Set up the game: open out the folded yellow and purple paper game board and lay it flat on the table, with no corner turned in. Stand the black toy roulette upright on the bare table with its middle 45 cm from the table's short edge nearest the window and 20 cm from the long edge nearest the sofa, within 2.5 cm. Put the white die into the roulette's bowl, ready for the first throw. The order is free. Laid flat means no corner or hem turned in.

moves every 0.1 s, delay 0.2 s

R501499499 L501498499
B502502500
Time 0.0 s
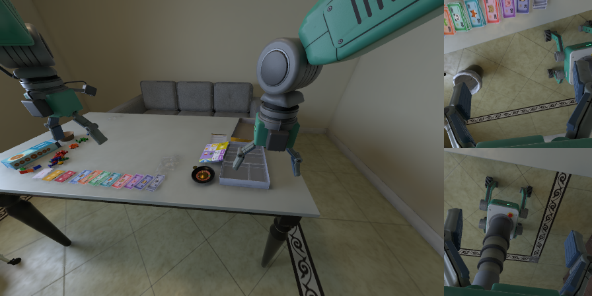C536 R525561314501600500599499486116e567461255 L402555337500600500599500485116e449463276 E509535

B506506501
B513513502
B520520502
B526526502
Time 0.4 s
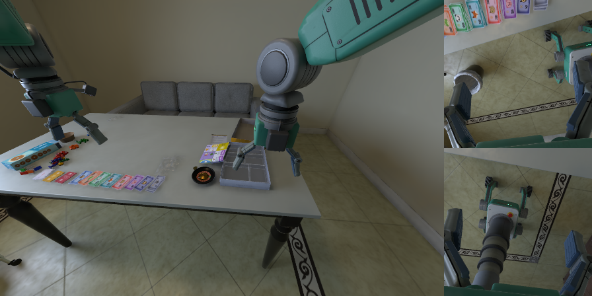C535 R525561314500600500599500486116e565461256 L401554337500600500599500485116e447463277 E509535

B531531503
B536536504
B540540505
B544543505
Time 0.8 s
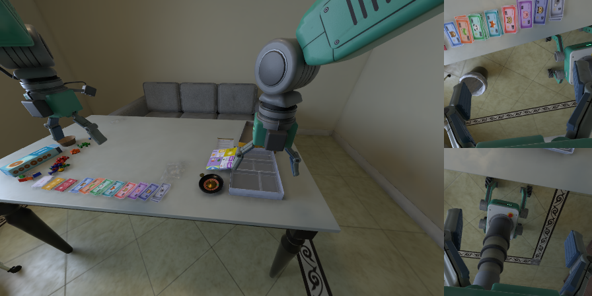C535 R524561315500600500599500486116e565461256 L401554337500600500599500485116e447463277 E509535

B547546505
B549548506
B550549506
B550550506
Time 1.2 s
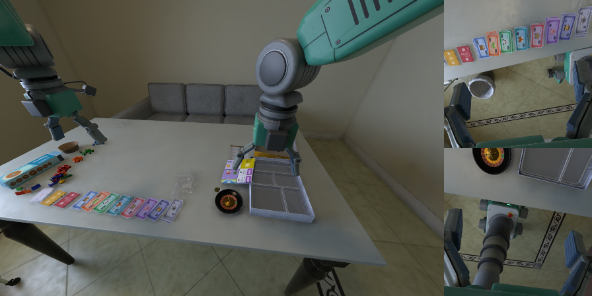C536 R524561314500600500599500486116e566461256 L401554337500600500599500485116e448463276 E509535

B549550506
B547547505
B545545505
B543542505
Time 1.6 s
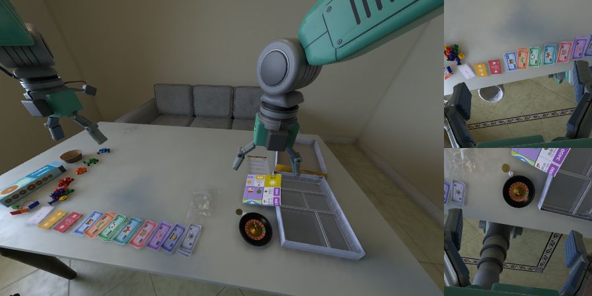C536 R525561314501600500599499486116e569461252 L402555337500600500599500485116e451463273 E509535

B538538504
B533533504
B528528503
B523522503
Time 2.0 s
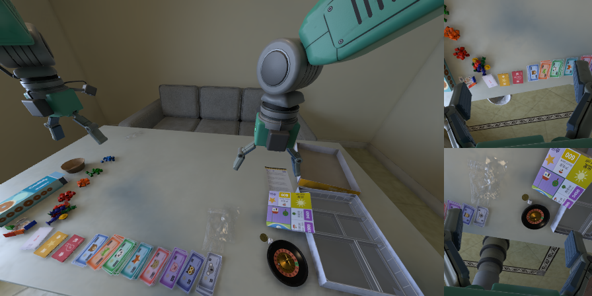C536 R525561314501600500599499486116e568461254 L402555337500600500599499485116e450463275 E509535

B517516502
B510510501
hold
hold
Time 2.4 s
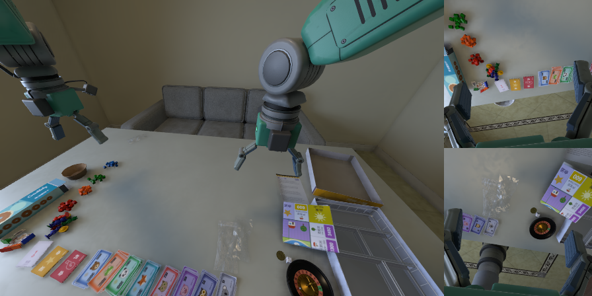C536 R526561314501600500599499486116e569461254 L403555337500600500599500485116e451463275 E509535

hold
hold
R499499500
hold
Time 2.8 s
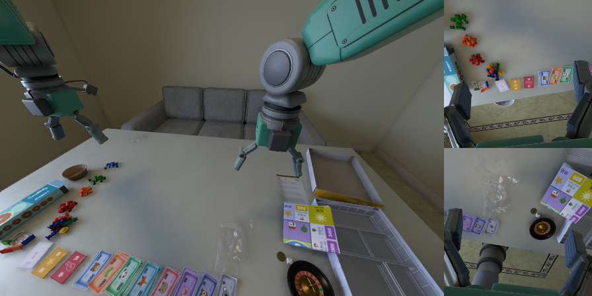C536 R525561314500600500599500486116e567461255 L402554337500600500599500485116e449463276 E509535

hold
hold
hold
hold
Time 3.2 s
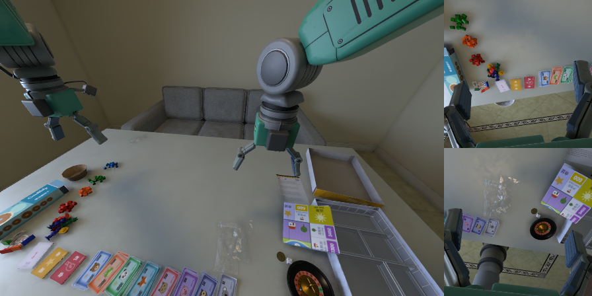C536 R525561314501600500599499486116e567461255 L402555337500600500599500485116e449463276 E509535

E497502
E482513
E460529
E446540
E452535
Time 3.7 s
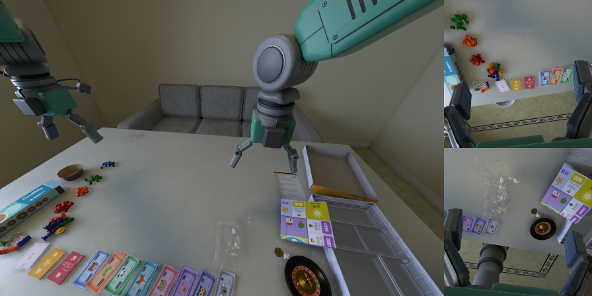C538 R519560316501600500600499492116e565460260 L395554331500600500600500491116e446462273 E505538

hold
hold
hold
hold
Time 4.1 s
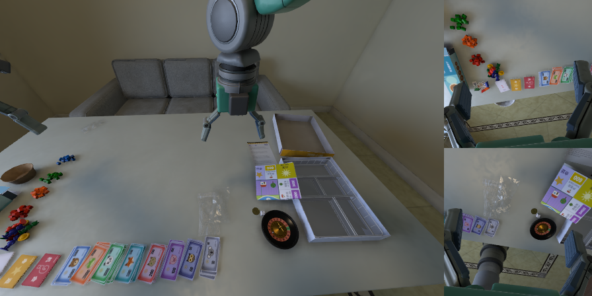C545 R505557319501600500600499508116e559458271 L380551314500600500600500508116e439460265 E496545

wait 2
R503501498500499500483
R511515491497493499500
R520530483494487498466
R524537480492485497500
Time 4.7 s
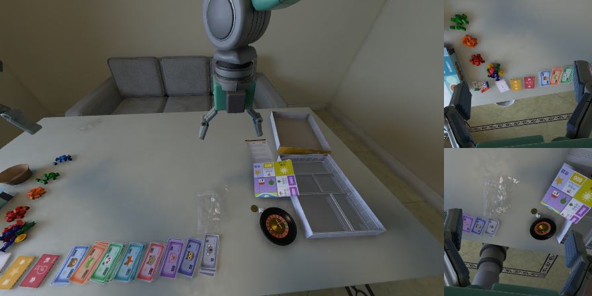C545 R505558319501600500599499510116e560458273 L380551314500600500600500508116e439460265 E495545

R525538480492485497460
R525538479492484497461
R525537479493484497469
R525537479493484497500
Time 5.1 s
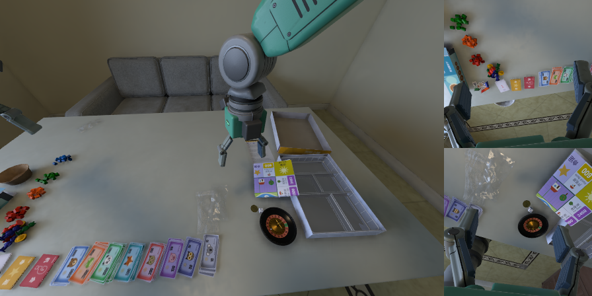C545 R515575311506599489595497532065e562463282 L380551314500600500600500508116e439460265 E495545

R525537479492485497479e500520525
R524537480492485497500e498522526
R523534481493485498500e495521523
R515521487496491499500e495514513
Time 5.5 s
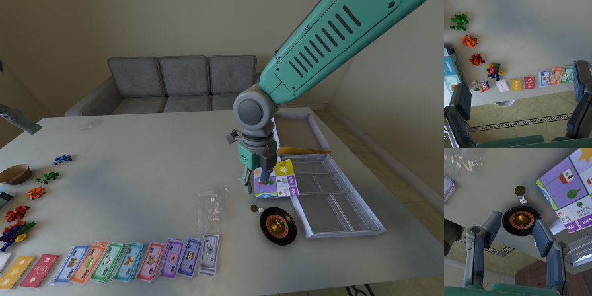C545 R525591302514597480584499554031e562471291 L379551314500600500600500508116e439460265 E495545

R505506495499497499500e498506505
hold
hold
hold
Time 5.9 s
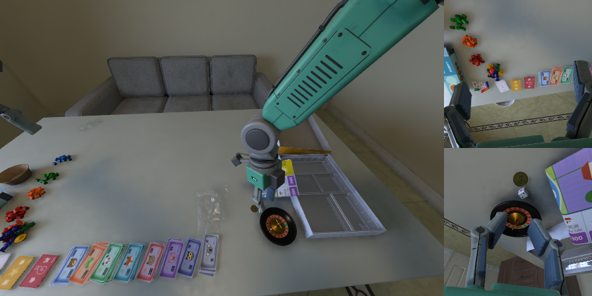C545 R530599298519595477577500563031e560474295 L379551314500600500600500508116e439460265 E495545

hold
R501498499
hold
hold
hold
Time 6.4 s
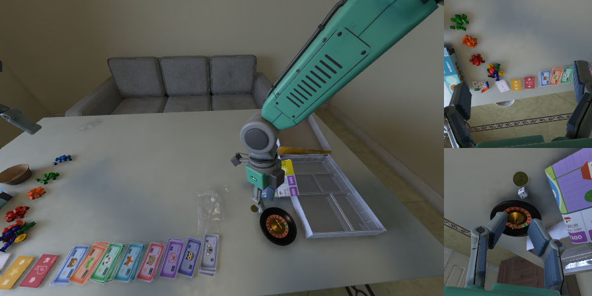C545 R530599298519595477578500563031e560474294 L379551314500600500600500508116e439460265 E495545

L501499499
L503502499499501500500
L507508500497503499500e495503506
L511515500495506498500e492504508
R501499499 L515521501493508498500e489505510
L519526501492511497500e488507513
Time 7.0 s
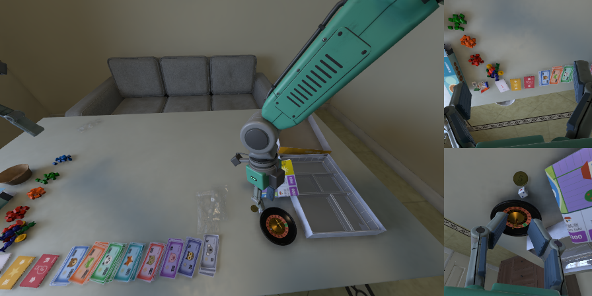C545 R530599298519595477578500563031e560474294 L381554314501600497600499505116e437460266 E495545

L524530501491513497500e486508515
L529534500490515496500e483510516
L533536500490517495500e481512517
L537538500491520494500e479514519
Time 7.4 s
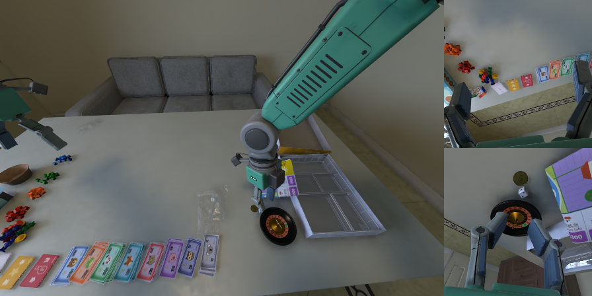C545 R530599298519595477578500563031e560474294 L390567314504599483599494488116e432464272 E495545

R501498499 L542537500492522493500e477516519
L546534500494522492500e476517518
L550531501496523491500e475519518
L553527502498524489500e474520517
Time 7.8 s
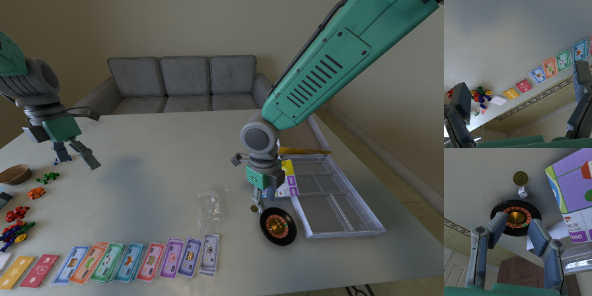C545 R530599298519595477578500563031e560474294 L404582315505595470592484464116e425468277 E495545

L555522503501524488500e474521516
L557516505504523487500e473521515
L559510507506522486500e473523514
L558506506508521486500e474525513
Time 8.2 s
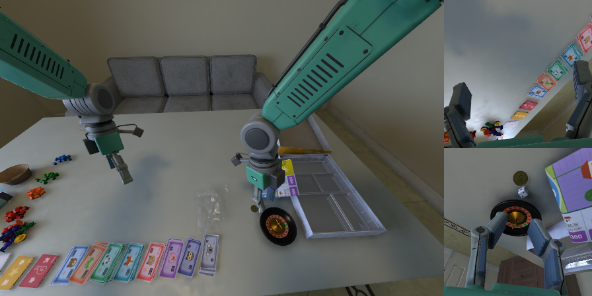C545 R530598298519595477578500563031e560473294 L429595316508593465567469432116e412478285 E495545

L556502504509521485500e475526512
L553499502510521485500e476527512
L549496502511520485500e478527511
L545492502512518486500e479526509
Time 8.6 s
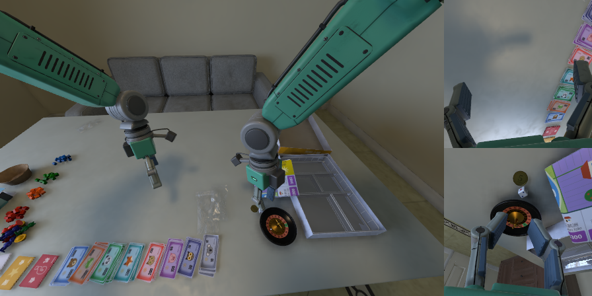C545 R530598298519595477578500563031e560474294 L453598319517594471534467412116e403488290 E495545

L541488504513515486500e480525507
L536485505512513487500e482525506
L531483505511510488500e484522504
L526483506511508489500e486519503
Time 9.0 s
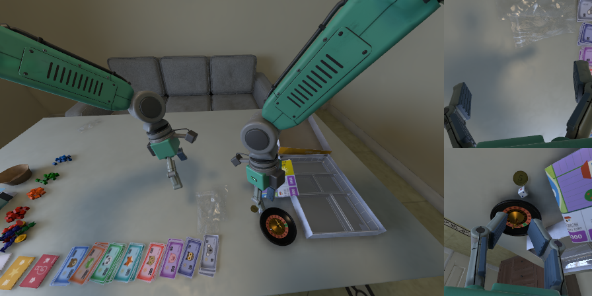C545 R530599298519595477578500563031e560474294 L472594321530594482505480402116e395498293 E495545

L521484506510506491500e489515502
L515486505508505493500e491513502
L511489503505503495500e493510501
L506492502503502497500e496507501
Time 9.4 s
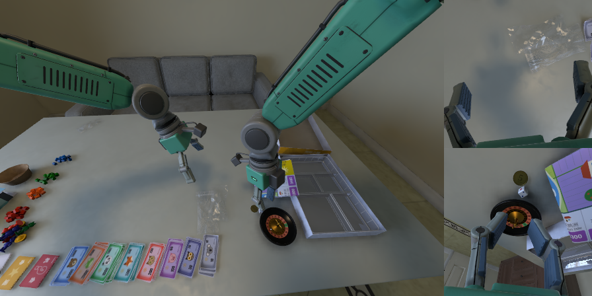C545 R530599298519595477578500563031e560474294 L482588324541591492491496400116e390503294 E495545

hold
L501498499501500499500
hold
L501499499
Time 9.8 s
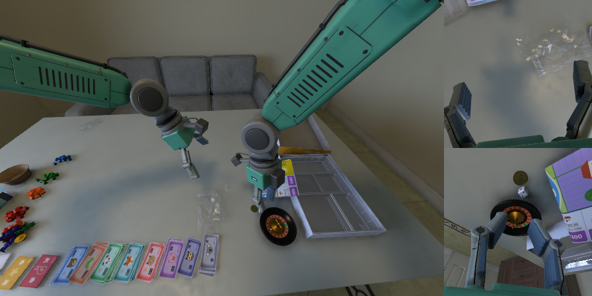C545 R530599298519595477578500563031e560474294 L484585325545589495489500401116e389504294 E495545

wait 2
L501498498
hold
L501498498
hold
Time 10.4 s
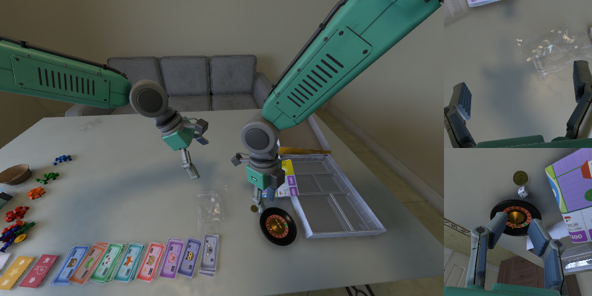C545 R530599298519595477578500563031e560474294 L484585325545589495489500401116e389504294 E495545

hold
hold
R501499499e510506508
Re523512515
Re530517519
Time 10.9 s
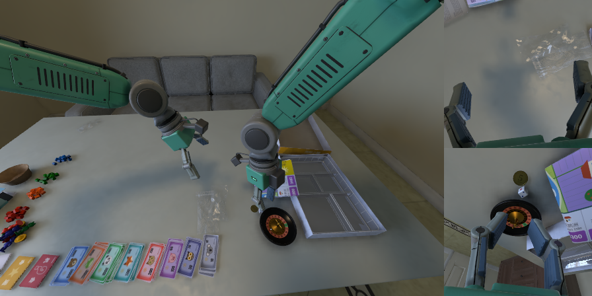C545 R530599298519595477578500563031e562474295 L484585324545589495489500401116e389504294 E495545

Re531521519
Re531523518
R501507501505500504500e519515511
R501517502510500508500e503503502
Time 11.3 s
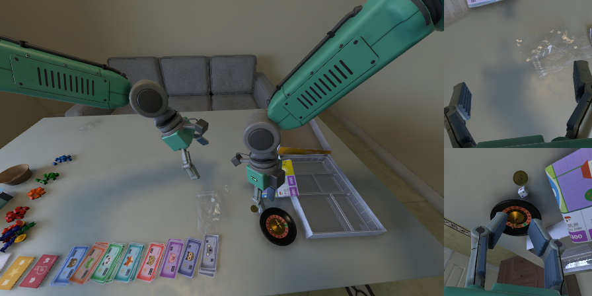C545 R530599298519595477578500563031e575482302 L484585324545589495489500401116e389504294 E495545

R500522501512501509500e489496498
R500521501512501509500
R500520502510500508500
R500519501508500506500
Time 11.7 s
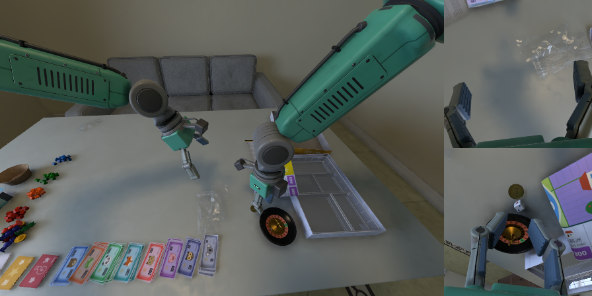C545 R530608299507599492578500562031e571481302 L484585324545589495489500401116e389504294 E495545

R500518500505500504500
R500516499503500502500
R500510499e482506501
R500503499
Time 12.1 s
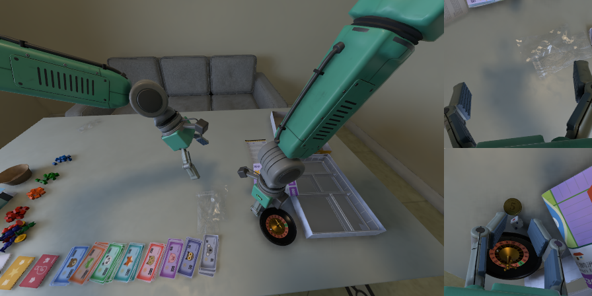C545 R530616300500600500578500563031e555480299 L484585324545589495489500401116e389504294 E495545

R501500499
R501500499500500501479
hold
hold
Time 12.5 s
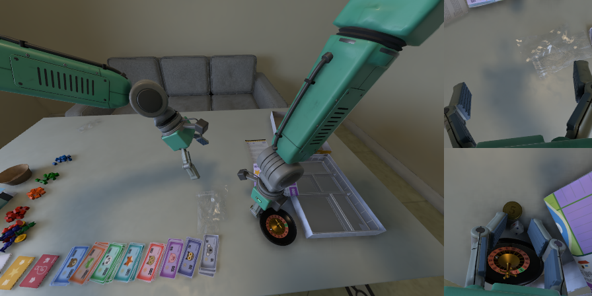C545 R530617300500600500578500563031e554481299 L484585324545589495489500401116e389504294 E495545

hold
hold
hold
R501499499
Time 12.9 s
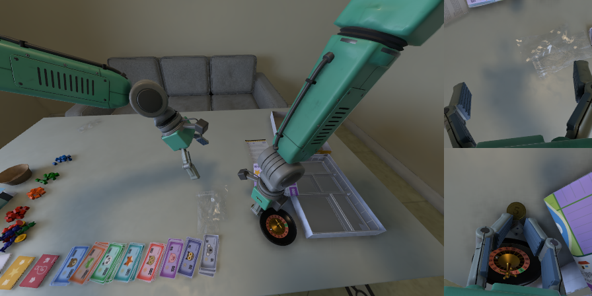C545 R530617300499600500578501563017e554481299 L484585324545589495489500401116e389504294 E495545

R501492498500500500493
R502482497
R505480494 L501498499
R508483490
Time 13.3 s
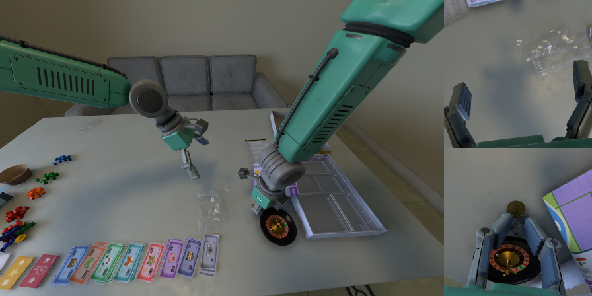C545 R530613299500600500578500562016e558479298 L484585324545589495489500401116e389504294 E495545

R510491487
R511499486e489495493
R510506487e487502499
R507511490500500500510e498511510
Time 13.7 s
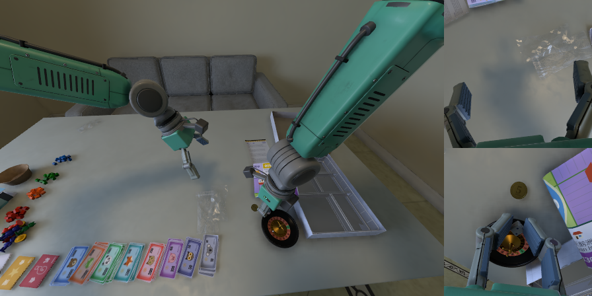C545 R534609295499600500578500563016e558474294 L484585324545589495489500401116e389504294 E495545

R504509494500500500505e505512512
hold
R501500498
hold
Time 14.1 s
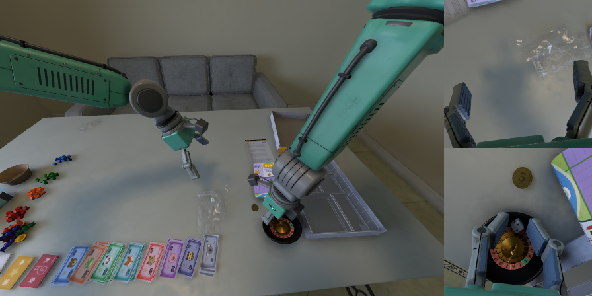C545 R536613293500600500578500563026e558477296 L484585324545589495489500401116e389504294 E495545

hold
R501499499
R503487501500501501500e504488490
R505471505500503503504e531479484
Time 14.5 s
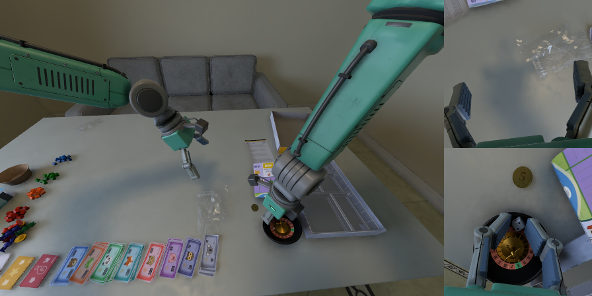C545 R536612293500600500578500563022e559477297 L484585324545589495489500401116e389504294 E495545

R508464510499505505500
R513468514498506508509
R518473521497508511500
R522477526496510513514
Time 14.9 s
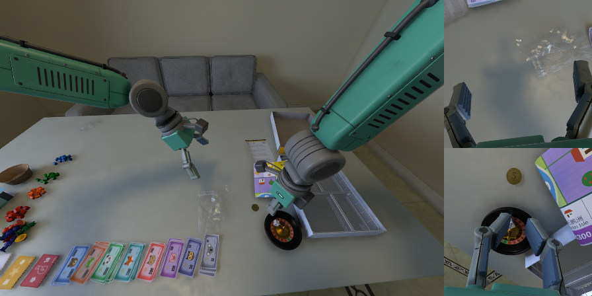C545 R539600297492600499582507557022e582470291 L484585325545589495489500401116e389504294 E495545

R523478528496511514500
R523479529496511515504
R521482528496511515500
R521485526496511514500 L501499499500500500483
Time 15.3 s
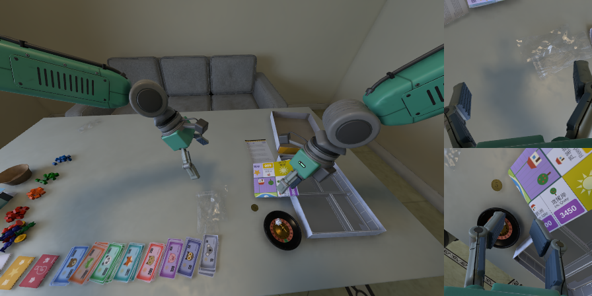C545 R547591307474597496586525545039e612478286 L484585324545589495489500401116e388504294 E495545

R519489524496512514500e546541480 L514507502
R518492522497512514500 L532517505500500500466
R518496520497512514500 L543523507
R517497519496512515500 L545523508500500500460
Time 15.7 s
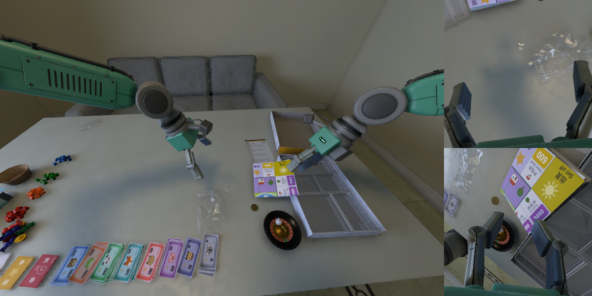C545 R557585320451587497584548526040e642499274 L491589326545589495489500401116e395506298 E495545

R515499518496511514500 L543522507500500500462e543519518
R514501517497510513500 L539523506500499500482e540521515
R510505515498509511500 L533523504e535520511
R506509512498507509500 L528523502e531519508
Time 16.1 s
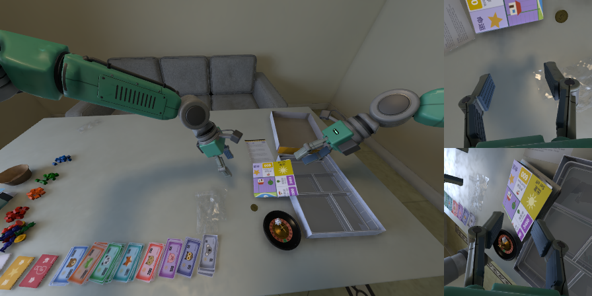C545 R563586328433575502574566510040e651514267 L509599329544589494489499401060e413513305 E495545

R501515508499505505500 L521523501e525519506
R497520505500503503500 L515523499e520519505
R496514502500501501500 L508515499
hold
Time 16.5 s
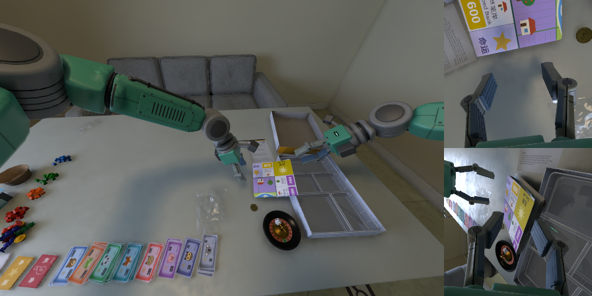C545 R564593333427568506568573503040e652520268 L519610330545589494489499401060e424520308 E495545

hold
R499498498 L499498498
hold
hold
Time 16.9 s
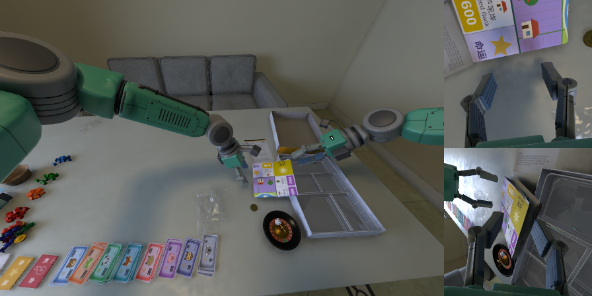C545 R564594333427568506568573503040e651520269 L520612330545589495489499401060e425521308 E495545

R498498499 L498498499
hold
hold
R499498498
L499499499
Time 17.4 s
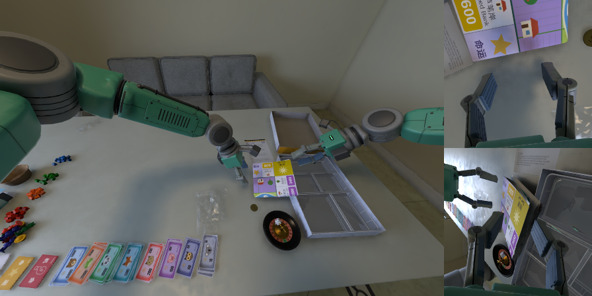C545 R564594333427568506568573503040e651520270 L520612330545589495489499401060e425521308 E495545

R499498499
R498499499 L501501499
R496500500500500499500 L507507498
R494502500 L512512496
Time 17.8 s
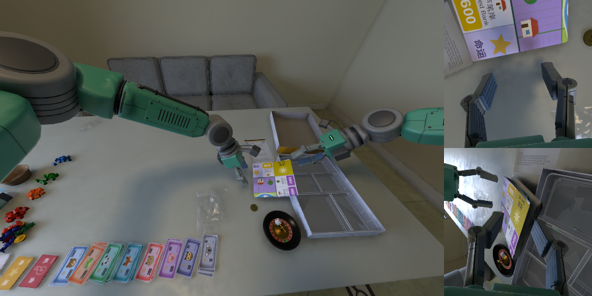C545 R564594333427568506568573503040e651520270 L520612330545589495489499401060e425522308 E495545

R493503500500500498500 L513509496
R493502499 L509504498501500500500
R493501499 L504500498
R493501499
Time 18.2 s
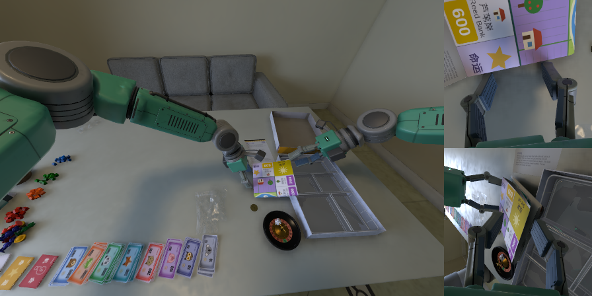C545 R561596333428569505570572503040e649518273 L525616329545589495489500401060e431524308 E495545

R493501500
R494499500
R495496499
R495493499
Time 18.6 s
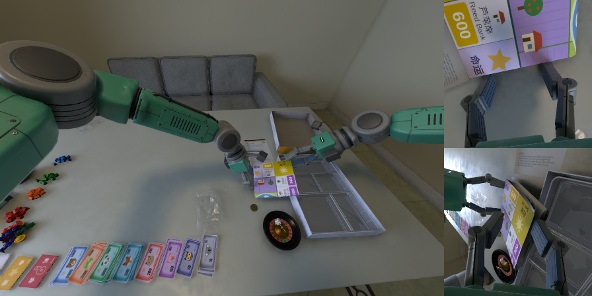C545 R559597333428569505570572503040e648518275 L525616329545589495489500401060e431524308 E495545

R495493499
R495493499
R495493498
R496493498
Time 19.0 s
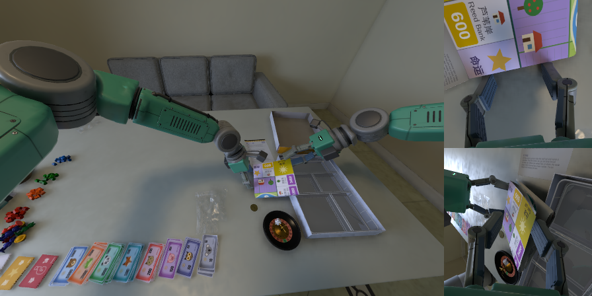C545 R557595334428569506570572503040e647517276 L525616329545589495489500401060e431524308 E495545

R497495499
hold
hold
hold
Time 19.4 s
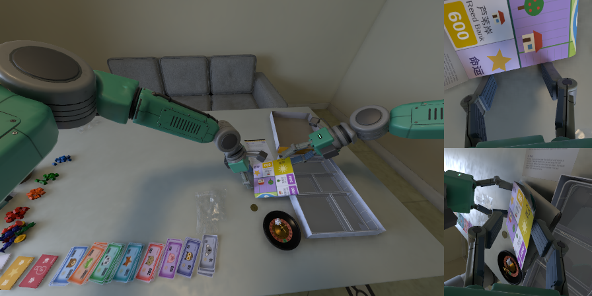C545 R556594333428569505570572503040e646515276 L525616329545589495489500401060e431524308 E495545

R501499499500501499491
R502501499500501499482
R502502499500500500500
R503502499500500500474
R503501499
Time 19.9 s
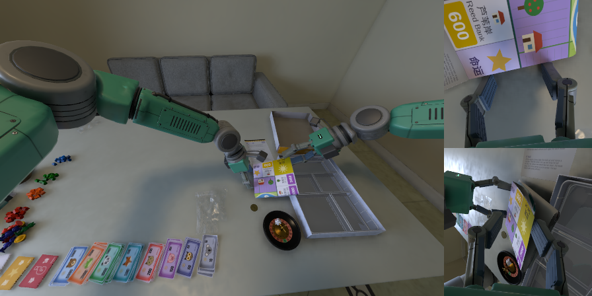C545 R557594333429570506570571502040e647516276 L525616329545589495489500401060e431524308 E495545

R502501498
R501501498
R500499499
hold
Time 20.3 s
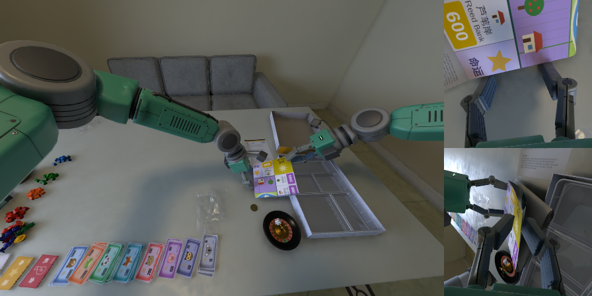C545 R558596333429570506570571502014e647517275 L525616329545589495489500401060e431524308 E495545

R499498499500500500486
hold
hold
hold
hold
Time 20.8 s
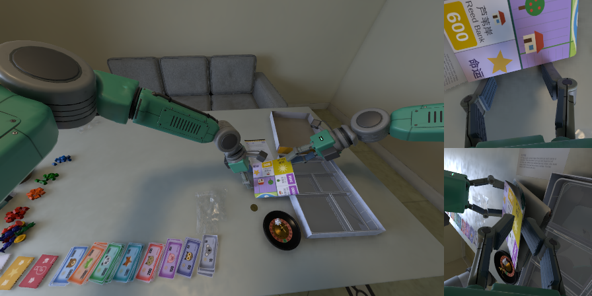C545 R558596334429570506570572502014e647517275 L525616329545589495489500401060e431524308 E495545

hold
L498497499
L494487499
L491477497500499500509
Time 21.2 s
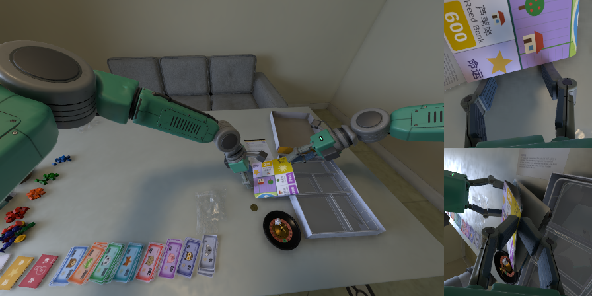C545 R558596334429570506570572502002e647517275 L525616329545589495489500401060e431524308 E495545

L492474487500496500500
L496476475500492500521
L501478464500488500500e516451484
L504480458500486500511e532443475
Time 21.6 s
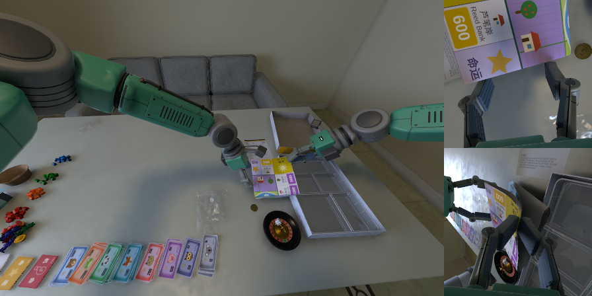C545 R558596333429570506570572502002e647517275 L523607324545589498496500400081e429512306 E495545

L506483456500486500500e548439464
L506486459500487500500e555445456
L503492474500492500500e533472472
Le501500499
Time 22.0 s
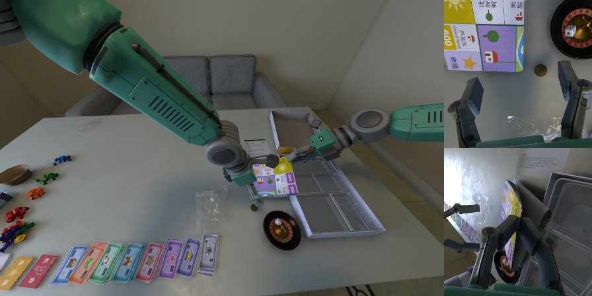C545 R558596334429570506570572502002e647517276 L525600307545589508516501401093e449485290 E495545

L498499500499499500500e482514517
Le476520522
Le473524523
Le472529524
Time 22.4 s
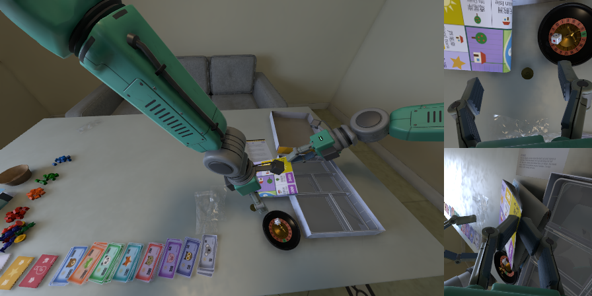C545 R558596334429570506570572502002e647517276 L525599304544589508519500402093e446486291 E495545

Le471533524
L500499499500500499508e472537522
L503500490500497499500e489525513
L509501475500492500516e514508502
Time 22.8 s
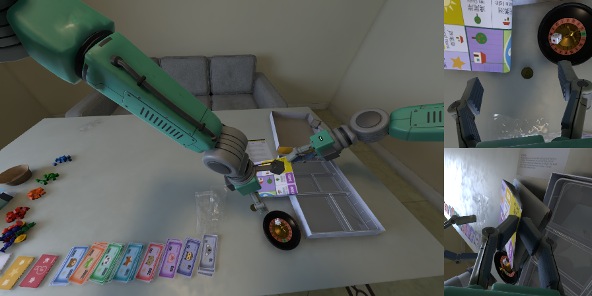C545 R558596334429570506570571502002e647517276 L525599305544589508519500402093e434499301 E495545

L515501464501489500500e527502498
L517502462501488500515
L516504463500488500500
L515504463500488500500
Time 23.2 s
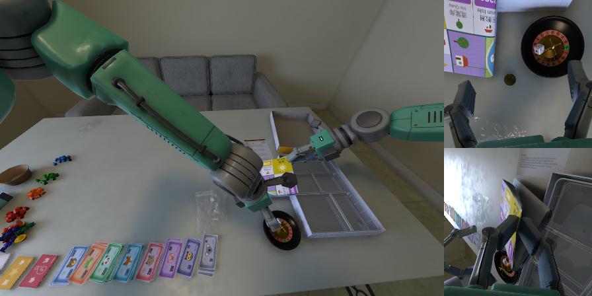C545 R558596334429570506570572502002e647517276 L530600294543589514530500405112e438501301 E495545

L511502472500491499500
L504500486
hold
hold
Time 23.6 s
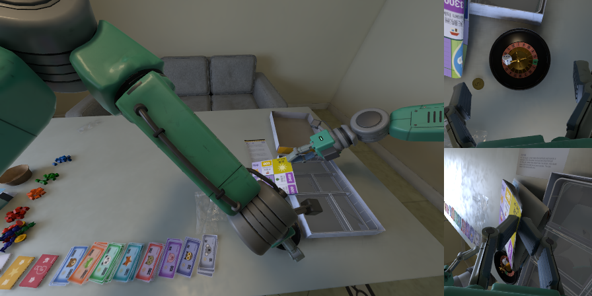C545 R558596334428570506570572502002e647517276 L535602281541589520544500410116e451505300 E495545

hold
hold
hold
hold
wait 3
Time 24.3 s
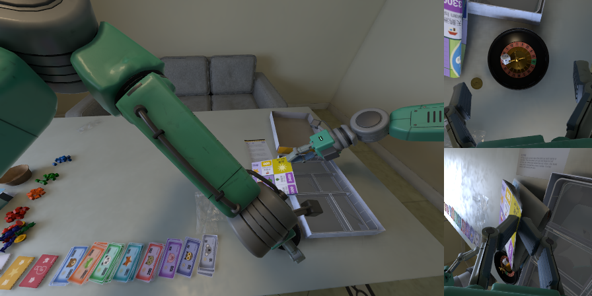C545 R558596334429570506570572502002e647517276 L535602281541589520544500410116e450505300 E495545

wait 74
L504509501
L508518504
L509521505e508528507
L509519504500500500500e502534510
L507518503e501536509
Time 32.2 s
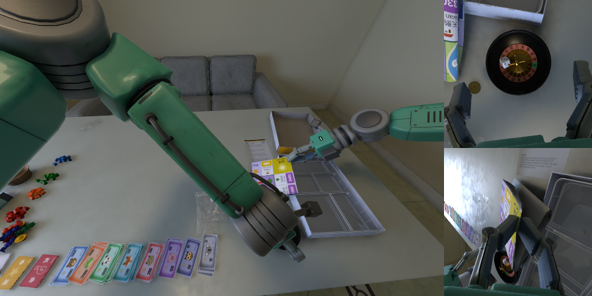C545 R558596334429570506570571502002e647517276 L538607283541589520544500410116e453511302 E495545

L506516503e501535507
L506513503500500500500e500528505
L504511502e501523503
L502506500
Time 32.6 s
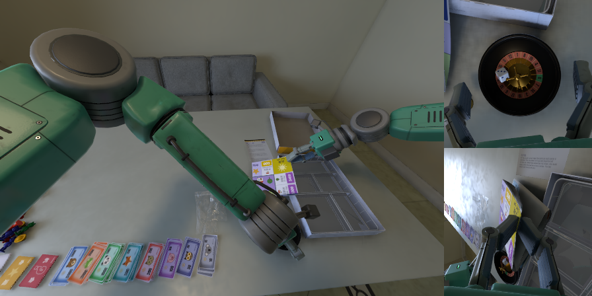C545 R558596334429570506570572502002e647517276 L541615285541589520544500410116e453525305 E495545

hold
hold
L499499499500500500480
hold
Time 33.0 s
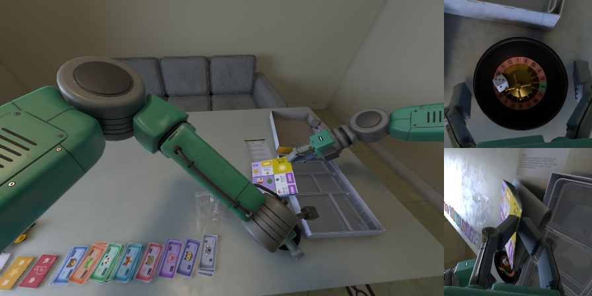C545 R558596334429570506570572502002e647517276 L542618285541589519543500410116e453528305 E495545

hold
hold
hold
hold
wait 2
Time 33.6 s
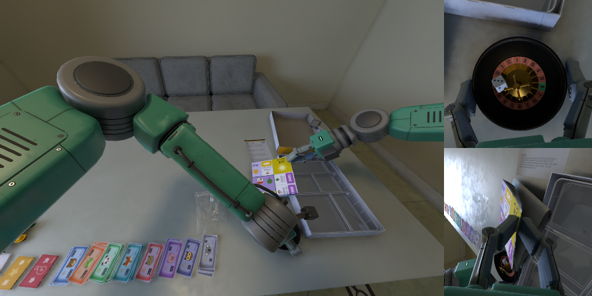C545 R558596334429570506570572502002e647517276 L542618285541589519543500410104e453528305 E495545

L497483500
L494467502
L488461506
L481465509500499500500e475476501
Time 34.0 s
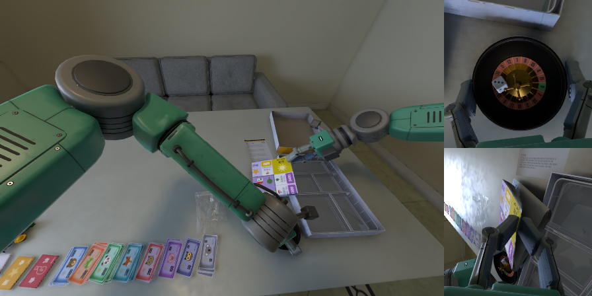C545 R558596334428570506570572502002e647517276 L542613286541589520544500410104e451523305 E495545

L472470515500498500500e466481502
L465476519500496500500
L459484523500493500500
R499496498501499500500 L456491524500491500500
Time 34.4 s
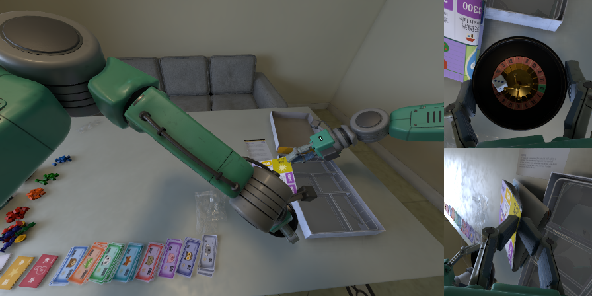C545 R558596334428570506570572502002e647517276 L532600291540589521545500411104e436513306 E495545

R499488496506495503500 L454496525500490500500e455496499
R498479493511491507500 L453498526500489501500e456499497
R498475492513490509500 L452500526500489501500
R499475491513489509500 L452500526500489501500
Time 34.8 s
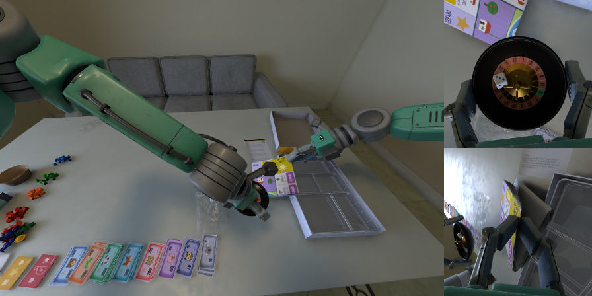C545 R558593333426567506567573509002e650520272 L514596302538589525557499418104e417510305 E495545

R498474492513489509500 L453500527501488500500
R498475492513489508500 L453500527501488500500
R498475492513489508500 L452500526500488500500e461502487
R497475492513489509500 L452499526500489501500e463503486
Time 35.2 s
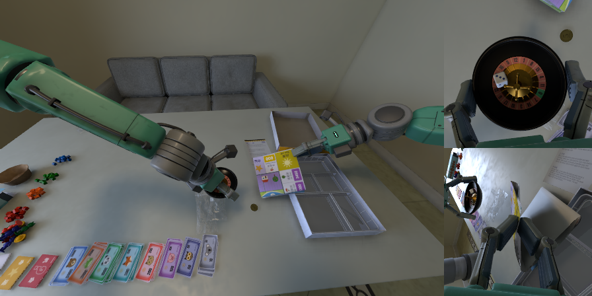C545 R557582330417556506554577534002e655526264 L494597314533589532570500429104e398509300 E495545

R496477492513489509500 L453500526500489501500
R496478493513489509500 L453500527500488500500
R495479493513489509500 L453499526500488500500
R494479494513489509500 L452499526500488500500
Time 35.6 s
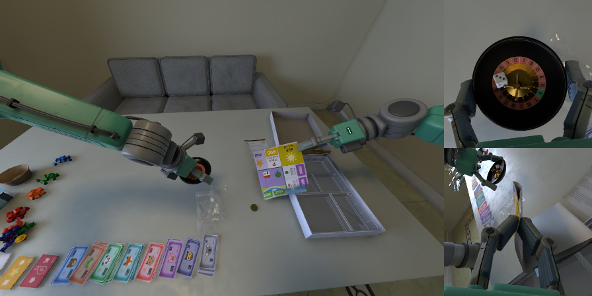C545 R557573327410544501537574556002e657529261 L473598325527589536581500441104e382511293 E495545

R494480494513489508500 L452500526501489501500e474505483
R494480493514489508500 L452500526501489501500e477506484
R494480493514489509500 L453500526500488500500e480505485
R494479493513489509500 L453499526500488500500e483504486
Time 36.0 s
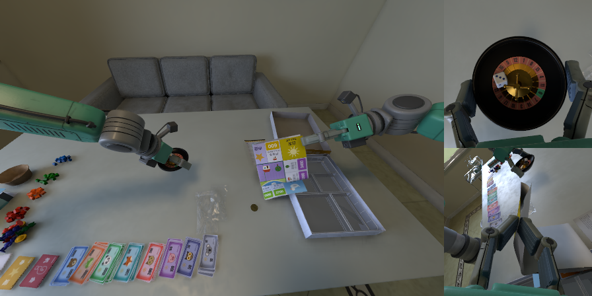C545 R555565324406533494518565574002e657530262 L453598337520589541590500456104e371512285 E495545

R494480494513489509500 L453499526500488501500e485505488
R494479494513489509500 L453499526500489501500
R494479493513489508500 L452500526501489500500
R494478494513489508500 L452500526501488500500
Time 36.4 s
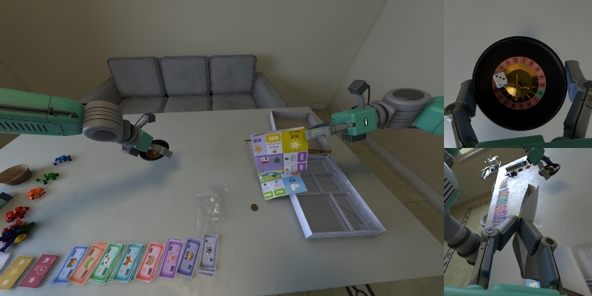C545 R553558322404524485500552585002e656530264 L436598347513589543595500470104e365513280 E495545

R493473495512489508500 L453499526500488500500
R491468496512490508500 L453499526500488500500e496507498
R489463498512491508500 L452499526501489500500e496510499
R487458499511491507500 L452499526501489501500e499509502
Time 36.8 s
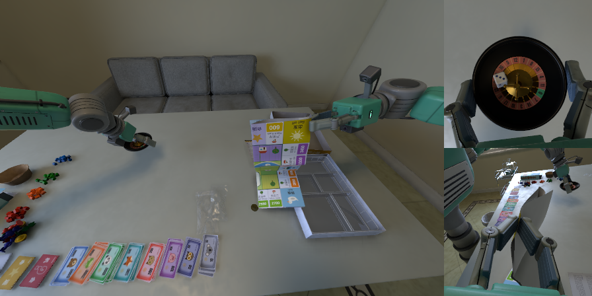C545 R550547320405516472478532592002e653527269 L413599361505589544599500489104e360516276 E495545

R486454500510491507500 L452499526501488501500
R485452501510491507500 L453500525500488500500
R483455502509493506500 L453500525500489500500
R480460502508494505500e483487521 L453499526501489501500
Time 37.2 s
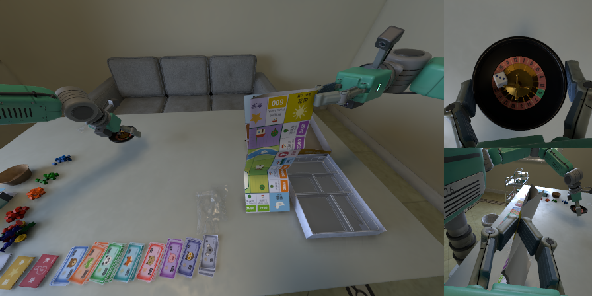C545 R545529320409511461463514592002e648521277 L392599372497589545600500506104e360519277 E495545

R476467503505495504500e481490523 L455501525501489501500
R472474504503497503500e478488524 L457503524501490500490
R467481506502499502500 L461508521500492500500
R463486506 L466512518500494501500
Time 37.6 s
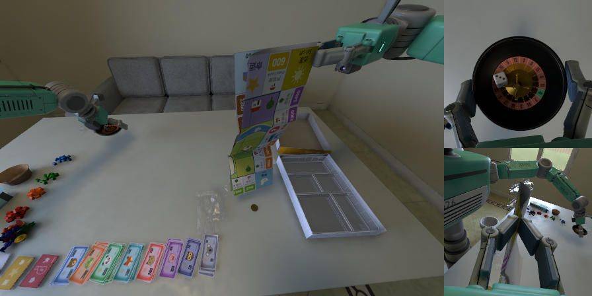C545 R536513322412510454454502589002e641515286 L373600383490589544598500522104e363524281 E495545

R462489506500500501500 L473518515501497501500
R465489507 L479522512
R478493503 L485522508501499500500
L490519505
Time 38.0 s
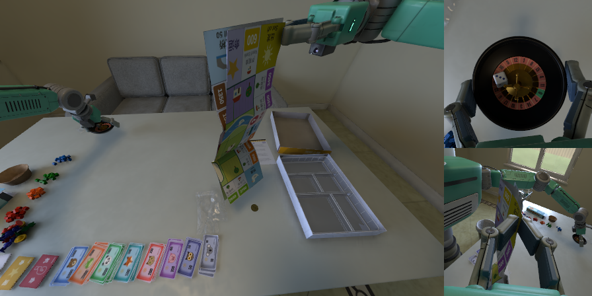C545 R520508325412509453453500588002e630510294 L359607391487589543596500529104e369533287 E495545

R502498498 L496515502
L499511501
L500506500
hold
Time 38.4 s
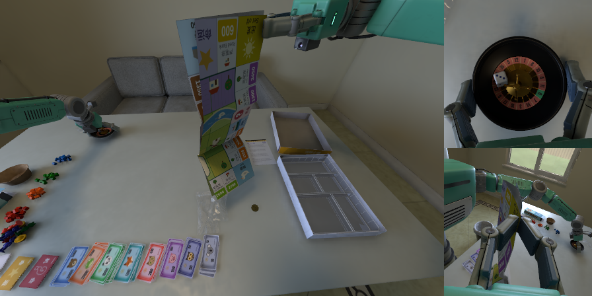C545 R516507326412509454454500589002e629510295 L355616394487589543595499530104e372540290 E495545

hold
hold
hold
hold
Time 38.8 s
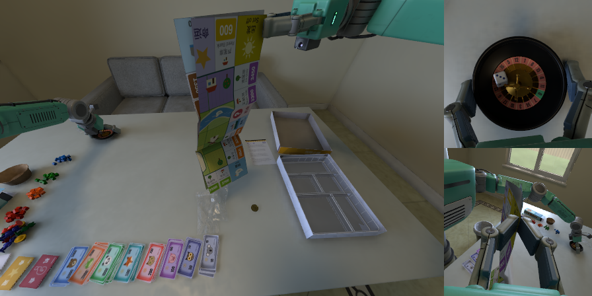C545 R516507326412509454454500589002e629510295 L354618394487589543595500530104e373540290 E495545

R502499499 L502496498
R503499499 L503496497
Le501505501
R502499498
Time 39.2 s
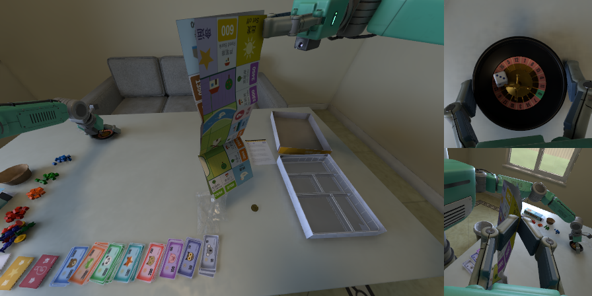C545 R517507326412509454454500589002e630510295 L355617394487589543595500530104e372540290 E495545

hold
hold
L502498499500500501512
hold
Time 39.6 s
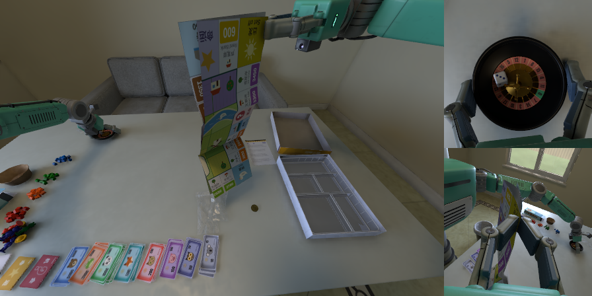C545 R517507326412509454454500589002e630510295 L355618394487589543595500530104e372541290 E495545

hold
hold
L501495498
L502483494
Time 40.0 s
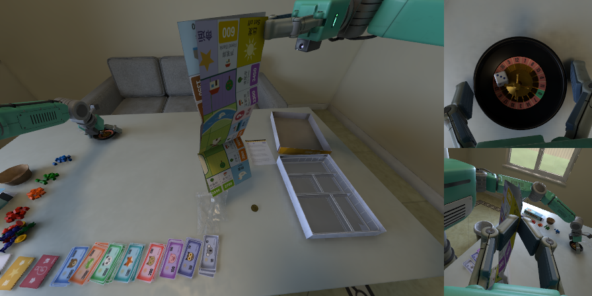C545 R517507326412509454454500589002e630510295 L355618394486589543595500530116e372541290 E495545

L504469491
R501498498501500500500 L504459489
L504456489
L505453489500501499500e489479487
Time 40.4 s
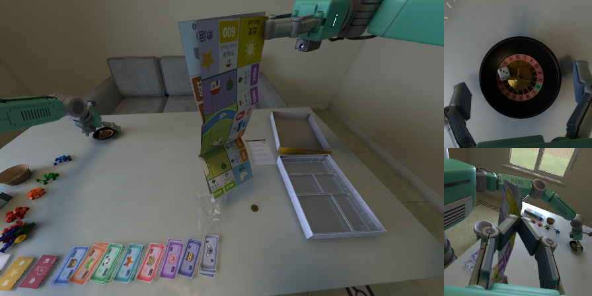C545 R517507326412509454454500589002e630510295 L356609392486589543595500530116e368532286 E495545

L507451488500502499497
L511452486502503499500
L516456484503506498487
L523462481505510497500
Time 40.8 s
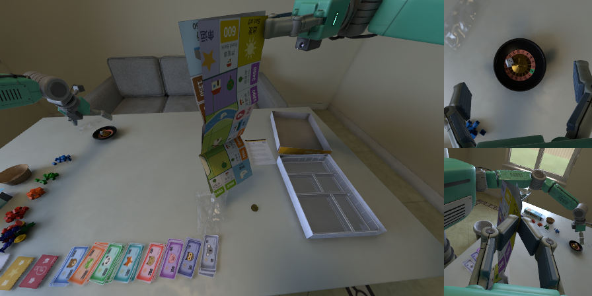C545 R517507326412509454454500589002e630510295 L358590387488589544596499528116e362521278 E495545

L529468479506513496491e481494473
L534471477507515496500
L536473476508516495490
L537474476509516495500
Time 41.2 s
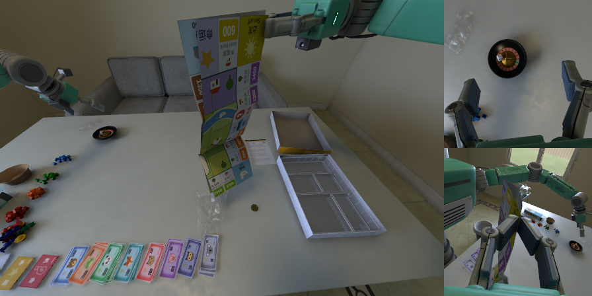C545 R517507326412509454454500589002e630510295 L366576380497586551599494516093e355516269 E495545

L537474476509516495491
L538474475509517495500
L538474475508517494491
L537474475508517494500
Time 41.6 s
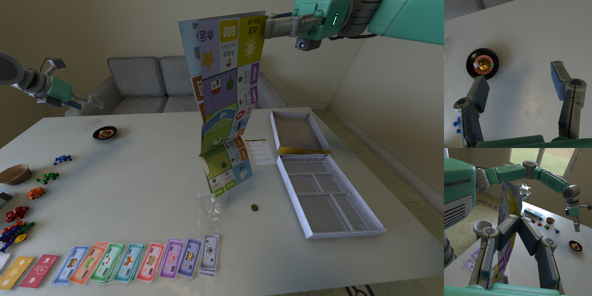C545 R517507326412509454454500589002e630510295 L384564369517577561599487488074e347517254 E495545

L537474476509517495492e492510485
L538474476509517495500
L538474475508517495500
L538473475509517495500
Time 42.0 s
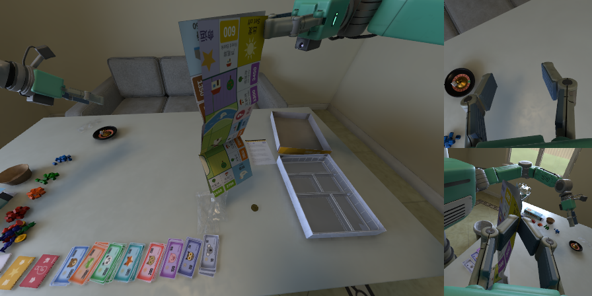C545 R517507326412509454454500589002e630510295 L399554359538567564591484463056e343520246 E495545

L537473475509517495500
L537474475509516494500
L537474475508516494500
L538474475508517495500
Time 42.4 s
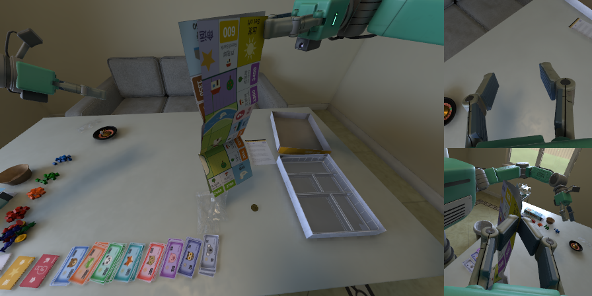C545 R517507326412509454454500589002e630510295 L415543348557556560578484440056e342522242 E495545

L538474475509517495500
L537473474509517495500
L537473474509517495500
L537474474509517495500e503503512
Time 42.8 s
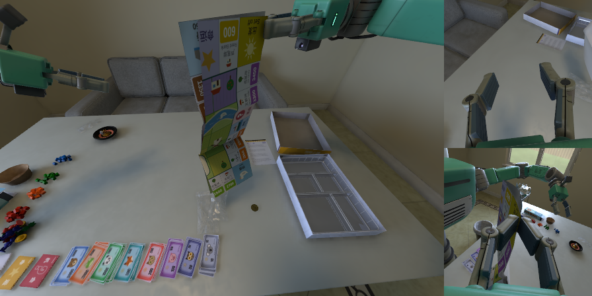C545 R517507326412509454454500589002e629510295 L430532338575543551561488421056e342522242 E495545

L537474474509516495500
L536474474508516495500
L534475475508516495500
L522484484505510497500
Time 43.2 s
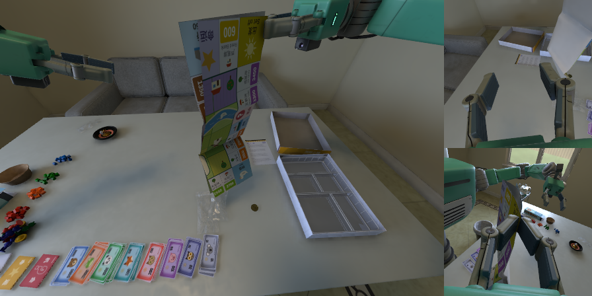C545 R517507326412509454454500589002e629510295 L446521327588532536539496408056e343522247 E495545

hold
hold
L500499499
hold
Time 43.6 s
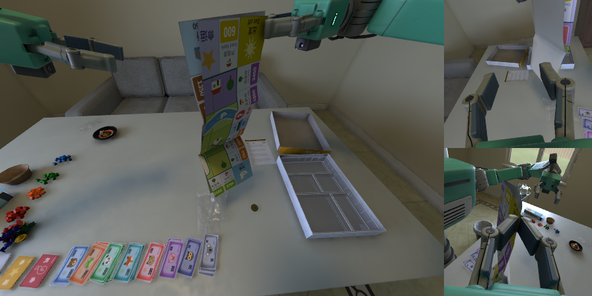C545 R517507326412509454454500589002e629510295 L453516322592527527528500404056e344521250 E495545

hold
hold
hold
hold
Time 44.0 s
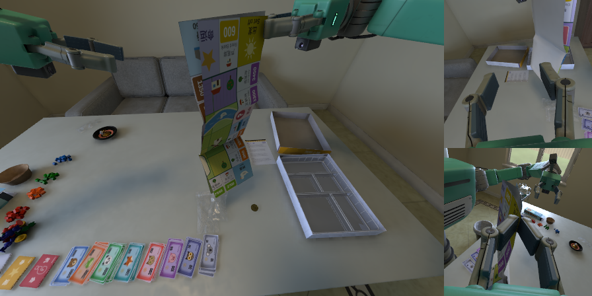C545 R517507326412509454454500589002e629510295 L453516322592527527528500404056e344521250 E495545

hold
hold
hold
L516490485499495498488
L531482472497490496476
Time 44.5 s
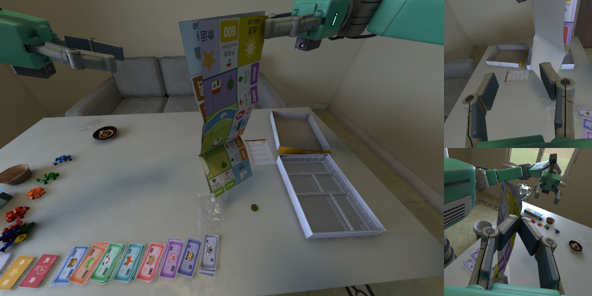C545 R517507326412509454454500589002e629510295 L453516322592527527528500404056e344521250 E495545

L536480467496489496500
L533482471496490496468e509462492
L530486478496492496500e513459494
L527490485497494497500e517456494
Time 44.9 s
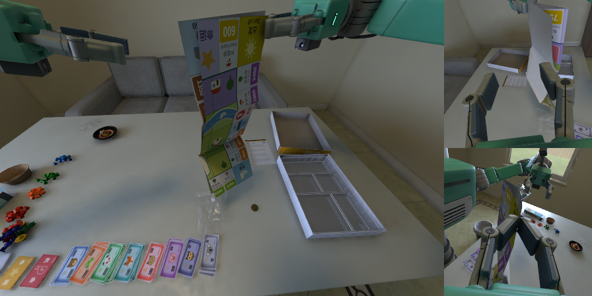C545 R517507326412509454454500589002e629510296 L464510312589524538540494409051e346508246 E495545

L524493490498495498500e523451491
L521496495499496498500e523458494
L518498499499498499500e517476505
L516501501e508499521
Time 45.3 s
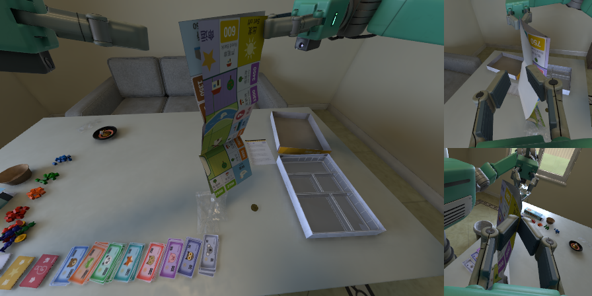C545 R517507326412509454454500589002e629510296 L475507307587522545548489413024e355489242 E495545

L515502504499499499500e504512531
L516502507e506513533
L515501506e508509528
L513500504501500500485
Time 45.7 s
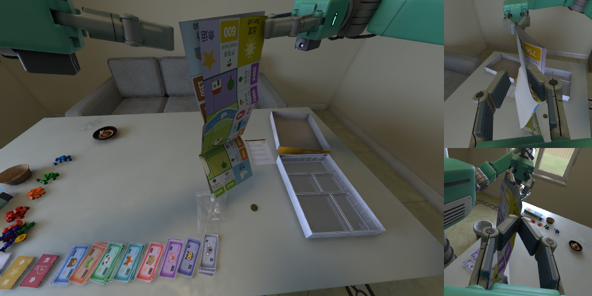C545 R517507326412509454454500589002e629510296 L482508308586522546549487414024e358491253 E495545

L509499501
L507500498500500500500
L504499497
hold
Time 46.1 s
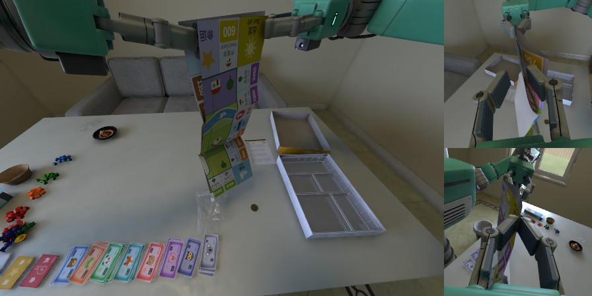C545 R517507326412509454454500589002e629510295 L487508310586522546549488414023e360492259 E495545

hold
L500499499500500500492
hold
hold
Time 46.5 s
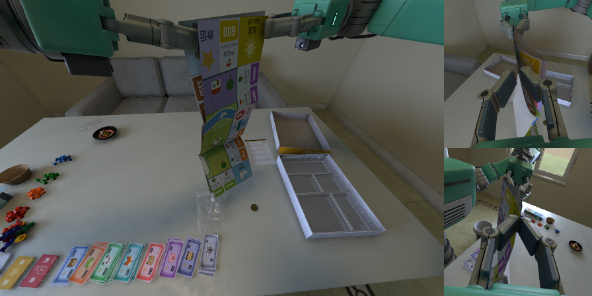C545 R517507326412509454454500589002e629510296 L488508309586522546549488414004e361492260 E495545

hold
hold
hold
hold
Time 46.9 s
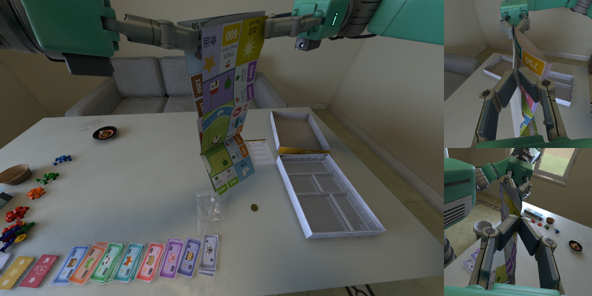C545 R517507326412509454454500589002e629510295 L488508310586522546549488414002e361492260 E495545

hold
L499500498
L498500499
hold
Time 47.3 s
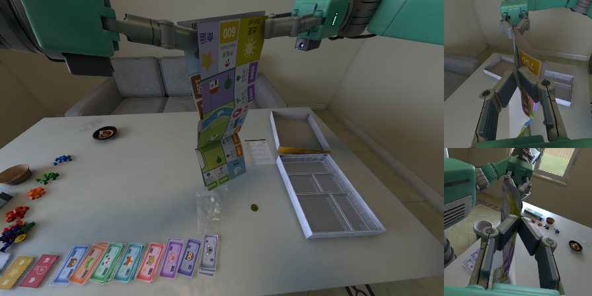C545 R517507326412509454454500589002e629510296 L488508310586522546549488414002e360492260 E495545

hold
hold
L499499498
L497500498
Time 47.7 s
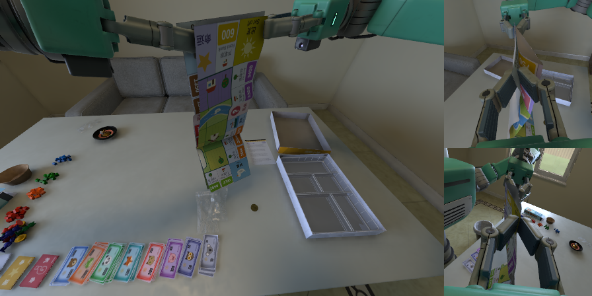C545 R517507326412509454454500589002e629510296 L488509310586522546549488414002e360492260 E495545

L494500497
L493499497
L494499498
L495499498
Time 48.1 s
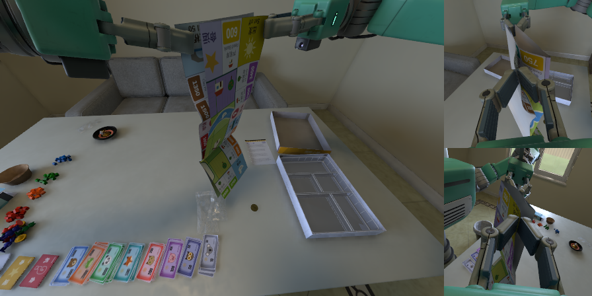C545 R517507326412509454454500589002e629510295 L486509309586522546549488414002e359493258 E495545

L494499498
L494499498
L494499498
hold
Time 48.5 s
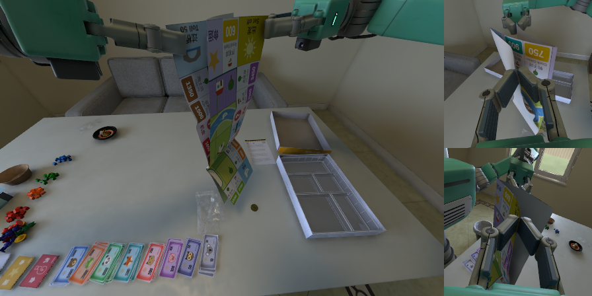C545 R517507326412509454454500589002e629510295 L484509309586522546549488414002e357493255 E495545

hold
hold
hold
hold
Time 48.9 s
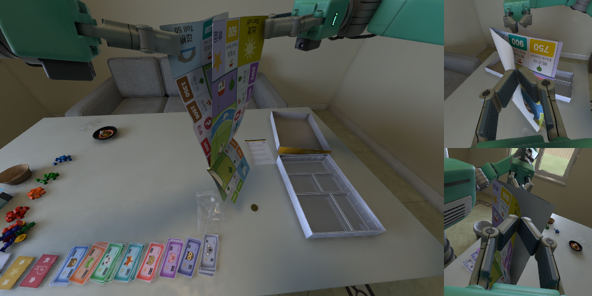C545 R517507326412509454454500589002e629510296 L482509309586522546549488414002e357493254 E495545

hold
hold
hold
hold
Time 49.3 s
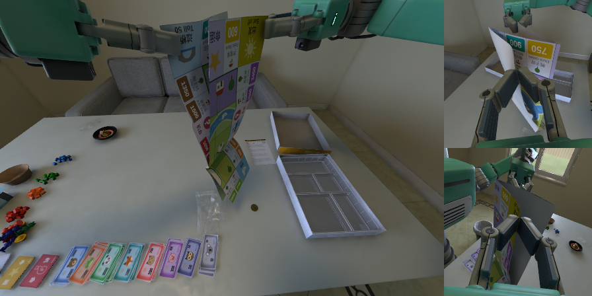C545 R517507326412509454454500589002e629510296 L483509309586522546549488414002e357493254 E495545

hold
hold
hold
hold
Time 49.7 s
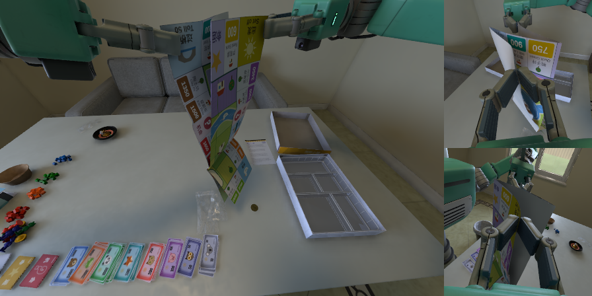C545 R517507326412509454454500589002e629510296 L483509309586522546549488414002e357493254 E495545

hold
hold
hold
hold
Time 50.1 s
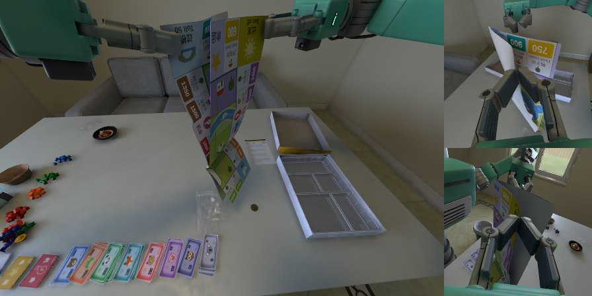C545 R517507326412509454454500589002e629510296 L483509309586522546549488414002e357493254 E495545

hold
hold
hold
hold
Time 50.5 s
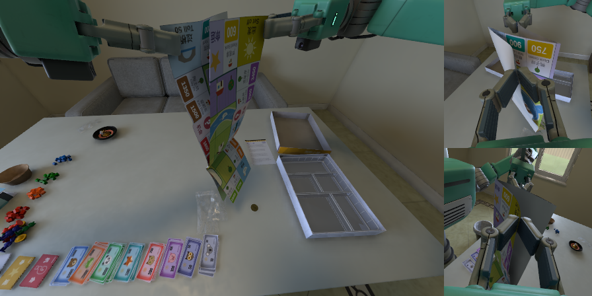C545 R517507326412509454454500589002e629510296 L483509309586522546549488414002e357493254 E495545

hold
hold
hold
hold
hold
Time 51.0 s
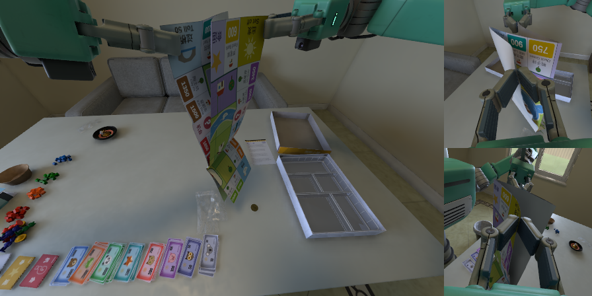C545 R517507326412509454454500589002e629510296 L483509309586522546549488414002e357493254 E495545

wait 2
R502499498500501500500 L495501498500502501500
R505500497499503500500 L489500500500503500500e498491483
R507500496499504500500 L488497502501503499500e489517499
R506500497499504500500 L487499501500504500500e482545515
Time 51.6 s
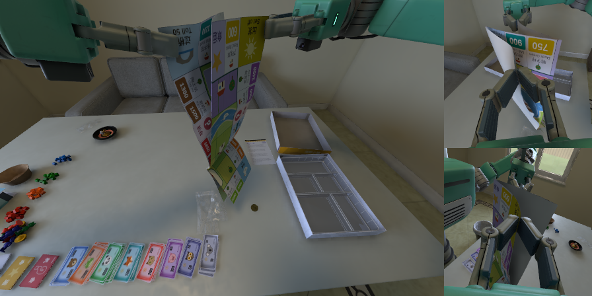C545 R518507326411509455455500589002e630510295 L481510309587522544547488413002e357491252 E495545

R505501499499503499500 L485502500500505501500e482547514
R506501498499503499500 L483501499500505501500e486538506
R511501495499506500500 L477500499501507501500
R515502494498509500500 L470501501501510502500
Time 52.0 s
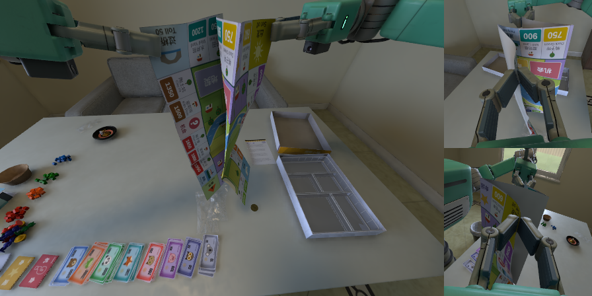C545 R521508325409509460460502592002e635511291 L474510310590522538542488410002e349508253 E495545

R517503494498510499500 L464502502500512502500
R518503494498511499500 L461502502500513501500
R518503494498511499500 L462501502501512501500
R517503495497510499500 L464501502501512502500
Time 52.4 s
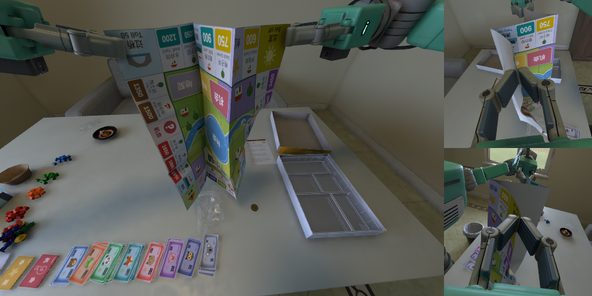C545 R528510323404508474474505597002e644514281 L459511311594524524527489404002e344524250 E495545

R516503495497508499500 L468501502500510502500
R514503496498507499500 L471501502500509501500
R512502496499506500500 L476501501500507501500
R510501496499504500500 L480501501500505501500
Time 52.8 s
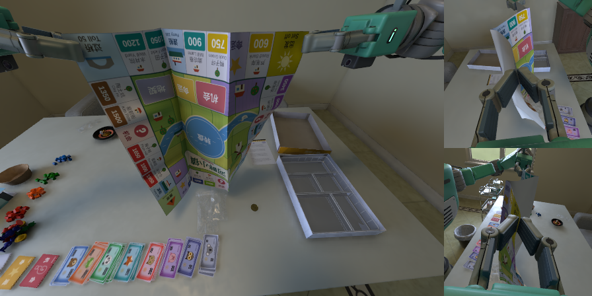C545 R534512322401509487487509599002e650517272 L445512312596526510513490401002e342529247 E495545

R506500497 L488500500
R502499498500501499500 L495499500
hold
hold
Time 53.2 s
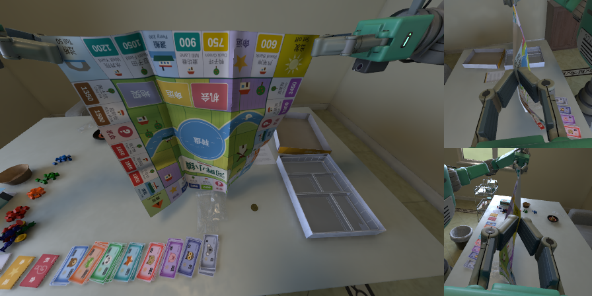C545 R537512321401509490491510599002e653518268 L439512313596526505508490401002e341530246 E495545

hold
hold
hold
R500499499 L501498499
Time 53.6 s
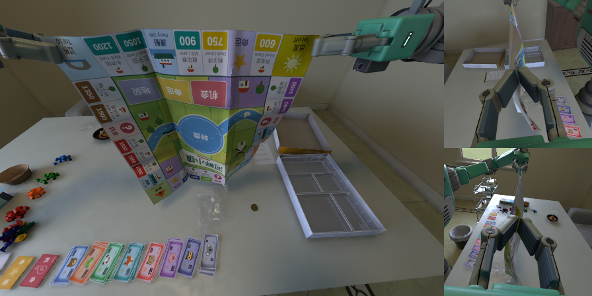C545 R537512321401509491492510599002e653518268 L439512313596527506509490401002e341530246 E495545

hold
hold
hold
hold
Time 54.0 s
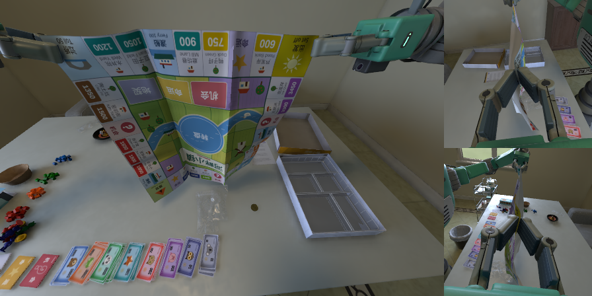C545 R537512321401509491492510599002e652518268 L439512313596527506509490401002e341530246 E495545

B500503500
B501512500
L499499499 B502525500
B503538500
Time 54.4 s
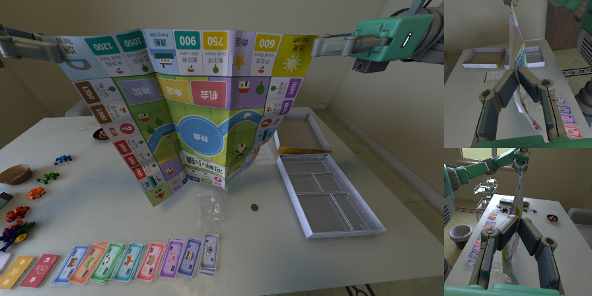C545 R537513321401509491491510599002e651518268 L439512313596527506509490401002e340530246 E495545

B503548500
B503556500
B504561500
R499498499 B505564499
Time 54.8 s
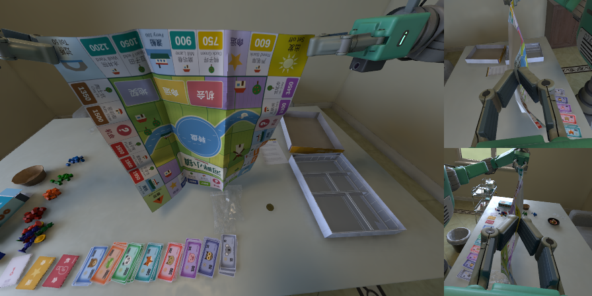C545 R535512321401509490491510599002e649517269 L437512313596527506509490401002e338530244 E495545

B505563499
B504560500
B503554500
B503546500
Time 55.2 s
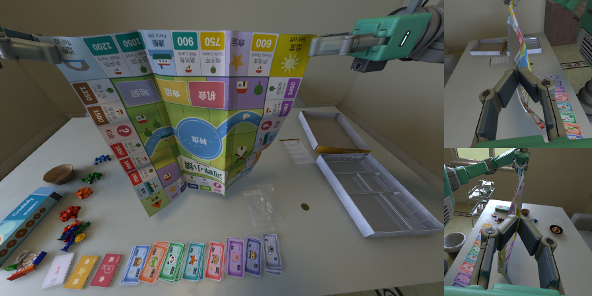C545 R536512321401510491492510599002e655518269 L438513313596526506509490401002e344530245 E495545

B502536500
B502525500
B501512500
hold
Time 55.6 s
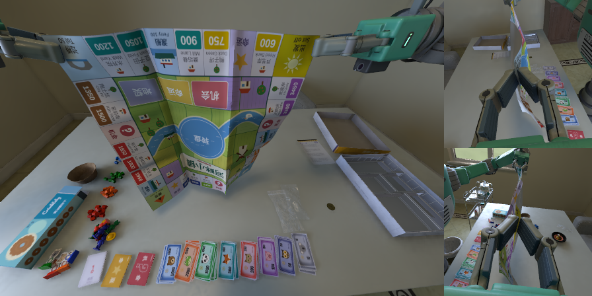C545 R538512321401510491492510599002e655519268 L440513313596526505508490401002e344529247 E495545

hold
hold
hold
hold
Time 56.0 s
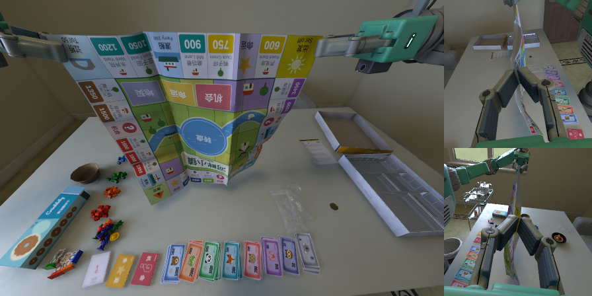C545 R538512321401509491492510599002e653519268 L440512313596527505508490401002e342529247 E495545

hold
hold
hold
hold
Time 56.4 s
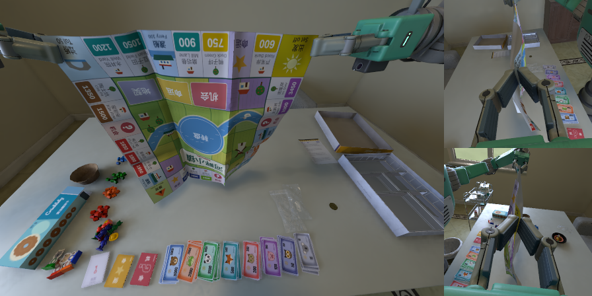C545 R537512321401509491492510599002e653518269 L439512313596527506509490401002e341530246 E495545

hold
R502509498492500499500 L501509497492500499500
R503519497485500499500 L501519496485500499500
R503524499482500499500 L501524498482500499500
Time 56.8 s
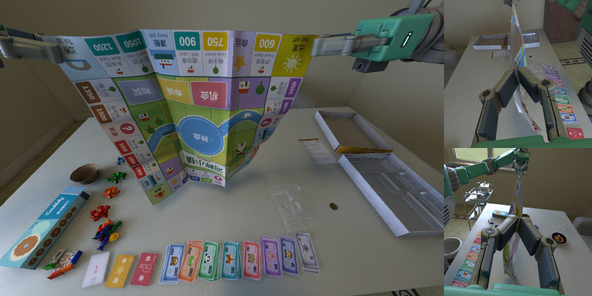C545 R537513321401509491492511599002e652518269 L439513313596526505509489401002e341530246 E495545

R502524502482501498500 L501524502483500499500
R501524508484501498500 L500523508484499499500
R500524515485501498500 L500524515485498500500
R499524523487502497500 L499524522487498500500
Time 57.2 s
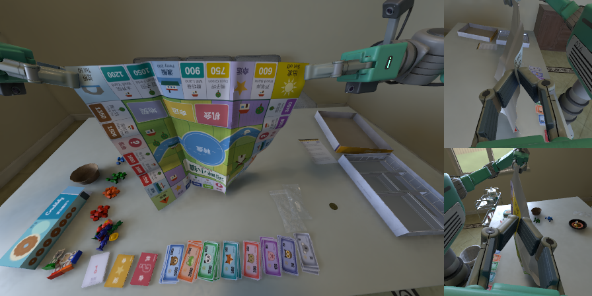C545 R538525323401509489493539592002e653521269 L439525314597525498509461408002e341532247 E495545

R498524527488502497500 L498524527488498501500
R499525530489503497500 L497524530489497501500
R499525531489504497500 L497525531489497502500
R498526531489504496500 L497526530490497502500e510509523
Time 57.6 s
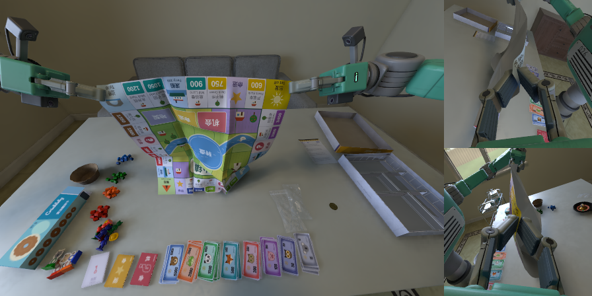C545 R537536334401510490497556583002e648520277 L438536326597525497511445418002e344534254 E495545

R498526530489504496500 L497526530490496502500
R498526529490504495500 L497527529490496503500
R498528528490504495500 L498527528490496503500
R497528528491504495500 L498528528491496504500
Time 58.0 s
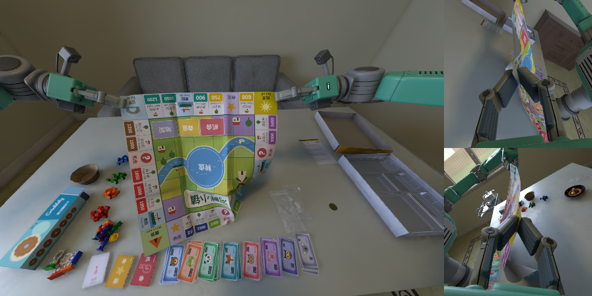C545 R536548347401515493505569573002e642521286 L437548339596527497517433428002e349538263 E495545

R498529527491504494500 L498529527491496504500
R498531526491505494500 L498531526491496504500
R498532524491505494500 L498532525492495505500
R498533523491504494500 L499532523492496505500
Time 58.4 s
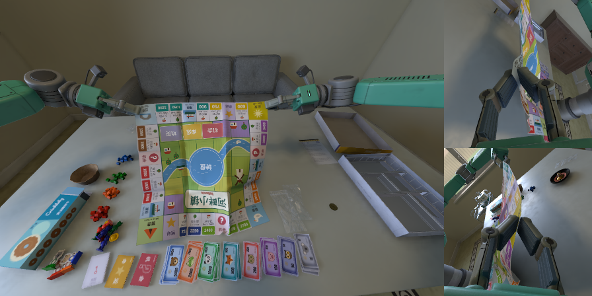C545 R535561360402522496515577562002e634522295 L436561351595531498524424439002e355540272 E495545

R498533522491504493500 L499533521491496505500e518511521
R498534520491504493500 L499534520491496505500e519513520
R499534517492504493500 L498535518492496506500
R499534515492503493500 L499533516493497506500
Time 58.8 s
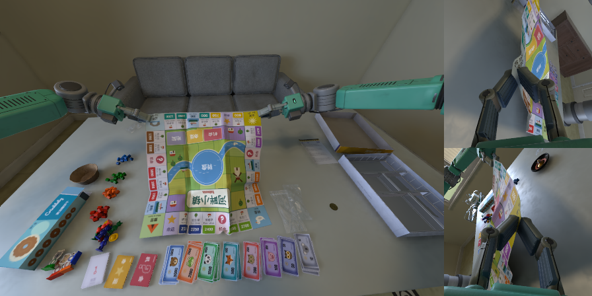C545 R534576369405531498525583550002e625525303 L435576361593538499532419451002e361543280 E495545

R499536514492503493500 L499536513493497506500
R498534513493503493500 L500534512493497506500
R498532510494503493500 L500532510494498506500
R499530507495502494500 L500530508494498505500
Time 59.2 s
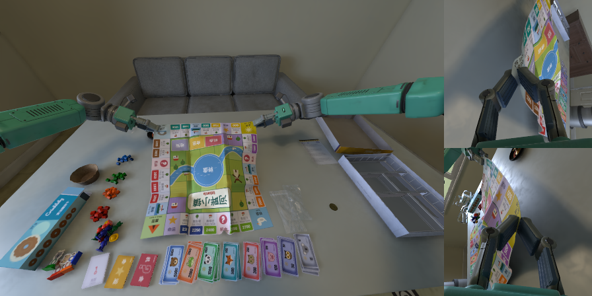C545 R533592376408540497536585539002e616530309 L435592367589545498541417461002e369548287 E495545

R500529506495502494500 L500528506495498504500
R500526505495502495500 L500526504496498504500
R499523503496501496500 L501523502497499504500
R500514500 L500514501498499502500
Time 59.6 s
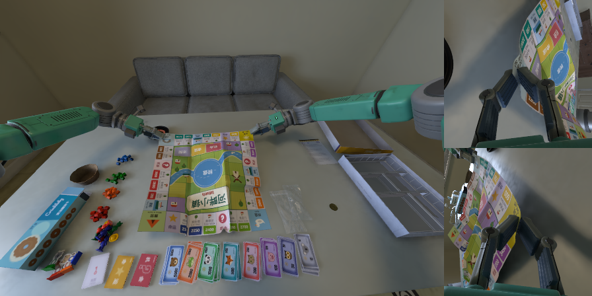C545 R533604379411546496543585532002e610534312 L435604371587550496546417468002e375551291 E495545

R500503499500501499500
hold
hold
hold
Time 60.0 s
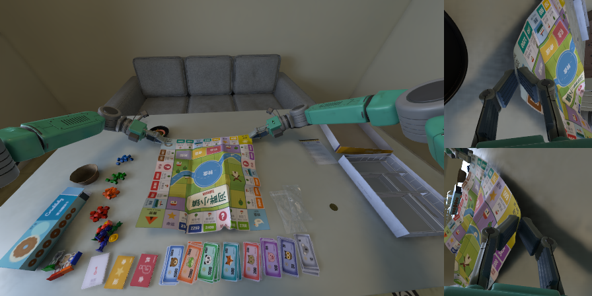C545 R533609380413549496546584529002e607537314 L435609371585552496549418471002e379554293 E495545

hold
hold
L500498498
hold
hold
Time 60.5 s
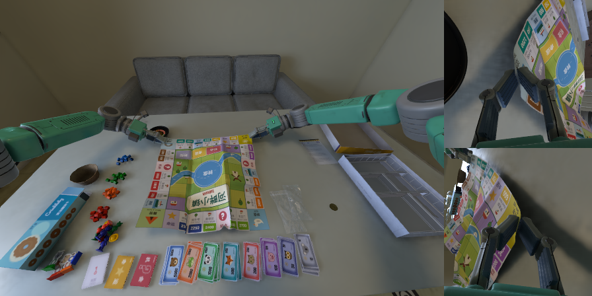C545 R533609380413549496546584529002e607537314 L435609371585552496549418471002e378554293 E495545

hold
R500499499500500500526 L500498499500500501526
hold
hold
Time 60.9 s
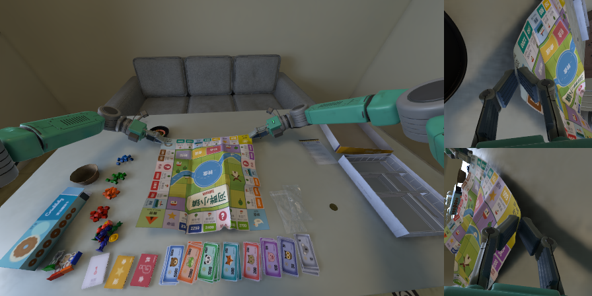C545 R533609380413549496546584529002e607537314 L435609371585552496549418471002e378553293 E495545

L500498498
hold
hold
hold
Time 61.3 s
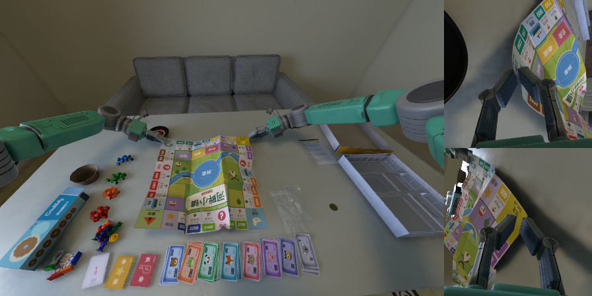C545 R533609380413549496546584529028e607537314 L435609371585552496549418471023e378553293 E495545

hold
R504496499 L497497498
R514492499 L488493498e500504500
R524486500 L479487498
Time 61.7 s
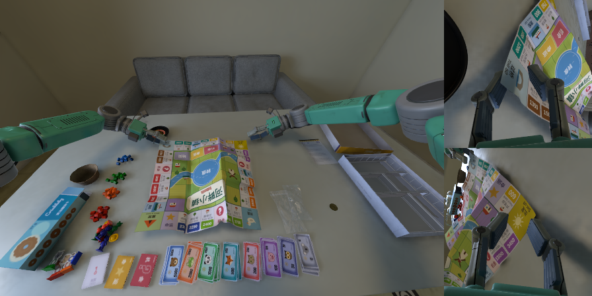C545 R533609380413549496546584529029e607537314 L434609371585552496549418471029e378553293 E495545

R528479500 L475480498
R526472499 L476473499
R521468497500499498500 L478470497500500501500
R514467494500499495500 L483471494500500503500
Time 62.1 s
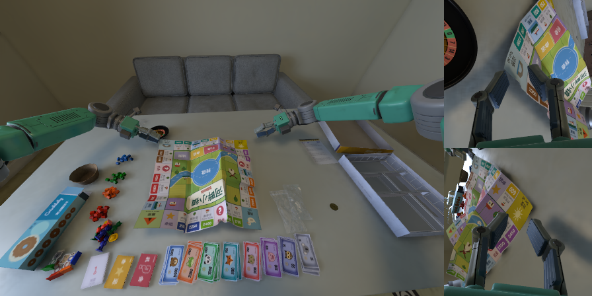C545 R541604380413549497546584529029e612534312 L427604371585552496549418471029e375551291 E495545

R505469489500500491500 L490475491500500507500
R497474485500500487500 L497482487500501510500
R489480481501499484500 L504490482501501514500
R483484477501499482500 L508497479501500516500
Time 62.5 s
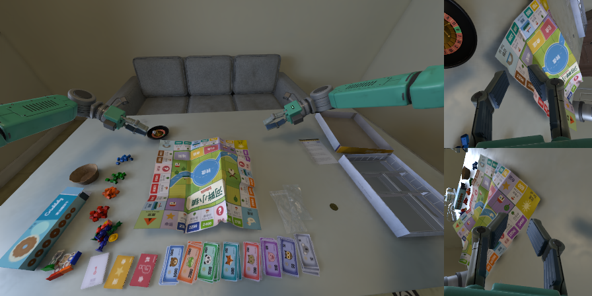C545 R547590377418557497554579529029e616517307 L419592369581558496555422471029e368541287 E495545

R479487474501500481500 L511500476501500517500
R477489471501500481495 L513500473501500518496e493480492
R474491468500500482500 L516500469501500518500e494479491
R471492465500500482489 L518499465501500518490
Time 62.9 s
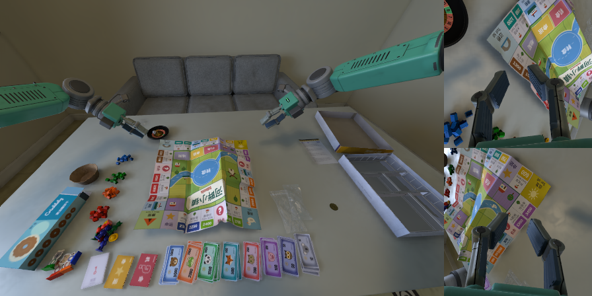C545 R540584368435576498572562531029e607496303 L423591360565576497572437470029e362530281 E495545

R468494461500500482500 L521498461501500518500
R467496459501499482492 L523497458500500518484
R467497458501499482500 L524496455500500518500
R467496458501500483496 L524496455500500518495e515470504
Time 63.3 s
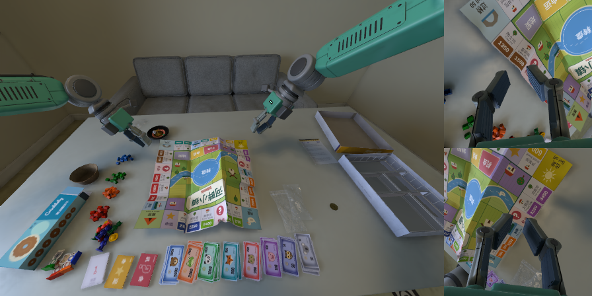C545 R529582355455589498585544531017e592482299 L430592347546589499584456469019e361521278 E495545

R466496458500500483500 L525496455500500517500e521472508
R466496458500500483495 L525496456500500517495e528470512
R467497458500500483500e435492468 L525496456501500518500e535468514
R472497463500500485500e452498475 L522496461501500516500
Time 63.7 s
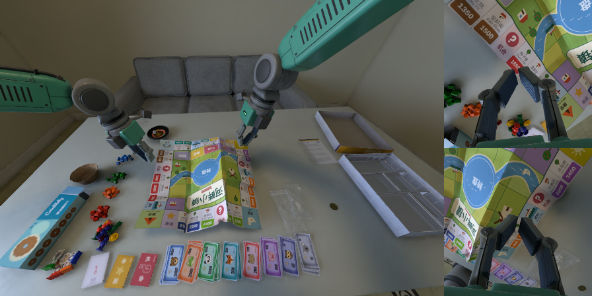C545 R513581335483599499594516531001e554466284 L442591326518598499593483469002e371503280 E495545

R485498479500500492500e476502488 L513497477500500509500
R496498494500499498500e494502499 L505498493499500503500
hold
hold
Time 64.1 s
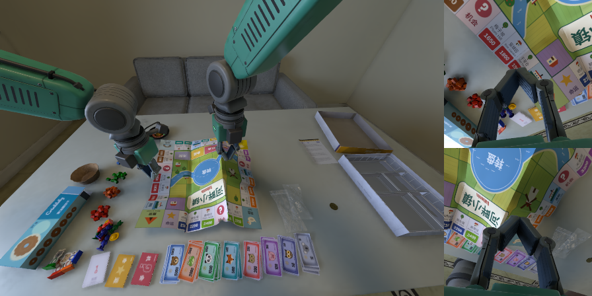C545 R503580323500600500595499531000e541465277 L449590314500600501595501469000e381495284 E495545

hold
R500510494e501506510 L502514499
R498522489e501511516 L504531499
R497527487e498513517 L504538499
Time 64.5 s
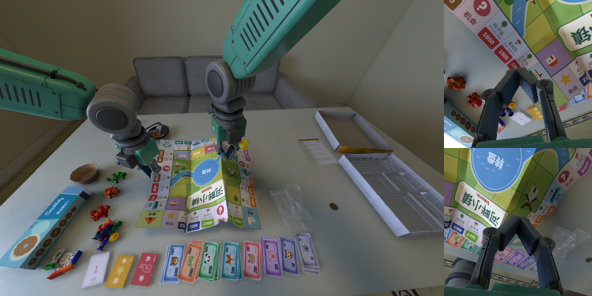C545 R503580323500600500595500532000e542466278 L449590314500600500595500469000e381497285 E495545

R497525488e493513513 L504536499
R498526490e491515514 L503533498
R500527494e493517517 L503529498
R504526499e498518520 L502521499
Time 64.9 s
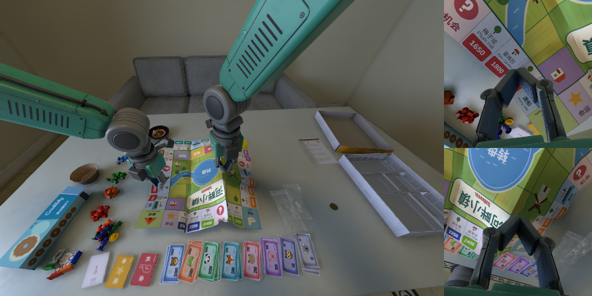C545 R502592318500600500595500532000e540471284 L450607313500600500595500469000e386505292 E495545

R508526500e500518520 L501514499
R509526499e498518517 L501510499
R509526499e497519516 L501508499
R506525500e497520516 L501505499
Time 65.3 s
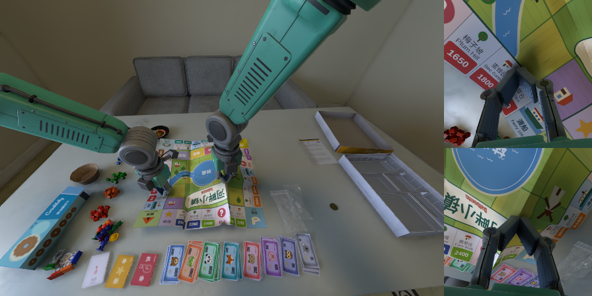C545 R503605318500600500595500532000e539479291 L450616313500600500595500469000e388509295 E495545

R504524500e494520514
R502519500e493516509
R501513500e494512506
R501506500e497507503
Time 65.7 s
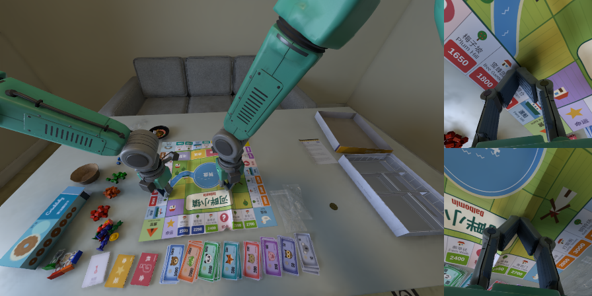C545 R505616318500600499595500532000e536486296 L451617313500600500595500469000e388510295 E495545

R501501500e500503502
R501486502e508493498
R500469507e516483495
R499464513e520483497
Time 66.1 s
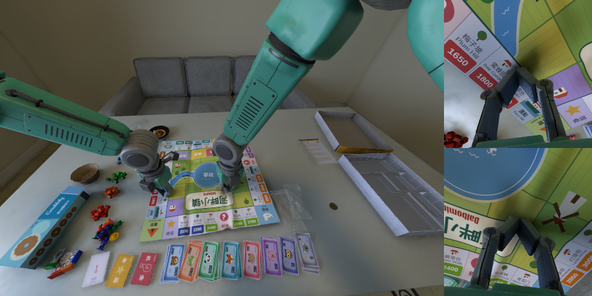C545 R505617318500600500595500532000e537485296 L451617314500600500595500469000e388510295 E495545

R498472520500501500500e519493503
R498485530
R497494539
R497498542
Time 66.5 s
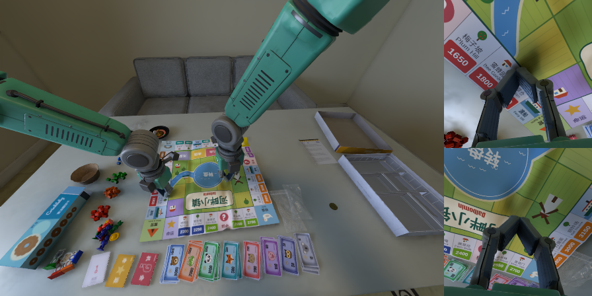C545 R504604325500600500595500531000e544481297 L451617314500600500595500469000e388510295 E495545

R497500541
R497504537
R497509532
R498517521
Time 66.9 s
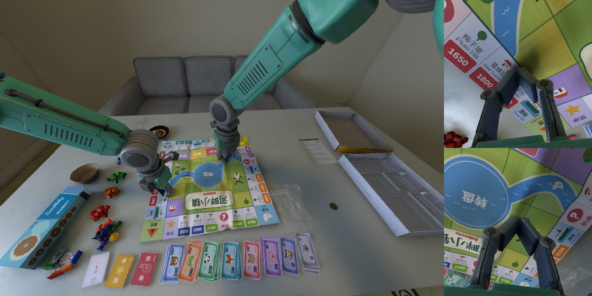C545 R502604343500600499595500531000e547490304 L451617314500600500595500469000e388510295 E495545

R499523512
R500522505
R501517502
R501513500
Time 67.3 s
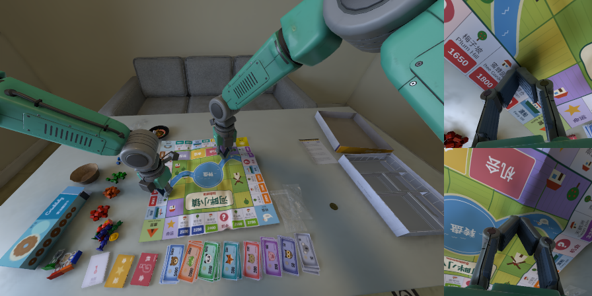C545 R501612351500600499595500531000e545500309 L451617313500600500595500469000e388510295 E495545

R501510500
R501505500
R501504499
hold
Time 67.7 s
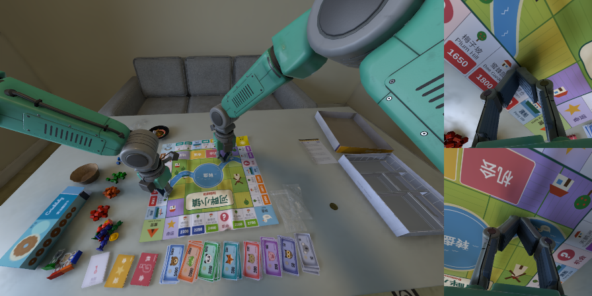C545 R501617352500600500595500531000e544502310 L451617313500600500595500469000e388510295 E495545

hold
hold
hold
hold
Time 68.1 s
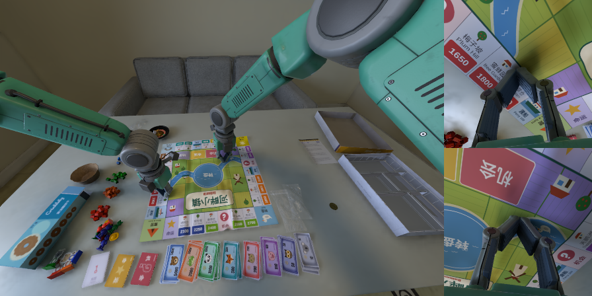C545 R501617352500600500595500531000e544502310 L450617314500600500595500469000e388510296 E495545

hold
R501489499 L500488499
R502475499 L499474498
R505463498 L498463497
R508461494500500500515e515477493 L495461494500500500515e485482483
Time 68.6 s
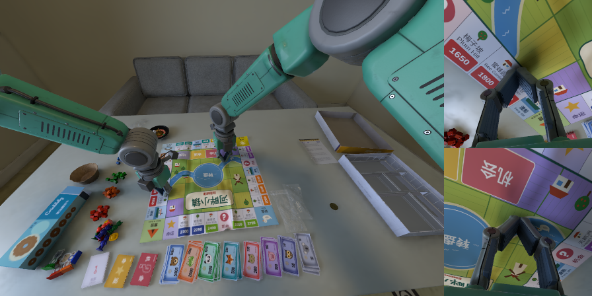C545 R502612352500600500595500531000e545499307 L450612313500600500595500469000e387506292 E495545

R513461493 L490461492e479484479
R517461493500500500528 L486462491500500500528e478484476
R520461492 L483461488e478485473
R523460490500500500525 L481460486500500501540e476486470
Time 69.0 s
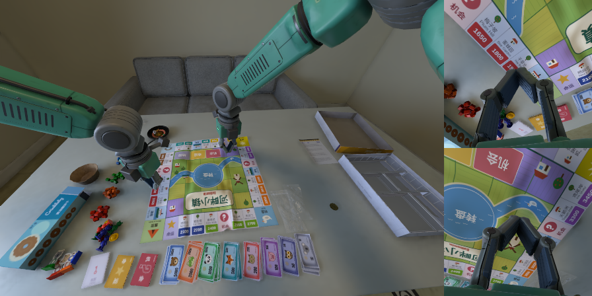C545 R507597349500600500595500531016e552487303 L446596310500600500595500469000e379498283 E495545

R524460490 L480460486e476489468
R522463491 L482463487
R514477494 L489477492499500500500
R506491497
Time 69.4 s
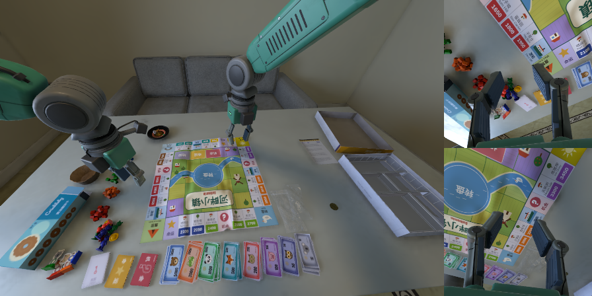C545 R516580346500600501595500531041e563475295 L437580305500600501595500469040e368492269 E495545

L500499501
hold
hold
hold
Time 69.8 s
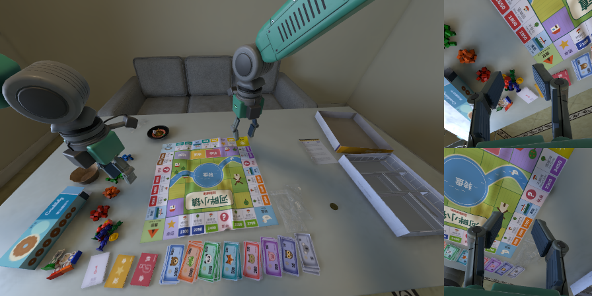C545 R517578345500600500595500531041e564473294 L436578304500600500595500469040e367492268 E495545

hold
hold
L502499499
hold
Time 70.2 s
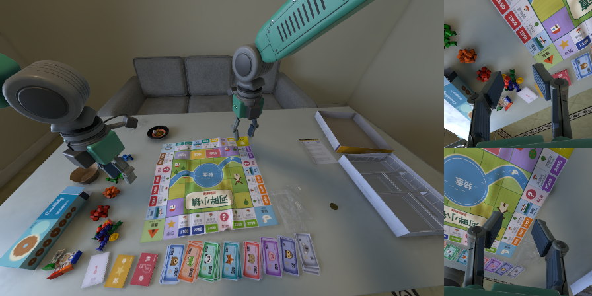C545 R517578345500600500595500531040e564473294 L436578305500600500595500469040e367492268 E495545

hold
hold
hold
hold
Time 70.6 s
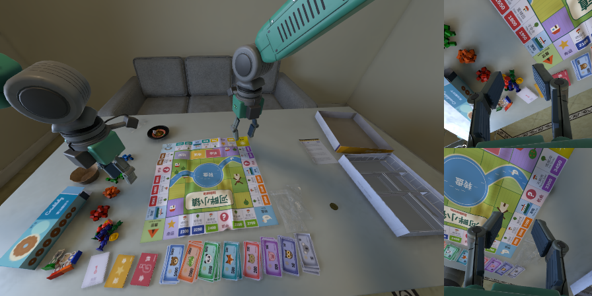C545 R517578345500600500595500531040e564473294 L436578305500600500595500469040e367492268 E495545

hold
hold
hold
hold
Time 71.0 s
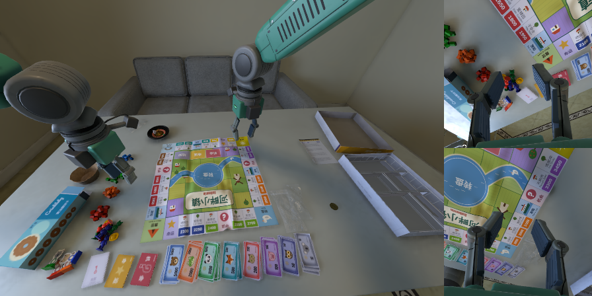C545 R517578345500600500595500531040e564473294 L436578305500600500595500469040e367492268 E495545

hold
hold
hold
hold
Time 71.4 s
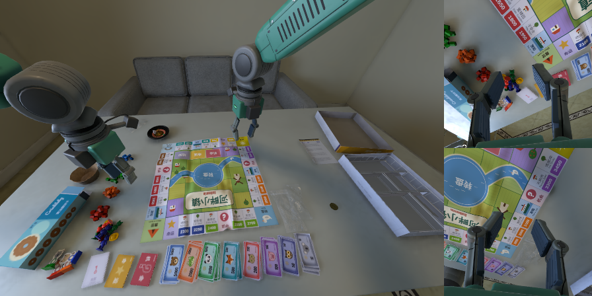C545 R517578345500600500595500531040e564473294 L436578305500600500595500469040e367492268 E495545

done
